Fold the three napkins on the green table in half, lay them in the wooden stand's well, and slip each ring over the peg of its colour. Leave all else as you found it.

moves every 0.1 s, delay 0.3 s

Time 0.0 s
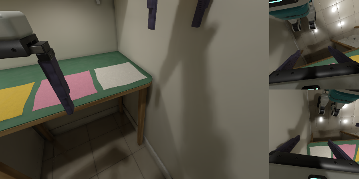C537 R526512337500600500404500472128e526474268 L447545287500600500404500472128e390491239 E484537

hold
E510500
E534499
E566498
E598496
E619496
E625496
E615496
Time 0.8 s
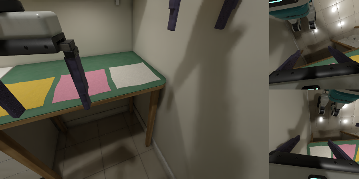C537 R551512328500600500400500495128e535474261 L462546297500600500400500495128e396491264 E497537

E590497
E555498
hold
hold
hold
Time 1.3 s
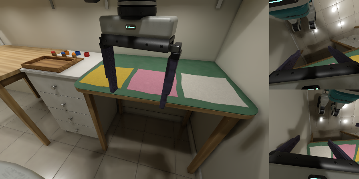C536 R595512284500600500413500550128e546475236 L504546306500600500413500549128e430492314 E530536

hold
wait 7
E492499
E468497
E436494
E410491
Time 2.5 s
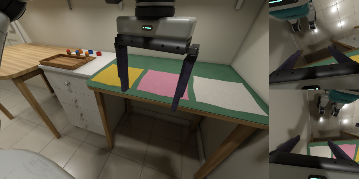C535 R597512282500600500414500552128e546475235 L506546306500600500414500552128e433492315 E531535

E400490
E410491
E439494
hold
hold
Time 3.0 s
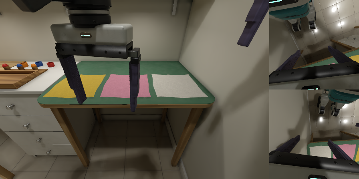C533 R566513318500600500401500511128e539475254 L473547302500600500401500511128e403493280 E506533

hold
hold
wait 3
B500500503
B500500509
B500500516
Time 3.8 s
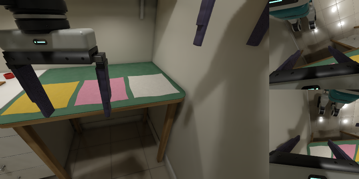C532 R556513325500600500400500500128e536476258 L465547298500600500400500500128e397493269 E500532

B500500523
B500500530
R499500500 B500500536
L499500500 B500500542
B500500549
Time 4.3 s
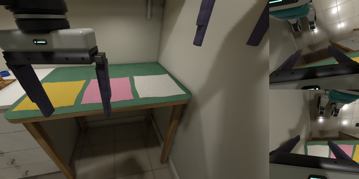C532 R556513325500600500400500500128e536476258 L465547298500600500400500500128e397493269 E500532

B500500555
B500500560
R499500501 B500500564
B500500568
B500500572
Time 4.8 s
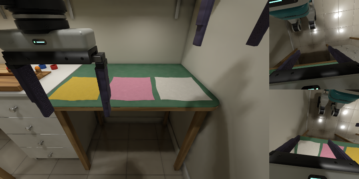C532 R555513325500600500400500500128e536476258 L465547298500600500400500500128e397493269 E500532

B500500576
L499500499 B500500578
B500500580
B500500581
B500500582
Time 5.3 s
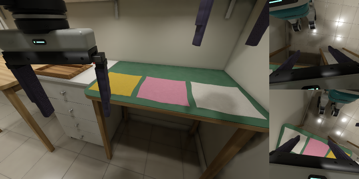C532 R555513325500600500400500500128e536476259 L465547298500600500400500500128e397493269 E500532

B500500582
B500500582
B500500580
B500500579
B500500576
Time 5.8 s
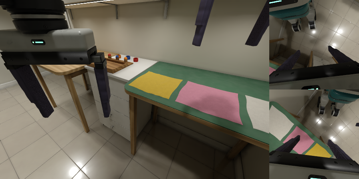C532 R555513325500600500400500500128e536476259 L465547298500600500400500500128e397493269 E500532

B500500573
B500500570
B500500566
B500500561
L501500500 B500500556
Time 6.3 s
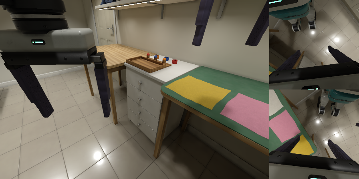C532 R555513325500600500400500500128e536476259 L465547298500600500400500500128e397493269 E500532

B500500551
R501500500 B500500545
B500500538
R501500499 B500500532
B500500525
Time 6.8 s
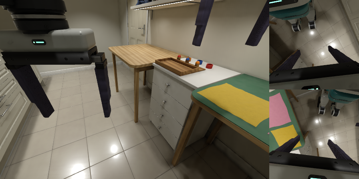C532 R555513325500600500400500500128e536476259 L465547298500600500400500500128e397493269 E500532

B500500518
L501500501 B500500511
R501500500 B500500505
hold
hold
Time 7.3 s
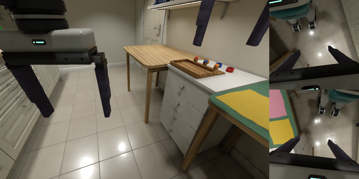C532 R555513325500600500400500500128e536476258 L465547298500600500400500500128e397493269 E500532

hold
hold
R500498500 L500498500
R500494500e500494500 L500494500e500494500
R500487500e499486500 L500487500e500486500
R500481500e500480500 L500481500e500480500
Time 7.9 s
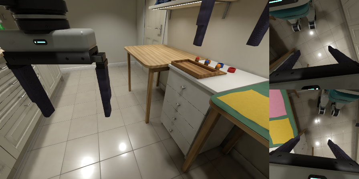C532 R556513325500600500400500500128e536476258 L465547298500600500400500500128e398493269 E500532

R500476500e501479501 L500476500e500479500
R500474500e503479502 L500473500e501478500
R500477500e502480501 L500477500e501479500
R500480500e500480500 L500480500e500480500
R500481500e499480500 L500481500e500480500
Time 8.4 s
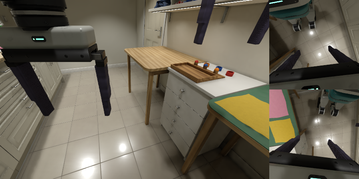C532 R556512325500600500400500500128e537476259 L465545298500600500400500500128e398493269 E500532

R500481500e499480500 L500481500e500480500
R500481500e500480500 L500481500e500480500
R500480500e500480500 L500480500e500480500
R500480500e500480500 L500480500e500480500
R500480500e500480500 L500480500e500480500
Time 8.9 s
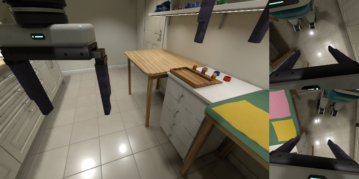C532 R556512325500600500400500500128e537476259 L465545298500600500400500500128e398493269 E500532

R500481500e500480500 L500481500e500480500
R500484500e498480499 L500484500e499481500
R500489500e496482498 L500489500e499484501
hold
hold
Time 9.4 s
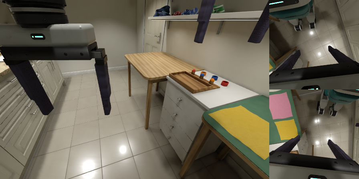C532 R556512325500600500400500500128e537476259 L465546298500600500400500500128e398493269 E500532

hold
hold
hold
R509502496499501500460 L501500500500500500460
R520505492497501500460e502500502 L501500501500499500460
R529507487496502500460e502501503 L502501502500498500460
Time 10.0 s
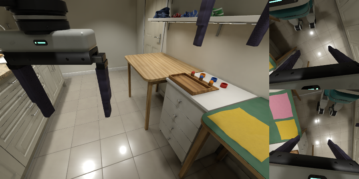C532 R556514325500600500400500500128e536476258 L465547298500600500400500500128e397493269 E500532

R535509482495503500500e502503505 L503502502500498500500
R540510476494503501460e505501503 L504503503500497500500
R542511472494503501460e510496499 L504503504500496499460
R541512468494503501462e513494496 L505504504499495499460
R539512465493504502500e515494495 L506505505499495499467
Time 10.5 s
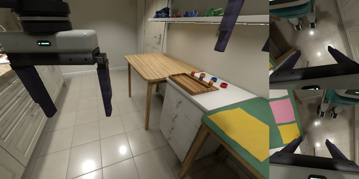C532 R570517318499600493400499504086e538476260 L466548299500600500400500497103e399493270 E500532

R536511463493504502500e515494495 L508505506500495499500
R535510461493504502500e514494493 L508505506500494499500
R531509458493503502500 L508506506499493499500
R529509456493503502500e508498499 L509507507499492499500
R526508454493504502500 L510507508500491499500
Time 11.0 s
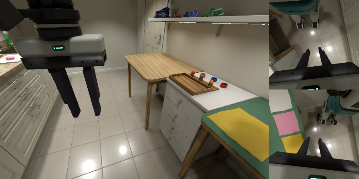C532 R591524299494598482401496511040e546472257 L470550302502600499401502488040e401493272 E500532

R523505452493504502500 L511508508500491499500
R519502450492504502500 L511508508499491499500
R516499448491504501500 L511508509499491499500
R512495447491504501500e499501504 L511509510500490499500
R507491447491505501500e495506513 L512509510500490499500
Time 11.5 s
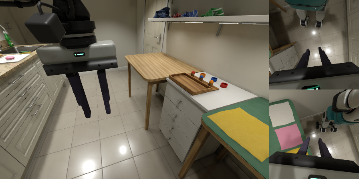C532 R606528273487595470402492519040e551470254 L475555306504600498404503472040e406493275 E500532

R501487448490505501500e494506512 L513509511499490499500
R497484448490504501500e494507512 L513510511499489498500
R491480449490504501500e493509515 L513510511500488498500
R485476452490505502500e494511518 L514510511500488499500
R480473457490506503500e496511520 L514511512499489499500
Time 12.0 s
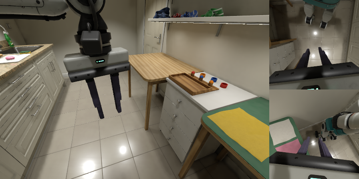C532 R610524244480588457405493529040e550472258 L482560312506600497412504454040e412494279 E500532

R475471461490507504500e497512520 L515511512499489498500
R468469466491507504500e499514520 L514511511500488498500
R463468472491508505500e501515521 L514511512500487498500
R458467482491509506500e504517524 L515510512499488498500
R456468493492510507500e515527535 L515510512499488499500
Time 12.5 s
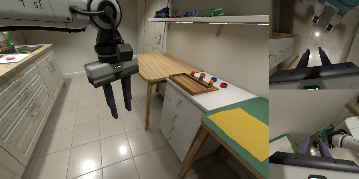C532 R599510219470579446409493541040e548478267 L490566318509600497424505435040e419495283 E500532

R456472506493511507500e535545548 L514511512499488499500
R457477517493511507500e548554548 L515511512500488498500
R458482527494511506500e558559538 L515511512500488498500
R459488535495511505500e563558525 L514510512499488499500
R464496542496511504500e564556511 L515510512499488499500
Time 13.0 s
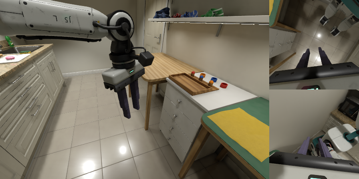C532 R576494214452567444419490558040e560496287 L498572325512599498442505419040e427498287 E500532

R468503547498511503500e562550499 L515511512500488498500
R473510548499510501500e558542489 L514512512499488498500
R477516548500509500500e551534483 L514510512499488498500
R482521549501508499500e546528478 L514510512500488499500
R486525548501508498500e540521476 L514510512500488499500
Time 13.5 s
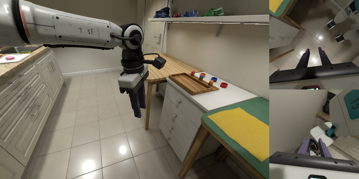C532 R555491235437561451433489573040e593523291 L506578331515599499463505407040e435501290 E500532

R489528547502507497500e533515476 L514510511499489498500
R492530546503506496500e527512478 L513510511499489498500
R496532545503506495500e522508480 L512510511500489499500
R498534544503506494500e517505483 L513509511500490499500
R501536543503505494500e512502487 L513509510500490499500
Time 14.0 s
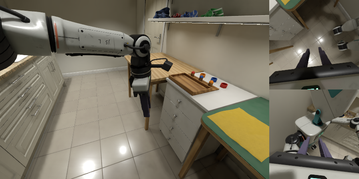C532 R547505261435565461442490581040e612533279 L514584338518598501485504401040e443506293 E500532

R502536543503505493500e509500490 L511509510499490499500
R504536542504505492500e506498493 L511508509499491499500
R506536542504504491500e502497497 L510508509500491499500
R508536542504504491500e501497498 L510508508500491499500
R509535542504504491500e498497502 L510507508500492498500
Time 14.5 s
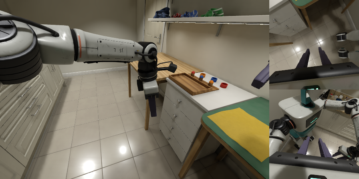C532 R546525284440574470449492585040e618535273 L521589343519598503504502400040e452511294 E500532

R510534542504504490500e496498504 L509506508500493499500
R511535542504504489500e495495505 L508506507500494499500
R512534542503504490500e495489504 L507505507500494499500
R512533542503504490500e494485503 L506505506500494499500e505511503
R513534542504504490500e493485504 L505505505500495500500
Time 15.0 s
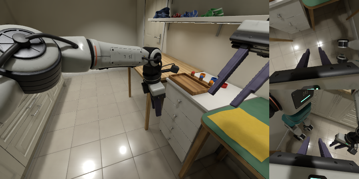C532 R551544307453586479453496588040e617533274 L526592348520598505520501402040e458515294 E500532

R513534542504504490500e489491510 L505503504500496500500
R513534542503504491500e485499515 L505503503500497499500
R512535542503504491500 L503503503500497499500
R513535541503505491500 L502502503
R514535540504505491500 L502501501500499500500
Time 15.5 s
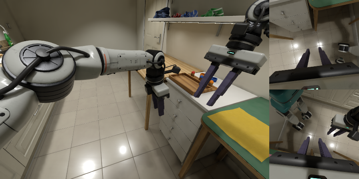C532 R559563330469594486458500591040e611528279 L529595350520598507529501404040e461520295 E500532

R515536539504504491500
R516535539505503490500
R517533536505503490500
R516530532505503491500
R514524526504502492500
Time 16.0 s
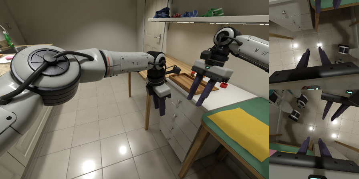C532 R567583352484598492465502594040e600532288 L530596351521598507532500405040e462521295 E500532

R512518520504501493500
R507510512503501496500
hold
R499500501
hold
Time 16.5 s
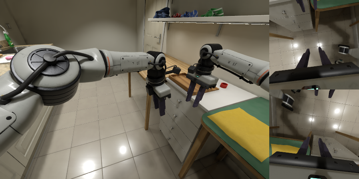C532 R576596366500600499468501595040e592535293 L530596351521598507532500405040e462521295 E500532

hold
hold
R500500500 B500500499
B502500495
B505500488
B508500481
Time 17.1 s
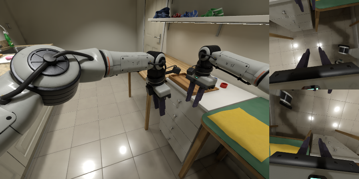C532 R576596367500600500468500595040e592535293 L530596351521598507532500405040e462521295 E500532

B510500474
R501500499 L501500500 B512500467
B515499460
B517499454
B519499449
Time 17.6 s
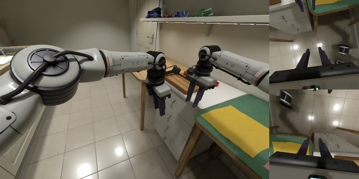C532 R576596366500600500468500595040e592535293 L530596351521598507532500405040e462521295 E500532

R501500500 B521499444
B524499439
L501500500 B525499434
B527498430
B528498427
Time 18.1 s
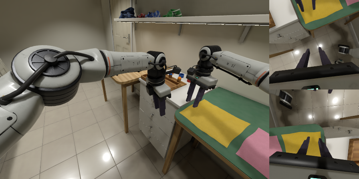C532 R576596366500600500468500595040e593535293 L530596351521598507532500405040e462521295 E500532

B529498424
B529498421
R501500499 L501500500 B530497419
B531497418
B532498418
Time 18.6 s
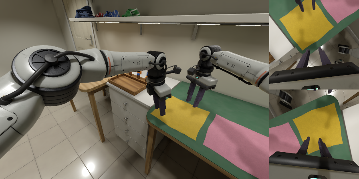C532 R576596366500600500468500595040e593535293 L530596351521598507532500405040e463521295 E500532

B531498418
B531498419
B530498420
B530498422
B529498424
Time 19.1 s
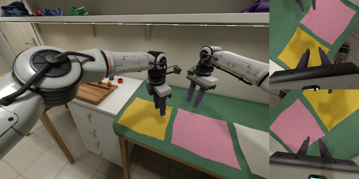C532 R576596366500600500468500595040e593535293 L531596351521598507532500405040e463521295 E500532

B527498427
B526498431
B525498435
R499500500 B523499439
L499500500 B521499444
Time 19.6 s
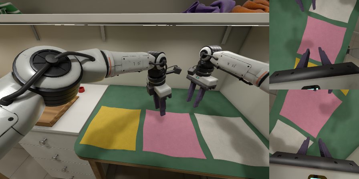C532 R576596366500600500468500595040e593535293 L531596351521598507532500405040e463521295 E500532

R499499500 B519499450
B517499456
B514499462
B512500468
R499500500 B509500475
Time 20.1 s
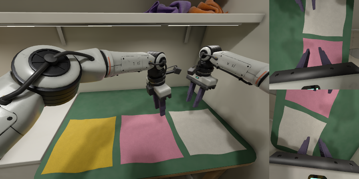C532 R576596366500600500468500595040e592535293 L530596351521598507532500405040e462521295 E500532

L499500501 B507500482
R499500500 B504500489
R499500500 L499500500 B501500494
B496500488
B491500474
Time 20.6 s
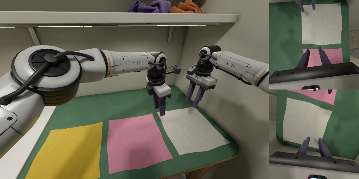C532 R576596366500600500468500595040e592535293 L530596351521598507532500405040e462521295 E500532

R502499499 L502499499 B487501462
R503499499 B487501461
B491500474
R498500501
L498501501
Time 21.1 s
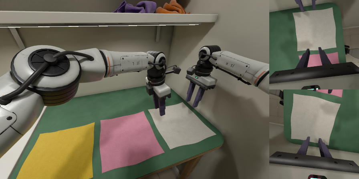C532 R576596366500600500469500595040e592535294 L530596351521598507531500405040e462521295 E500532

R498501501
hold
hold
hold
hold
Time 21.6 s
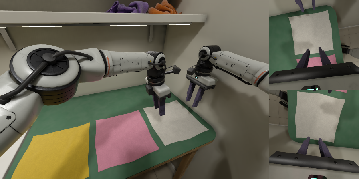C532 R575596367500600500468500595040e592535293 L530596351521598507532500405040e462521295 E500532

R499511501 L499511501
R497524502 L498524502e496516505
R496535504500499500500 L497534503500499500500
R496538504 L496538503
R497533502 L497534502
R499526502 L498527501
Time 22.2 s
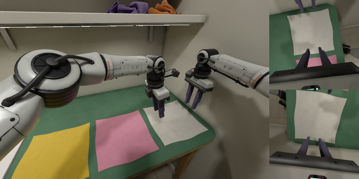C532 R575603367500600500468500595040e591540294 L529603352521598507532500405040e461526296 E500532

R499518501 L499518501
R499511500 L500511500
R500505500 L500505500
L500501500
hold
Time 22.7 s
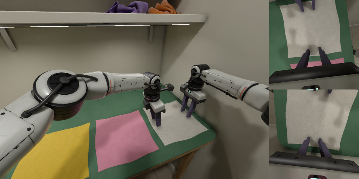C532 R573618368500600500468500595040e589546295 L528618352521598507532500405040e461534298 E500532

hold
R500501500 L500502500
R500503500 L500503500
L500503500500500500497
L500503500500500500496
L500503500500500500509
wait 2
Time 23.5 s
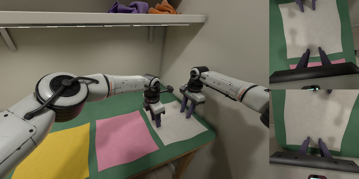C532 R574619368500600500468500595040e589546295 L528619353521597508532500405040e461534298 E500532

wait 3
R500504500 L500504500
L500505500
R500505500
hold
hold
R500505500500500500490 L500505500500500501490
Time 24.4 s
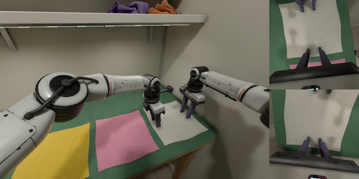C532 R574619369500600500468500595040e589546295 L528619353521597508533500405039e461534298 E500532

R500505500500500500490 L500505500500500501490
R500505500500500500490 L500505500500500500490
R500505500500500500490
R500505501500500500490
R500505501500500500490 L500505501500500501490
R500505501500500500490 L499505501500500501490
R500505500500500500490 L499505501500500500490
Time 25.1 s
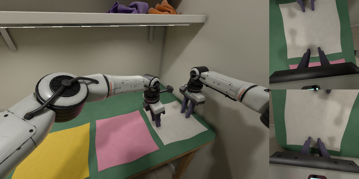C532 R574619369500600500468500595030e589546295 L528619353521597507533500406030e461534298 E500532

R500505500500500500490
R500505501500500500490
L500505501500500501500
R501505500499500500494
R501505500499500500494 L499505501500500501490
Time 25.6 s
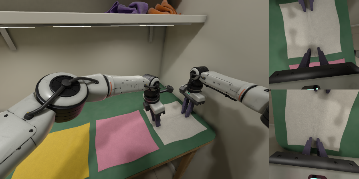C532 R574619369500600501468500595016e589546295 L528619353521597507533500406030e461535298 E500532

R501505500499500500494 L499505501500500500490
L499505501500500500492
R501505499500500500500 L500505500500500501494
L500505500
hold
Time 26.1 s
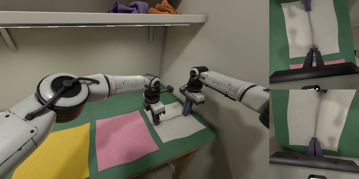C532 R573619369500600500467500595002e588546296 L528619353521597507533500406006e461535298 E500532

hold
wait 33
R501493499 L500493500500501500500
R501480499 L500480500
R500467500501500501495 L499468500502500500495
R500460500504501501500 L499461500503500501500
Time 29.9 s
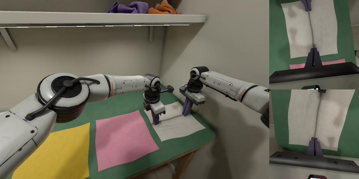C532 R574619368500600500467500595002e590546295 L528619353520598507533500406003e461534298 E500532

R501455500507501502500 L500455501506501503500
R501451500510501503500 L500451500510501504500
R497449499512502504500 L495449500512502504500
R490451498513503504500 L488451502513503504500
R479460496513506504500 L475461507513506503500
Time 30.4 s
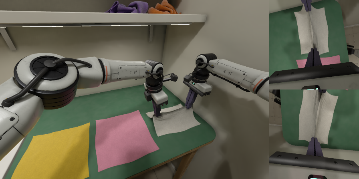C532 R574599368498600508468491594002e599536290 L528598353518597515532509406002e458518295 E500532

R468470494513510503500 L463472510512510503500
R460481493512512502500 L455483512512513502500
R456490492511513501500 L452491513511513502500
R454494492511514502500 L451493514510514502500
R455495491510514502500e484490510 L453493514510513502500
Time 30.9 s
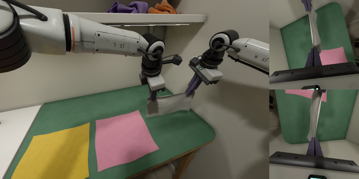C532 R562576366495594534481466592002e607530283 L516576356516591537519534408002e440500289 E500532

R462495493508511501500e483490510 L462494511508511502500
R473496495506508501500 L472496508506508502500
R486500497503505501500 L486498505
L496500501
L500500500500500500500
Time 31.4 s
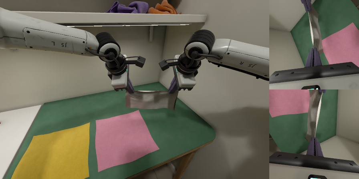C532 R540573362502586551503449586002e600526288 L492573363524584548496551414002e417499285 E500532

hold
hold
hold
hold
B500500504
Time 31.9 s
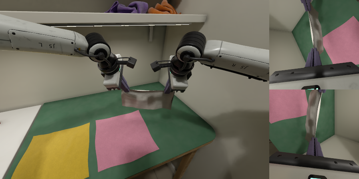C532 R537573361503585552506448585002e599526288 L490572364525583549494552415002e415499285 E500532

B500500509
B500500515
B500500522
R499500500 L499500500 B500500528
B500500533
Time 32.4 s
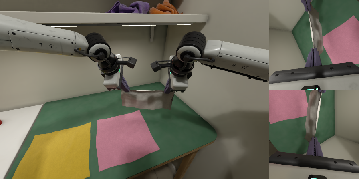C532 R537573361503585552506448585002e599526289 L490572364525583549495552415002e415499284 E500532

B500500538
B500500544
L499500500 B500500549
B500500554
B500500558
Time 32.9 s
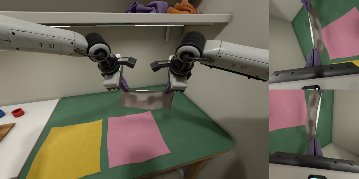C532 R537573361503585552506448585002e597526290 L489572364525583549494552415002e414499283 E500532

B500500563
R499500500 B500500567
L499500500 B500500570
B500500573
B500500576
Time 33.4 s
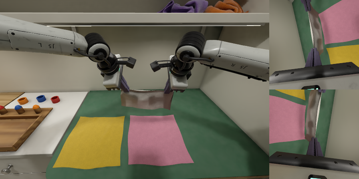C532 R537573361503585552506448585002e597526291 L489572364525583549494552415002e413499282 E500532

B500500578
L499500499 B500500580
R500499500 B500500581
B500500582
B500500583
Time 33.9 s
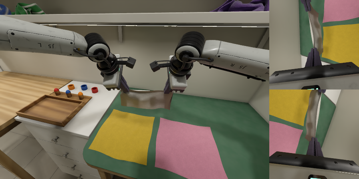C532 R537573361503585552506448585002e596526291 L489572364525583549494552415002e412499282 E500532

B500500584
R500500500 B500500583
B500500582
B500500581
B500500580
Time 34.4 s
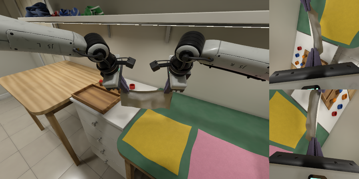C532 R537573361503585552506448585002e596526291 L489572364525583549494552415002e412499282 E500532

B500500578
B500500575
B500500572
R501500500 B500500568
B500500565
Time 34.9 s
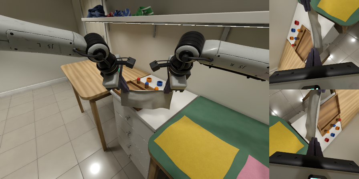C532 R537573361504585552506448585002e596526291 L489572364525583549494552415002e413499282 E500532

B500500561
L500500500 B500500557
B500500552
L501500501 B500500547
B500500542
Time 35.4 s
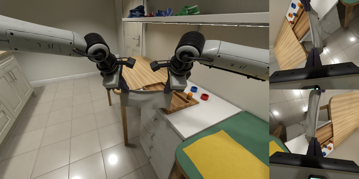C532 R537573361503585552506448585002e597526290 L489572364525583549494552415002e413499283 E500532

R501500500 B500500537
B500500531
R501500499 B500500525
B500500519
R501500500 L501500500 B500500513
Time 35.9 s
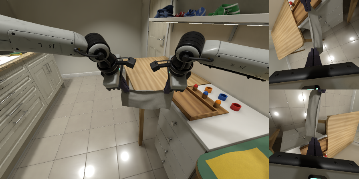C532 R537573361504585552506448585002e598526289 L489572364525583549494552415002e414499284 E500532

R502500500 B500500507
B502500502
B510500500
B521500500
B533500500
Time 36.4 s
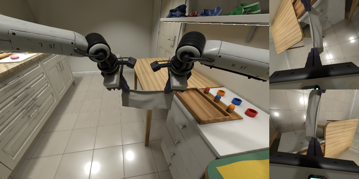C532 R537573361503585552506448585002e599526288 L490572364525583549494552415002e415499285 E500532

B543500500
B551500500
B557500500
B561500500
B563500501
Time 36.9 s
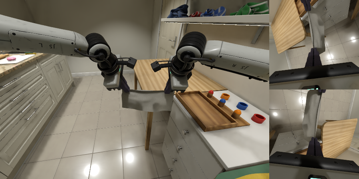C532 R537573361503585552506448585002e599526291 L490572364525583549494552415002e415499288 E500532

B563500501
B561500500
B557500500
B550500500
B542500500
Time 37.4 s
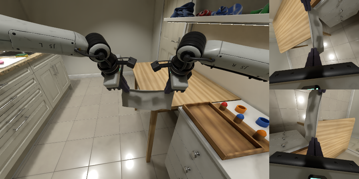C532 R537573361503585552506448585002e599526291 L490572364525583549494552415002e415499288 E500532

B532500500
R500499499 B522500500
B510500500
B502500497
B499500489
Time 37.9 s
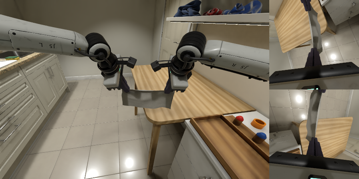C533 R537573361503585552506448585002e599526288 L490573364525583549494552415002e415499285 E500532

B499500480
L501501500 B500500470
R502500500 L501500500 B501500461
B501500452
L501500500 B500500445
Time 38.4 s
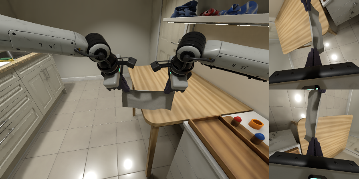C532 R537573361503585552506448585002e600526287 L490572364525583549494552415002e416499286 E500532

B500500439
R501500499 B500500433
B500500428
R501500500 L501500500 B500500424
B500500422
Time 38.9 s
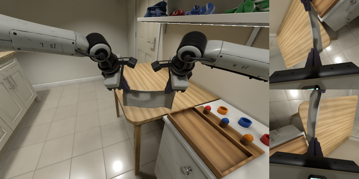C532 R538573361503585552506448585002e602526285 L490572364525583549495552415002e418499287 E500532

B500500421
B500500422
B500500423
B500500425
B500500429
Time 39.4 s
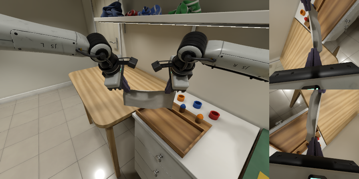C532 R538573361503585552506448585002e602526285 L490573364525583549495552415002e418499287 E500532

B500500434
B500500440
B500500446
L499500500 B500500454
R499500500 B500500462
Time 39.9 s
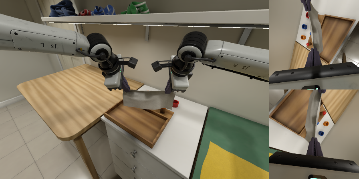C532 R538573361503585552506448585002e601526285 L490572364525583549495552415002e418499287 E500532

L498500500 B500500471
B500500481
B500500491
R499500500 L498500500
hold
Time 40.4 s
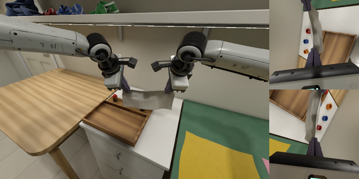C532 R538573361503585552506448585002e600526287 L490573364525583549495552415002e416499285 E500532

hold
hold
R500500500
hold
R492499499500504500500 L493499504500503500500
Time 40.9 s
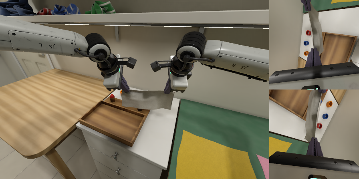C532 R537573361503585552506448585002e599526288 L490573364525583549495552415002e415499285 E500532

R482499497500508500500 L483498511500508500500
R470498495500513499500 L472498517500513500500
R462497494500516499500 L466498521500516500500
R456498494500517500500 L463498523500517500500
R454500496500517500500 L462500522500517500500
R453505500501512500500 L459505519501512500500
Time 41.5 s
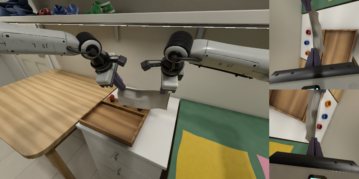C532 R528572359511585551518448584002e584523294 L481572369532583545482552416002e405508286 E500532

R452510504501506500500 L455511515501507501500
R462520507 L464519511501503501500
R477530507 L477529508
R489535502500500501500 L488534503e494512500
R494535495499500501500 L493534495499500502500
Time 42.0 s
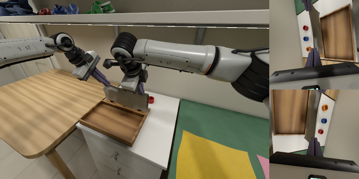C532 R502575359523585547536448577002e554524299 L459575379542583536464552422002e398521287 E500532

R494533488498499502500 L493531487498500502500
R493530483497499502500 L492529482497500502500
R492527480497500501500 L491527480497500501500
R490526477497500501500 L490526478497500501500
R489524476497500501500 L489524477498500501500
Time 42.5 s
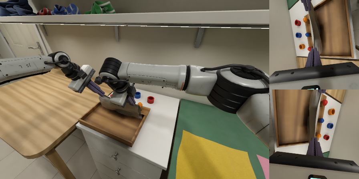C532 R496593357521586546537450578002e552533300 L452593377540585535463550421002e393527285 E500532

R490522477497500501500 L489522476498500502500
R490520477497500501500 L490519477497500501500
R490517478497500501500 L490517478497500501500e489500489
R491515479497500501500 L490514480497500501500
R492512481498500501500 L491512482498500501500
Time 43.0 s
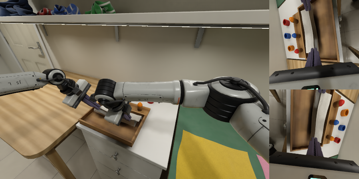C532 R490607344519589541538454581002e550539301 L447606364538587531462545419002e385530279 E500532

R494508488 L494509487
R498503495499500500500 L498503495499500501500
L500500500
R501500501
hold
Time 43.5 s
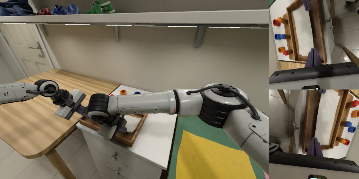C532 R486613335518591539538458582002e548542301 L442613355537588528462542418002e381530275 E500532

hold
R500500500500500500515 L500500500500501500515
hold
hold
hold
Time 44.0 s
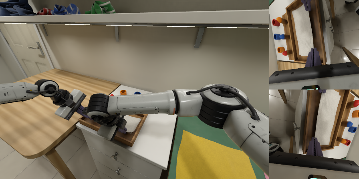C532 R486613335518591538538458582002e548542300 L443612355537589528462542418002e381530275 E500532

hold
hold
L500499500
hold
R500499500
hold
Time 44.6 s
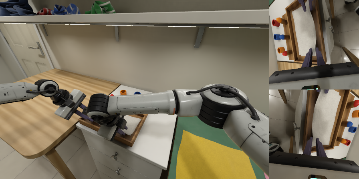C532 R486613335518591538538458582017e548542300 L442612355537589527461542418017e381530275 E500532

R500498500 L500498500
R499492497 L498491497
R497483493499500501500 L497483493499500500500
R498470492495500502500 L498471493495499502500
R501461495491499504500 L500462493491499504500
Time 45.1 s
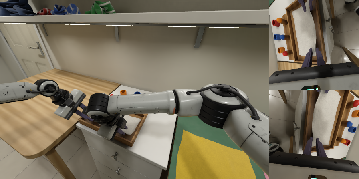C532 R486612335518591538538458582017e548541300 L442611355537589527461541418017e380530274 E500532

R515467501490496504500 L513467494490496504500e517477511
R532480507490492502500 L528481495490492503500e524479517
R543491512492490501500 L537492496492490502500e526485519
R547497515493489501500 L540498497493489501500e526489518
R547499515494488501500 L542501496494488500500e528490518
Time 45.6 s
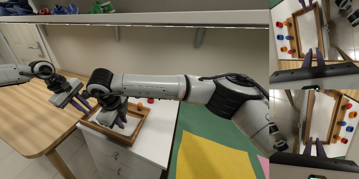C532 R490596333511596527536471589017e558535301 L445596352532593518464529411017e387520278 E500532

R547500515494489501500 L543501496495488500500e530490517
R547500515494489500500 L543500496495489501500
R546500515494488500500 L543499497494489501500
R539500513495490500500 L537500497495490500500
R529501510497493500500 L528500497497492500500
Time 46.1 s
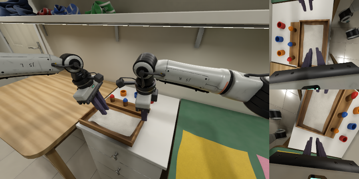C532 R515594341505599516517483597017e581536298 L468595349526596512484517403017e403514288 E500532

R515500505498496500500 L516500498
R505500502 L505500500499499499500
L500500500
R500500500
hold
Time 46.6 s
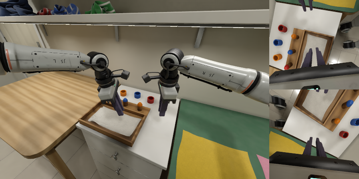C532 R531594347502600510503490599017e589537295 L483595348524597509497510401017e413514292 E500532

B500500496
B500500487
B500500476
L501500500 B500500466
R501500500 B500500456
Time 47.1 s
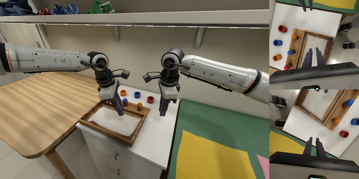C532 R531594347502600510503490599017e590537294 L483595348525597509497509400017e414514292 E500532

L501500500 B500500447
B500500440
R501500499 L501500500 B500500434
B500500428
L501500500 B500500425
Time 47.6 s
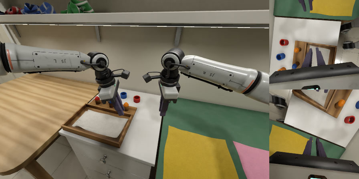C532 R532594347502599510503490599017e591537292 L484595348525597508497509400017e415514294 E500532

B500500423
B500500423
B500500423
B500500426
B500500430
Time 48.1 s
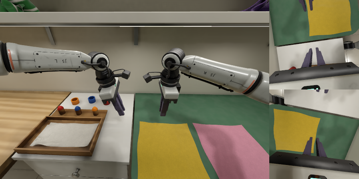C532 R532594346502600510503490599017e592537292 L484595348524597508497509400017e416514295 E500532

B500500436
B500500443
B500500451
R499500500 L499500500 B500500459
B500500469
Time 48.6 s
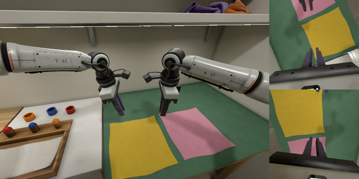C532 R532594346502600510503490599017e591537293 L484595348524597508497509400017e415514294 E500532

B500500480
R499500501 L499500500 B500500491
L498500500
R499500500
hold
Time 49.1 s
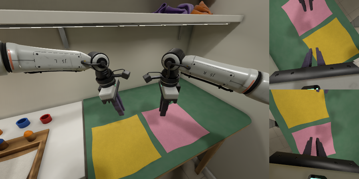C532 R531594347502600510503490599017e589537295 L484595348524597508497509400017e413514292 E500532

hold
R512502505499497500523 L512502499499497500523
R525505511498493500500 L526505499498493500500
R537508516497489500500 L538507498498489500500
R544509518497487500500 L545508497497487500500
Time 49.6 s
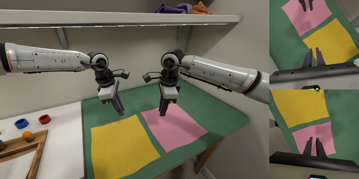C532 R532594347502600510502490600017e590537295 L484595348524597509498509400017e415514292 E500532

R546510519497487500500 L548508498497487500500
R546510520497487500500 L550509498497487500500
R545510520497486500500 L550509497497486500500
R542512518498486500500 L548510498497487500500e549509500
R532523514499490500500 L538521499498490500500
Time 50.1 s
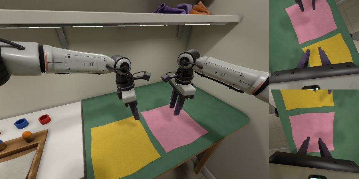C532 R554599356500600504481496598040e596540292 L507599347522597508520504402040e436516297 E500532

R521534510499493499500 L526533499499493500500
R510537505 L512536500
R503531502 L503531501
R500522500 L500522500
R499513500 L500514500
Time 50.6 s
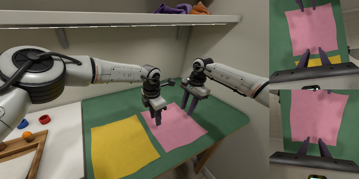C532 R571612364499600499462500593040e594545292 L527611345520598507538499408040e456526298 E500532

R500506500 L499506500
R500505500
L499504500500500500500
hold
hold
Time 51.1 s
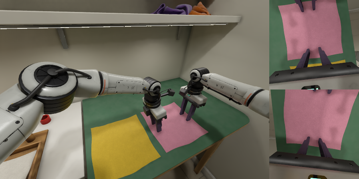C532 R572619364500600500462500593040e594548293 L528619346520598508538500408040e456529299 E500532

R500505500500500500490 L499504500500500500490
R500505500500500500490 L499504500500500501490
R500505500500500500490 L499504500499500501490
R500505500500500501490 L499504501500500501490
R500505500499500501490 L499504502500500500490
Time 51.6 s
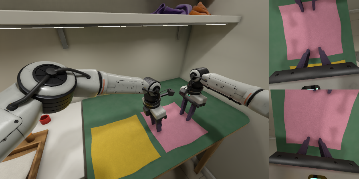C532 R572619364500600500462500593040e594548293 L528619346521597509538500408039e456529299 E500532

R500505500500500500490 L500504500500500500490
R500505500500500500490 L499504501500500500490
L500504500500501501494
R499505501500500500490 L499504500499500501494
R499505501500500500490 L500504499499500500500
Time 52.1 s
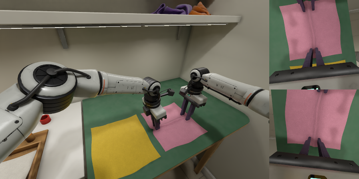C532 R572619364500600500462500593027e594548293 L528619346521597509538500408012e456529299 E500532

R500505501500500500494 L500504499500500500495
R500505501500500500494
R500505501500500500494
hold
R500505500
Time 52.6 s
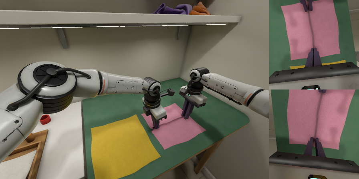C532 R572619364500600500462500593012e594548293 L528619346521597509538501408002e456529299 E500532

hold
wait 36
R500494500 L500493499
R500482501 L500482500
R500469501501500501495 L500469501501500500500
R500462500503499502500 L500463500502500501500
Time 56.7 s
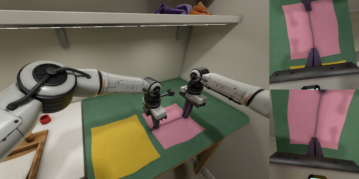C532 R572619364500600500462500593002e594548292 L528618345520598509538500408002e456528298 E500532

R501457500506500503500 L500457500506500503500
R500454500509501504500 L500454500509500504500
R498451499511501504500 L497451500510501505500e501462484
R494452499511502504500 L492453501511502505500e497462482
R483459498511505504500 L480460505512505504500e483465484
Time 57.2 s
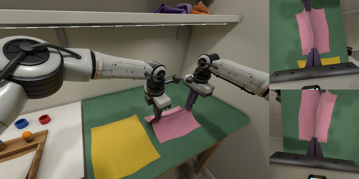C532 R572597364496599509462490592002e601539288 L527597346517597517538510408002e454514294 E500532

R471467497512507504500 L467468509512507504500
R462478497511509503500 L457480511510509503500
R459488496509510502500 L454490512509510502500
R457494496509510502500 L453495513508511502500
R457495495509511502500 L453495512508511502500
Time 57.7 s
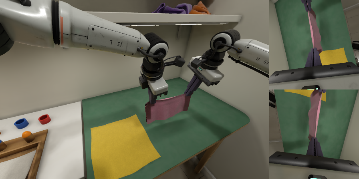C532 R560577363492595532474467591002e608534283 L514576349513592537527533409002e443496287 E500532

R456495495508511503500 L453494512508510502500e456495488
R457495495508510502500 L455494512508510503500
R465497496507509502500 L464495510507508502500
R475498497505506502500 L474497507505506501500e471507494
R487499499502503501500 L486498504e483507497
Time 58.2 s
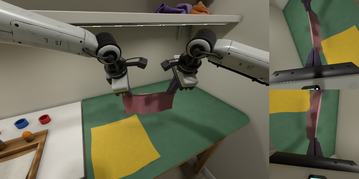C532 R536573360497588548493452587002e600532289 L488573356519586548507548412002e418493281 E500532

Re497496501
hold
hold
L500501500501500500500
R500500500 B500500502
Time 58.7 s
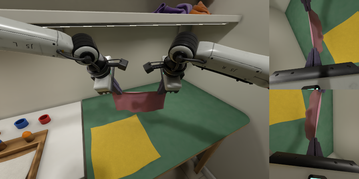C532 R529573359499585552499448585002e595530291 L481572358521584551502552414002e410495279 E500532

B500500508
B500500518
B500500530
R499500500 L498500500 B500500541
B500500551
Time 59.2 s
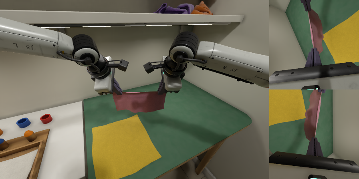C532 R529573359499585552499448585002e595530291 L481573358521583552502552415002e410495279 E500532

R499500500 B500500559
R499500500 L499500500 B500500566
B500500571
L499500499 B500500574
B500500576
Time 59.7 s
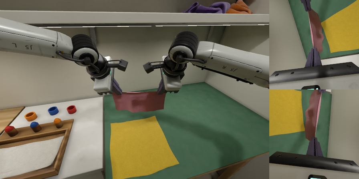C532 R529573359499586552499448586002e595530291 L481572358521583552502552415002e409495279 E500532

B500500576
R500500500 B500500574
B500500570
B500500564
B500500557
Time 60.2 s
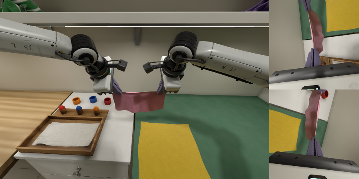C532 R529573359499586552499448586002e595530291 L481572358521583552502552415002e409495279 E500532

B500500549
R501500500 L501500500 B500500539
B500500529
R502500500 B500500517
R502500499 L501500501 B500500506
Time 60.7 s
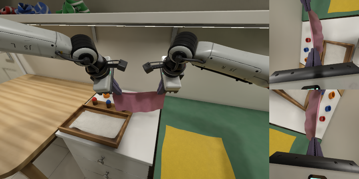C532 R529573359499585552499448585002e595530291 L481573358521583552502552415002e409495279 E500532

hold
L501500500
hold
hold
L500500500
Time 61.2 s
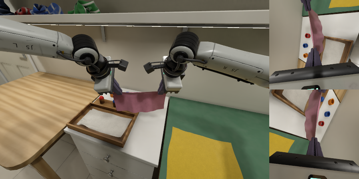C532 R529573359499585552499448585002e596530291 L481573358521583551502552415002e410495279 E500532

hold
hold
hold
hold
hold
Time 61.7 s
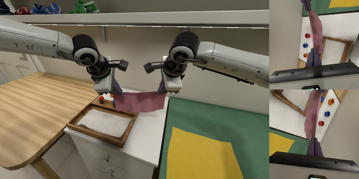C532 R529573359499585552499448585002e596530291 L481573358521583552502552415002e410495279 E500532

R488499499500504500500 L488499506500504500500
R474498497500509500500 L474498513500509500500
R461497496500513499500 L462497519500513500500
R454497496500516499500 L457497522500516500500
R451497496501516500500 L456497523500516500500
R449498497501515500500 L455499522501515500500
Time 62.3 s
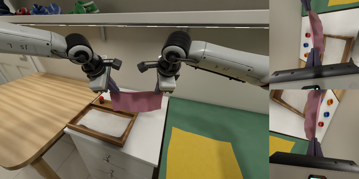C532 R522572358503586552507448585002e584528296 L474572362526583549494552415002e400502279 E500532

R450503501500511500500 L453504518501511500500
R451510505500506500500 L454511515501507501500e488518498
R461521507 L463520512e492515500
R473529507 L474528508e494515502
R486534502500499501500 L486533502499500501500e495513500
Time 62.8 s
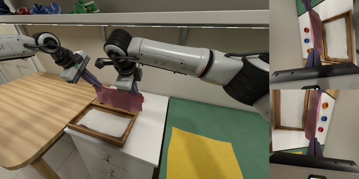C532 R494572358518586548528448581002e549526299 L449572373538583541473552419002e389517278 E500532

R494535495499499501500 L493535495
R496533488498500501500 L496532487498500501500
R494531482497500501500 L494530481497500501500
R492528477497500501500 L492528478497500501500
R491526475497500502500 L491526476497500501500
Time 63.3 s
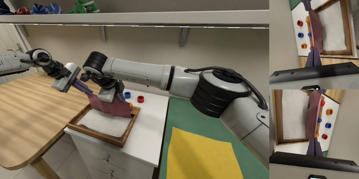C532 R483589358518586548529449581002e542535299 L438589374538584539471551419002e385524277 E500532

R491524475497500502500 L491523475497500501500
R492522476497500501500 L492522475497500501500
R491519476497500500500 L492520476497500501500
R491517476497500501500 L492517477497500501500
R492514478497500501500 L492514479497500501500
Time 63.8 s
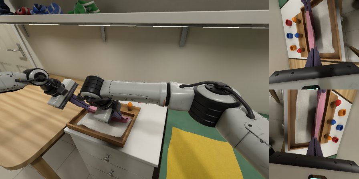C532 R479604345515589543530454583002e542542299 L434603361536586535470546417002e378528271 E500532

R494511482497500501500 L493511482498501501500
R496506489 L496506489
R499502496 L499502496499500500500
hold
hold
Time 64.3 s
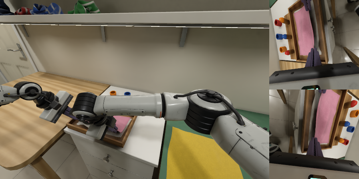C532 R475612334514591539531459586002e540546299 L430612350535588531469542415002e373530265 E500532

hold
R500500500500500500518 L500500500500500500518
hold
hold
hold
hold
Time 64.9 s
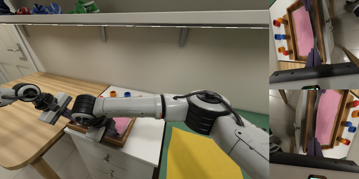C532 R475612333514591539531459586002e540546299 L430612350535589531469542414005e373530265 E500532

hold
L500499500
R500499501
hold
R500499500 L500499500
R499496498 L499496499
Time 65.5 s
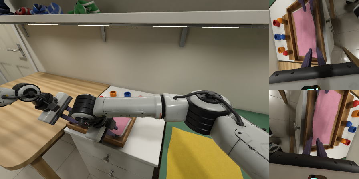C532 R475612333514591539531459586020e540546299 L430612350535589531469542414020e373530265 E500532

R498488495 L498488496
R498478493498500501500 L498478493498500501500
R499466492493500502500 L499466492493500503500
R507463491490500503500 L507462491490500504500
R524473489491500503500 L524473489491500503500
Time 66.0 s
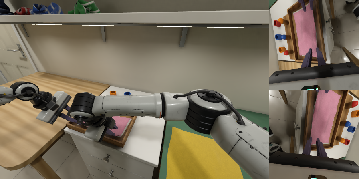C532 R474608332514591538531459586020e540543299 L429608348534589530469541414020e372529263 E500532

R539486486493500503500e545490506 L539487486492500503500
R546496485494501502500e550493504 L547495486494501502500
R549501485495501501500 L549499485496501501500
R549503485495500501500 L549502485496500501500
R550503485495500501500 L549502485496500501500
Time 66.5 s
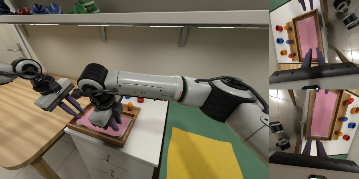C532 R486594326508596525533474591020e557536301 L441594342529594517467526409020e380520271 E500532

R550503485495501501500 L549501486496501501500
R549502484496501501500 L549501486496501501500e532489520
R549502484496500501500 L549501486496500501500
R550502485495500500500 L549501486496500501500
R549502485495500500500 L549501485496500501500
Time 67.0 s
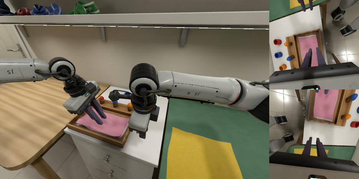C532 R513595318505598517534482592020e586540296 L468595334526596509466518408020e395514282 E500532

R549502485495501501500 L548501485496500501500
R549502485496501501500 L548501486497501501500e540496513
R545502486496500501500 L545501487497501501500e539497511
R536501488496500500500 L536501489497500500500e532499508
R525500492 L525501493498500500500e522501505
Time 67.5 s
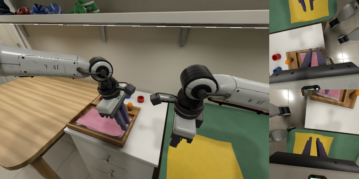C532 R540595309503599510535490593020e612542280 L495595326523597501465510407020e417511292 E500532

R512500497 L512500497
R503500499499500500500
hold
hold
R513503497500501500520 L513503497499500500520
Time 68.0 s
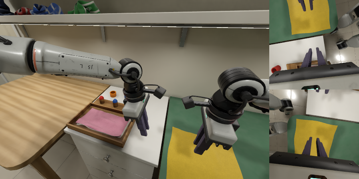C532 R554596305502600506535494593020e620543270 L510596322522598498465506407020e428511295 E500532

R527506493499501500500 L527506493
R539508490498500501500 L540508490499501501500
R545509488498500501500 L546509489498501501500
R549510487498501501500 L549510488498501501500
R547512487498501500500 L547512488498500500500
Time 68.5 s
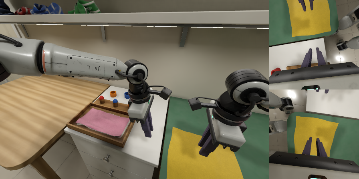C532 R562598302501600504536496593020e627543260 L518597320522597497464505407021e437513296 E500532

R539521489498501500500 L539521490498500500500
R528531492498501500500 L528531494e531520498
R515535496 L515536498e518518499
R504533499 L504533499
R499524500 L499524500
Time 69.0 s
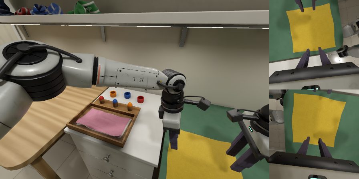C532 R586607296500600500537500593040e635543238 L542606314520598492463500407040e460523296 E500532

R499515500 L499515500
R500507500 L500507500
hold
hold
R500503500500500500490 L500504500500501500490
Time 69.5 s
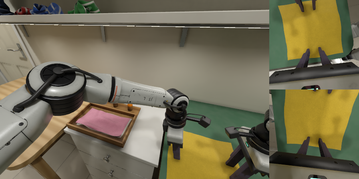C532 R588619296500600500537500593040e635545237 L544619313521598492463500407040e463529297 E500532

R500503500500500500490 L500504500500501500490
R500503500500500500490 L500504501500500500490
hold
R500503500500500500490 L500504501500500500490
R501503500500500500490 L500504501500500500490
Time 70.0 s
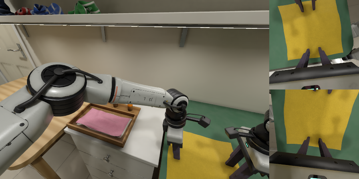C532 R588619295500600500537500593033e635545237 L544619313521598492463500407039e463529297 E500532

R501503501500500500490 L500504501501500500490
hold
hold
R500503500500500500490 L500504502500500500490
R500503500500500500490 L500504502500500500490
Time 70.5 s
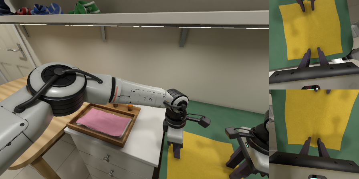C532 R588619295500600500537500593021e635545237 L544619313521598492463500407022e463529297 E500532

R501503501500500500494 L500504502500500500490
R501503501500500500494
L500504502501500500500
L500504501501500500494
L500504501500500500494
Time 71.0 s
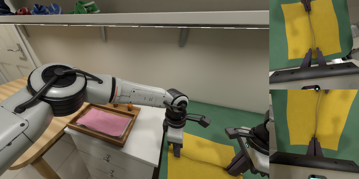C532 R588619295500600500537500593002e635545237 L544619313521597491463500407012e463529297 E500532

L499504501500500500495
hold
hold
hold
hold
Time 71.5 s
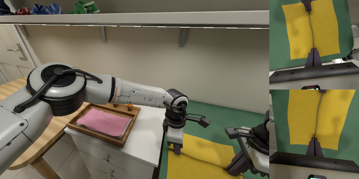C532 R588619295500600500537500593003e635545237 L544619313521597492463501407002e463529297 E500532

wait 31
R501491501 L499492500
R501479501500499500500 L500479500500499501500
R501467501502499500495 L500466500501499500500
R501460500504499499500 L500460500504500499500
R501454500507500497500 L500454500507500497500
R500450501509501496500 L499450500510500496500
R495449502511501495500 L495449502512500496500e481458486
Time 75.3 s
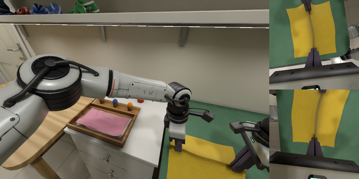C532 R589609296500600502536498593002e635543235 L544608313521598494464502407002e460520295 E500532

R488452505512500495500 L489452506512500495500e476460485
R476462513513500495500e494491530 L476462512512500495500e464468488
R464473520512500495500e488489547 L463473518512500495500e455476490
R457483523511500495500 L456484522511500496500
R454491524510499496500 L454491523510500497500
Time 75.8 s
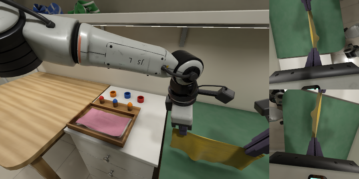C532 R585582298508597523536476590002e634539240 L540581315529594515465525410002e446499289 E500532

R453494524510499496500e469482555 L454494523510500497500
R455494523510500497500e466472545 L455494523509499497500
R463494519509500498500e469473532 L462495518507499497500
R473496514506499498500e477479521 L473497513506500498500
R486499507503499499500e488488510 L487498507
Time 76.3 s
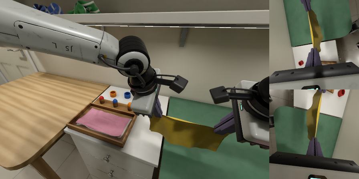C532 R561574310517589542532455583002e619529270 L516574327537587534468546417002e420494283 E500532

R496500502 L496499502
hold
hold
hold
hold
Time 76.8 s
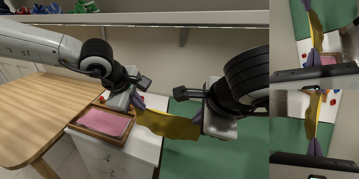C532 R551573315519585548530448580002e613523276 L506572332539583540469552420002e412495280 E500532

hold
hold
hold
R489500507e490489506 L489499508
R476499516e478483515 L476499516
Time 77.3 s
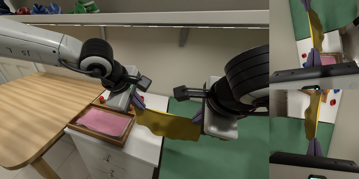C532 R551573315519586548530448580002e613524276 L506573332539583540469552420002e412495280 E500532

R464497523 L464499523
R459497527501499500500 L459498527500499500500
R457498529 L457498528
R457498529 L456497528501499500500e476514492
R456498529 L456497528e479513492
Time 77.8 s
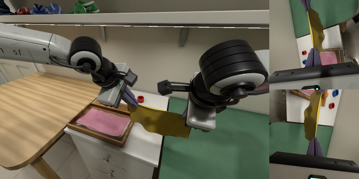C532 R540572323519586548530448580002e599518285 L495572340539583539470552420002e402501279 E500532

R456497529 L456497528501499501500e482514494
R457497529501499501500 L456498529e485514496
R457498529 L457498529e488514498
R457499529501499500500 L456499528500499500500e491514500
R456501529 L456501528e493513500
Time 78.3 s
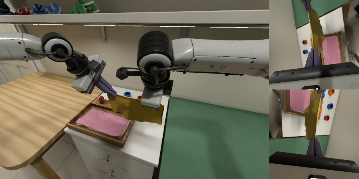C532 R516571339519586548530448580002e575517295 L470570355538583540470552420002e390509276 E500532

R457507529 L457506528e496513503
R460513527501499501500 L460514527501499501500
R472523522 L471524521
R484531514 L484531514
R492534504500499501500 L493533503500500501500
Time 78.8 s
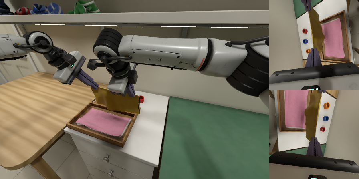C532 R492572355518586548529448580002e548520297 L447572371538583540471552420002e387517277 E500532

R495534493498500501500 L495532493499500501500
R496532486497500501500 L495530485498500501500
R494529481497500501500e501517503 L494529481497500501500
R493526478497500501500e501516502 L493527478497500501500
R492525476e498514501 L492525476497500500500e488504488
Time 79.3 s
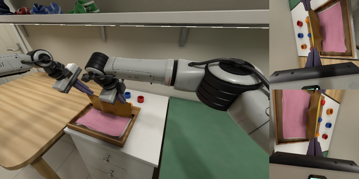C532 R484589357517586547530450581002e543529299 L439589373537584540471551419002e384525277 E500532

R491523476497500501500 L491522476497500500500
R491521476497500501500 L491520476497500501500
R492519476497500501500 L492519476497500501500
R492516477497500501500 L492516477497500501500
R493513479497500500500 L493513479497500501500
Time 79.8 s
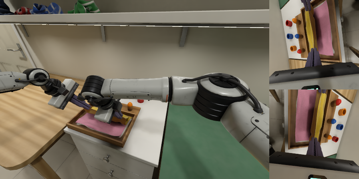C532 R480603345515589543530455584002e542537299 L435603361536586535470546417002e378528271 E500532

R494510482498500500500 L494511482
R496506489 L496506490
L499502497499501500500
L500500500
hold
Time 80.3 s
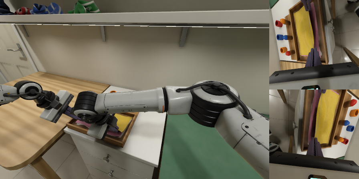C532 R476611333514591539531458585002e540540299 L431611350534588532470542415002e373530265 E500532

R500500500
R500500500500500500521 L500500500500500500521
hold
L500500500
hold
hold
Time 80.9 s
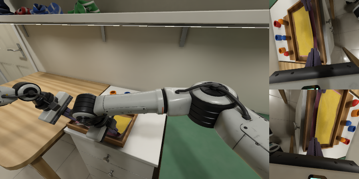C532 R476611333514591539531458586004e540540299 L431611349535589531469542415002e373530265 E500532

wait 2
L500499500
R500499500
L500499500
R500498499 L500497499
R499494498 L499489496
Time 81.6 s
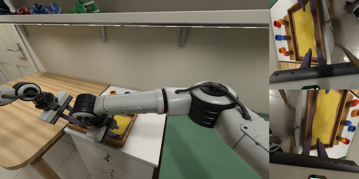C532 R476611333514591539531458586023e540540299 L431610349535589531469542415023e373530265 E500532

R498489496 L497478493500499500500
R498484494 L497465492e495488487
R498479494 L498460493500497499500
R499475495 L500472497499491497500
R502473495499500500500 L502488501497485496500
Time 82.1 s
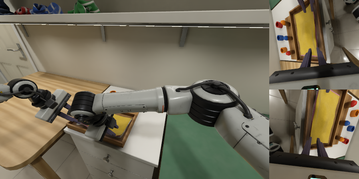C532 R475607332514591539531459586023e540537299 L430603347534589531470542414023e371527261 E500532

R511477495498499500500 L503497503497483495500
R520483493497497501500 L504499503498483495500
R526492492496497501500 L504500503498483495500
R530498492495497500500 L504500503498483495500e500502501
R531501492495496500500 L503501503497483495500
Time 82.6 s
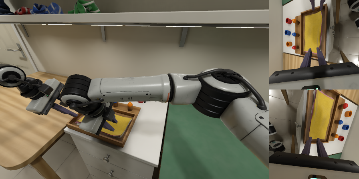C532 R478594329513592538530460587023e546531299 L431593347533587536493540409023e371524258 E500532

R531500492495496501500 L503501503497483495500
R531500492495497501500 L503500503498483495500
R530501491495497500500 L503500503498482495500
R530501492495496500500 L503501502498482495500
R531500492495497500500 L503501502498483495500
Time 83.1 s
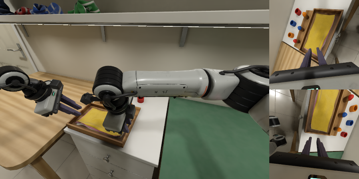C532 R495593324508595531524468592023e566531300 L432593348528586542527535410023e371524259 E500532

R531500492495497500500 L503500503498483495500
R530500492495497500500 L502500503497483495500
R530500492495497501500 L502501502497483495500
R531500492495496501500 L503501502498483495500
R531500492495496500500 L503501502498483495500e506494507
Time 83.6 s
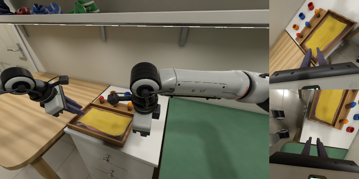C532 R512593320506597523518477596023e584533297 L434593350521586547558528423023e373522262 E500532

R531501491495497500500 L503501502498482495500
R530501492495497500500 L503501502498482495500
R530500492495496500500 L503501502497483495500
R531499492495496501500 L502501502497483495500
R531500492495497501500 L502501502498483495500e508492507
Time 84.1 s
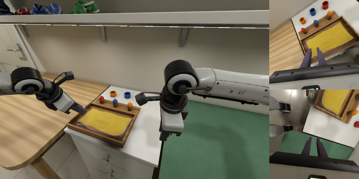C532 R529593315503599514512486598023e601535288 L435594351513586549582518446023e376520265 E500532

R531500492495497500500 L503500502498483495500
R530500492496496500500 L503500502498483495500
R528500492496497500500 L503501501498483495500
R525500493496497500500 L502501501498483495500
R519500495497498500500 L502501501498486496500
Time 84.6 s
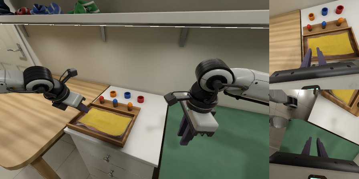C532 R546593310501600505505495600023e615538277 L437594352506588548597507475023e381517270 E500532

R513500497498499500500 L501501501498491497500
R506499498 L501500501499496499500
L500500500
R500500500
hold
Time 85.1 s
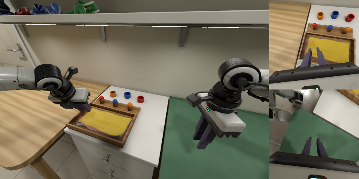C532 R556593307500600500500500600023e621538270 L438595353500589545600500500023e384516273 E500532

B500500498
B500500490
B500500475
R501500500 B500500458
R502500500 L502500501 B500500445
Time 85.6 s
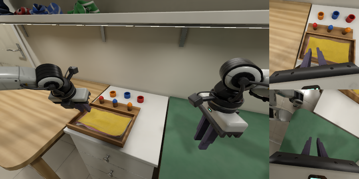C532 R556593307500600500501500600023e621538270 L438595353500589545600500500023e384516273 E500532

B500500437
L501500500 B500500434
B500500436
B500500443
B500500454
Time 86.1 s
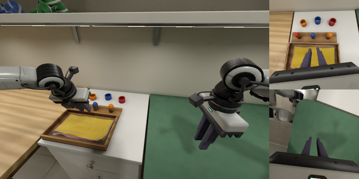C532 R557593307500600500501500600023e621538270 L438595353500589545600500500023e384516274 E500532

B500500468
L499500500 B500500484
R499500500 L498500499
hold
hold
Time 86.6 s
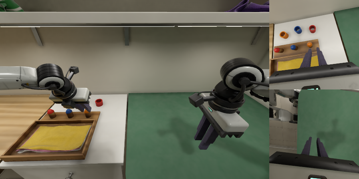C532 R557593307500600500501500600023e621538270 L438595353500589545600500500023e384516274 E500532

hold
L500502514500500500540
L500504529500500500540
L501507541500500500540
L501507548500500500540
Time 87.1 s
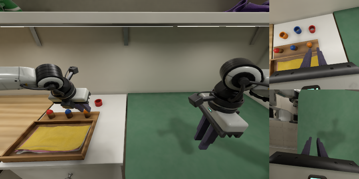C532 R557593307500600500501500600023e621538270 L438595355500589545600500500023e385517275 E500532

L501507551500501500537
L501508551
L501513549
L500519543
L500524528
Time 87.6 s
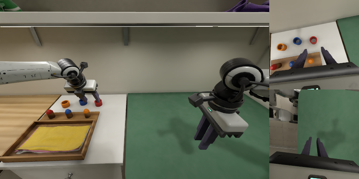C532 R557593307500600500501500600023e621538270 L438599380501590544600500499064e399523288 E500532

L500524513
L500515505
hold
hold
hold
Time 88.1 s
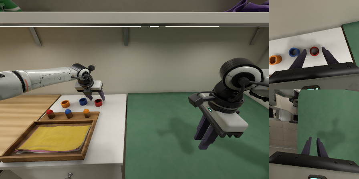C532 R557593307500600500501500600023e621538270 L439610393501590544600500499070e410534296 E500532

L499508500
L500515500
L501518500e503506501
L501516500e503505501
L500509500e502503501
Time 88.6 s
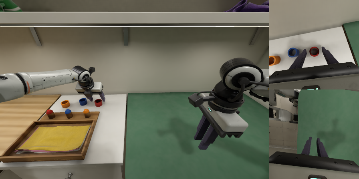C532 R557593307500600500501500600023e621538270 L439613394501589545600500499070e410535296 E500532

L500503500
hold
hold
L500500500500500500460
L500500500500500500460
L500500500500500500460
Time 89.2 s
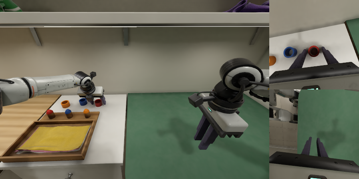C532 R557593307500600500501500600023e621538270 L439618394500589545600500499070e411537296 E500532

L500500500500500500460
L500500500500500500490
L500500500500500500490
L500500500500500500490
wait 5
L500498500
L500486500
L500472500
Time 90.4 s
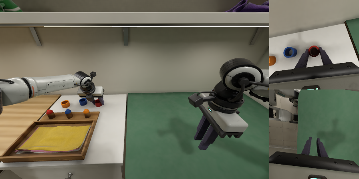C532 R557593307500600500501500600023e621538270 L439618394500589545600500499046e411537296 E500532

L498460498
L492457496500498500500
L478468488500495500500
L463483480500493500500
L454494476500492500500
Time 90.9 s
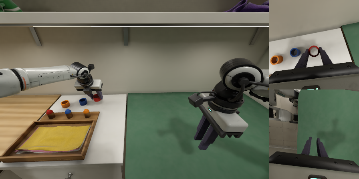C532 R557593307500600500501500600023e621538270 L437602393500589545600500500046e408529294 E500532

L452499475499491500500
L453501475499490500500
L453501475500490500500e472494474
L452501474500491500500
L452500474499491500500
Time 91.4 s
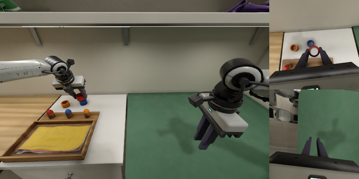C532 R557593307500600500501500600023e621538270 L414597380493589545599500516046e390524282 E500532

L453501475499491500500
L455502476499491500500e477512474
L464503480500492500500
L475505486500495500500
L488504494500498501500
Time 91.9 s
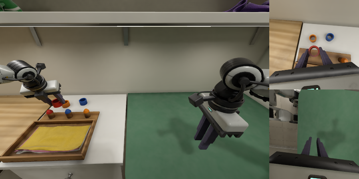C532 R557593307500600500501500600023e621538270 L388598366485589543594500533046e375526267 E500532

hold
L500500500
hold
L500501500
L500506500
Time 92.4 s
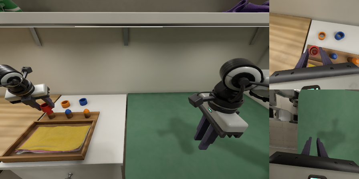C532 R557593307500600500501500600023e621539270 L381599362483589542593500537046e372528263 E500532

L500511500
L500514500
L500516500
L500519500
L500520500
L500521499
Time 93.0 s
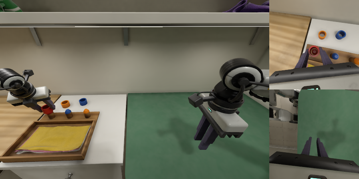C532 R557593307500600500501500600023e621538270 L381604362483589542593500537046e372529263 E500532

L500519500
L500511500
hold
hold
hold
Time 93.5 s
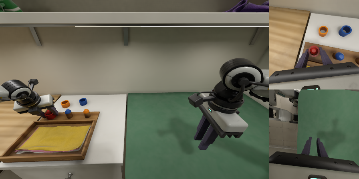C532 R557593307500600500501500600023e621538270 L381615363483589542593500537046e373533265 E500532

L500501500499500500524
hold
hold
hold
hold
hold
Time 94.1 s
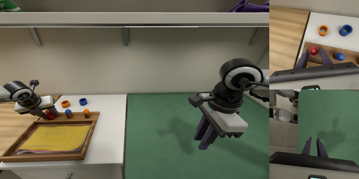C532 R557593307500600500501500600023e621539270 L381615362483589542593500537046e373533265 E500532

hold
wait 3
L500498500
L500489500
L500478500
L500468501e500487496
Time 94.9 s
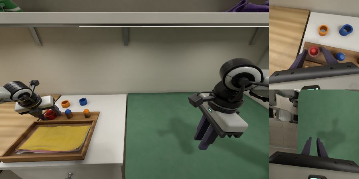C532 R557593307500600500501500600023e621538270 L381615362483589542593501537070e373533265 E500532

L501464506501500500500
L503474521502501500500
L505489536503503501500
L507500544503504502500
L508504545504504502500
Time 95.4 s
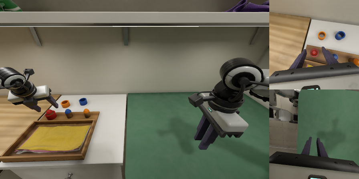C532 R557593307500600500501500600023e621538270 L381599367483589543593500537070e374527266 E500532

L507512539504504501500
L505521532503503501500
L503523521
L501521510
L500512503
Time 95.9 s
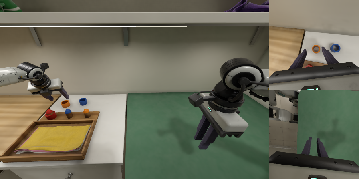C532 R557593307500600500501500600023e621538270 L385604388485586549595500530070e387532282 E500532

hold
hold
hold
L500508500
L500516500
L500519499
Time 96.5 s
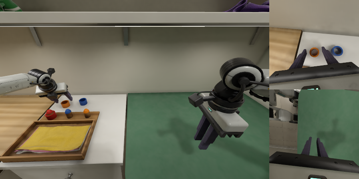C532 R557593307500600500501500600023e621538270 L385610391484585550595500530070e390536284 E500532

L500516500
L500509500
hold
hold
L501500499500500500460
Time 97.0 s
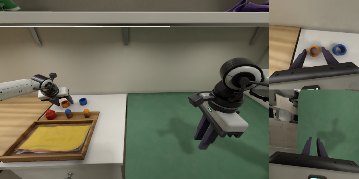C532 R557593307500600500501500600023e621538270 L385617391484585550595500530070e390539285 E500532

L500500500500500500460
L500500500500500500460
L500500500500500500460
L500500500500500500460
L500500500500500500490
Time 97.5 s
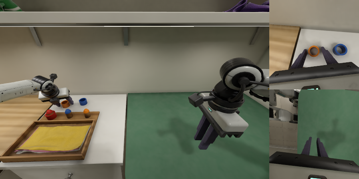C532 R557593307500600500501500600023e621538270 L385617391484585550595500530046e390539285 E500532

L500500500500500500490
L500500500500500500490
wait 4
L500498500
L500487500
L500472500e497485496
L502460499e497478495
L507458496500501500500
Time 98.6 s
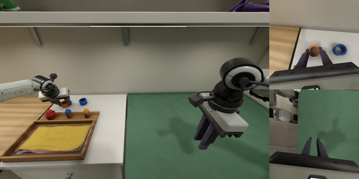C532 R557593307500600500501500600023e621538270 L385615391484585550595500530046e390538284 E500532

L521469488500504500500
L536482480500506500500
L543493475499507500500
L546499474499508499500
L546502474499508499500
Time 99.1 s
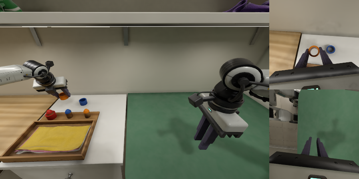C532 R557593307500600500501500600023e621539270 L395598386487585551597500525046e385528279 E500532

L546502473499507500500e498491495
L547501474500508500500e501491498
L546501475500508500500e502494500
L536504479499506499500e502497501
L524505486499504499500
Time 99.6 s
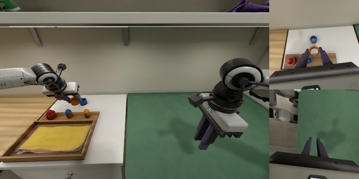C532 R557593307500600500501500600023e621538270 L420597371494585552599501510046e383523275 E500532

L512504493
hold
hold
hold
hold
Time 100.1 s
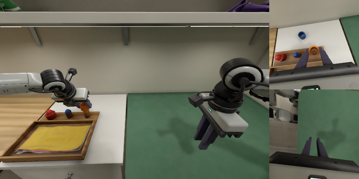C532 R557593307500600500501500600023e621538270 L432599364498585552600500504046e384522276 E500532

L499506500
L498512500
L498515500
L499516500
L500517500
L501520500
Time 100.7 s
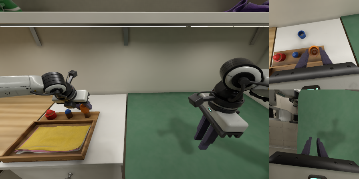C532 R557593307500600500501500600023e621538270 L431603364498586552600500504046e384524276 E500532

L501520500
L500518500
L500511500
hold
hold
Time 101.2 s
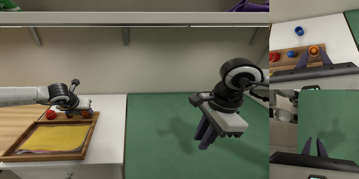C532 R557593307500600500501500600023e621538270 L431614364498585552600500504046e384529278 E500532

L500500500500500500524
hold
hold
hold
hold
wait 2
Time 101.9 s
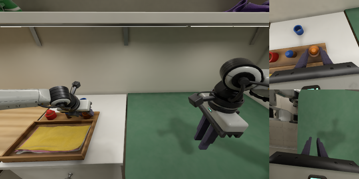C532 R557593307500600500501500600023e621538270 L431615365498585552600500504068e384529279 E500532

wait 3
L500498500e501496500
L500486500e500492498
L500473501e498488495
L497464505e498486494
L492463512500499500500e501485496
L484477526500497500500
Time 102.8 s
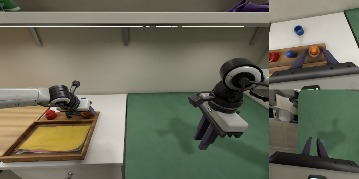C532 R557593307500600500501500600023e621538270 L431610365498585552600500504070e384526277 E500532

L477495539500496500500
L474504545500496500500
L473505545500496501500
L475510542501496501500
L479518537501496500500
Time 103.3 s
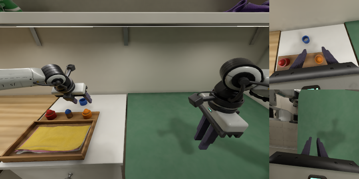C532 R557593307500600500501500600023e621538270 L423599378496586552600500509070e389525282 E500532

L485523524
L493524512
L497515505
L499505502
hold
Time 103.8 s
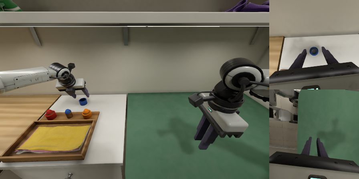C532 R557593307500600500501500600023e621538270 L412607396493586551599500514070e399535290 E500532

hold
L500508499
L501516499
L501519500
L500516500
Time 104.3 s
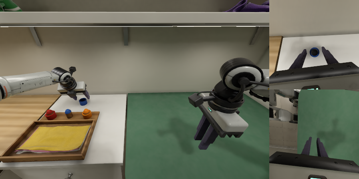C532 R557593307500600500501500600023e621538270 L412610397493585552599500514070e399536291 E500532

L500509500
hold
hold
L500500500500500500460
L500500500500500500460
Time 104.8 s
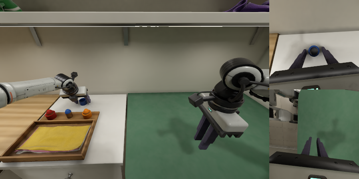C532 R557593307500600500501500600023e621538270 L412618397493585552599500514070e400539292 E500532

L500500500500500500460
hold
L500500500500500500460
L500500500500500500490
L500500500500500500490
L500500500500500500490
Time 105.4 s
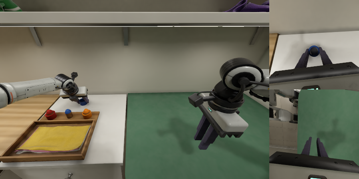C532 R557593307500600500501500600023e621538270 L412618397493585552599500514045e400539292 E500532

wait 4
L500498500
L500488500
L500476500
L500465499
L499460496
L497466484500499500500e484476486
L495477469500498500500e475475479
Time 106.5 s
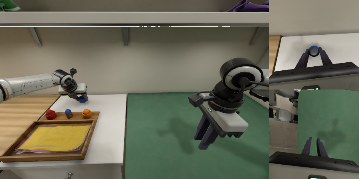C532 R557593307500600500501500600023e621538270 L412608397493585552599500514045e399535290 E500532

L492489459499497500500
L491498454499497500500
L491502453499497500500
L492503455499497499500
L494505466
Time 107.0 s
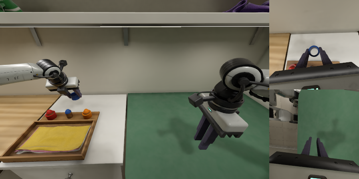C532 R557593307500600500501500600023e621539270 L409597380490585552598501518045e385524278 E500532

L496506477499498500500
L498505489
L499502497
hold
hold
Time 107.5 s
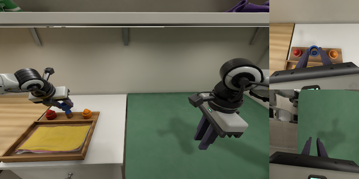C532 R557593307500600500501500600023e621538270 L406599364488585551598500522045e375525267 E500532

hold
L500506500
L500512500
L499516500
L499516500
L500518500
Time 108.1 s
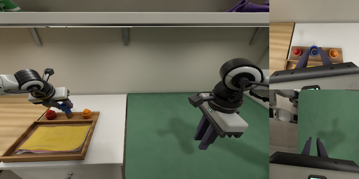C532 R557593307500600500501500600023e621539270 L406601364488585551598500522045e375526267 E500532

L500520500
L500521500e500512503
L500518500
L500511500
hold
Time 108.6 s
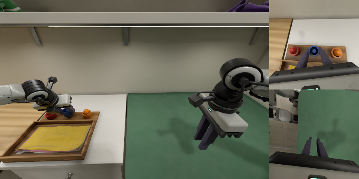C532 R557593307500600500501500600023e621539270 L406611363488586550598500522045e376531269 E500532

hold
R500500500500500500540 L500501499500500500525
R500500500500500500540
R500500500500500500540
R500500500500500500540
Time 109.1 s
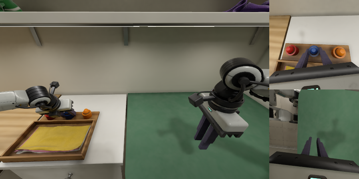C532 R557593307500600500501500600023e621538270 L406614364488585551598500522045e376532269 E500532

R500500500500500500540
R500500500500500500520
hold
hold
hold
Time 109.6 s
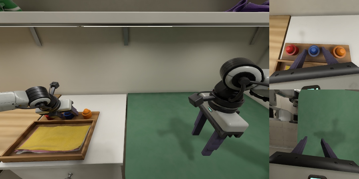C532 R557593307500600500501500600063e621538270 L406615363488585551598500522070e376532269 E500532

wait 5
L500498500
L500487500
L500474500
L498463497
L494460490
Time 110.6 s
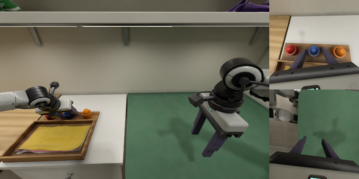C532 R557593307500600500501500600070e621538270 L406614363488585551598500522070e375531268 E500532

L485470477
L477484465
L473491459
L473492459
L478494466
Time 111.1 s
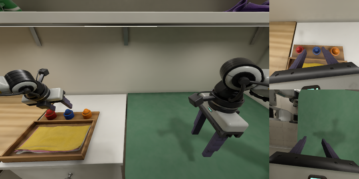C532 R557593307500600500501500600070e621538270 L401596356488585551598500522070e368529255 E500532

L484496476
L492499488
L497500496
hold
hold
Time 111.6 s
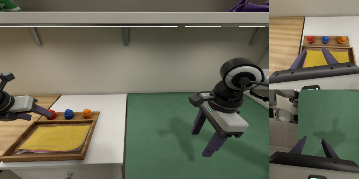C532 R557593307500600500501500600070e621538270 L389593338489585551598500522070e362537237 E500532

hold
hold
hold
hold
hold
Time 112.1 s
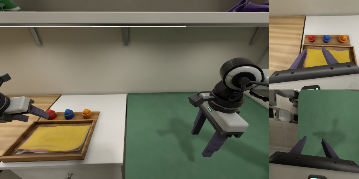C532 R557593307500600500501500600070e621538270 L389593338488585551598500522070e362537237 E500532

hold
hold
hold
hold
hold
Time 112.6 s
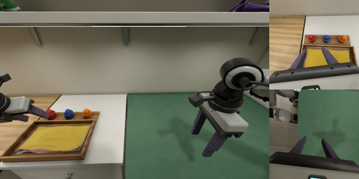C532 R557593307500600500501500600070e621538270 L389593338488585551598500522070e362537237 E500532

done
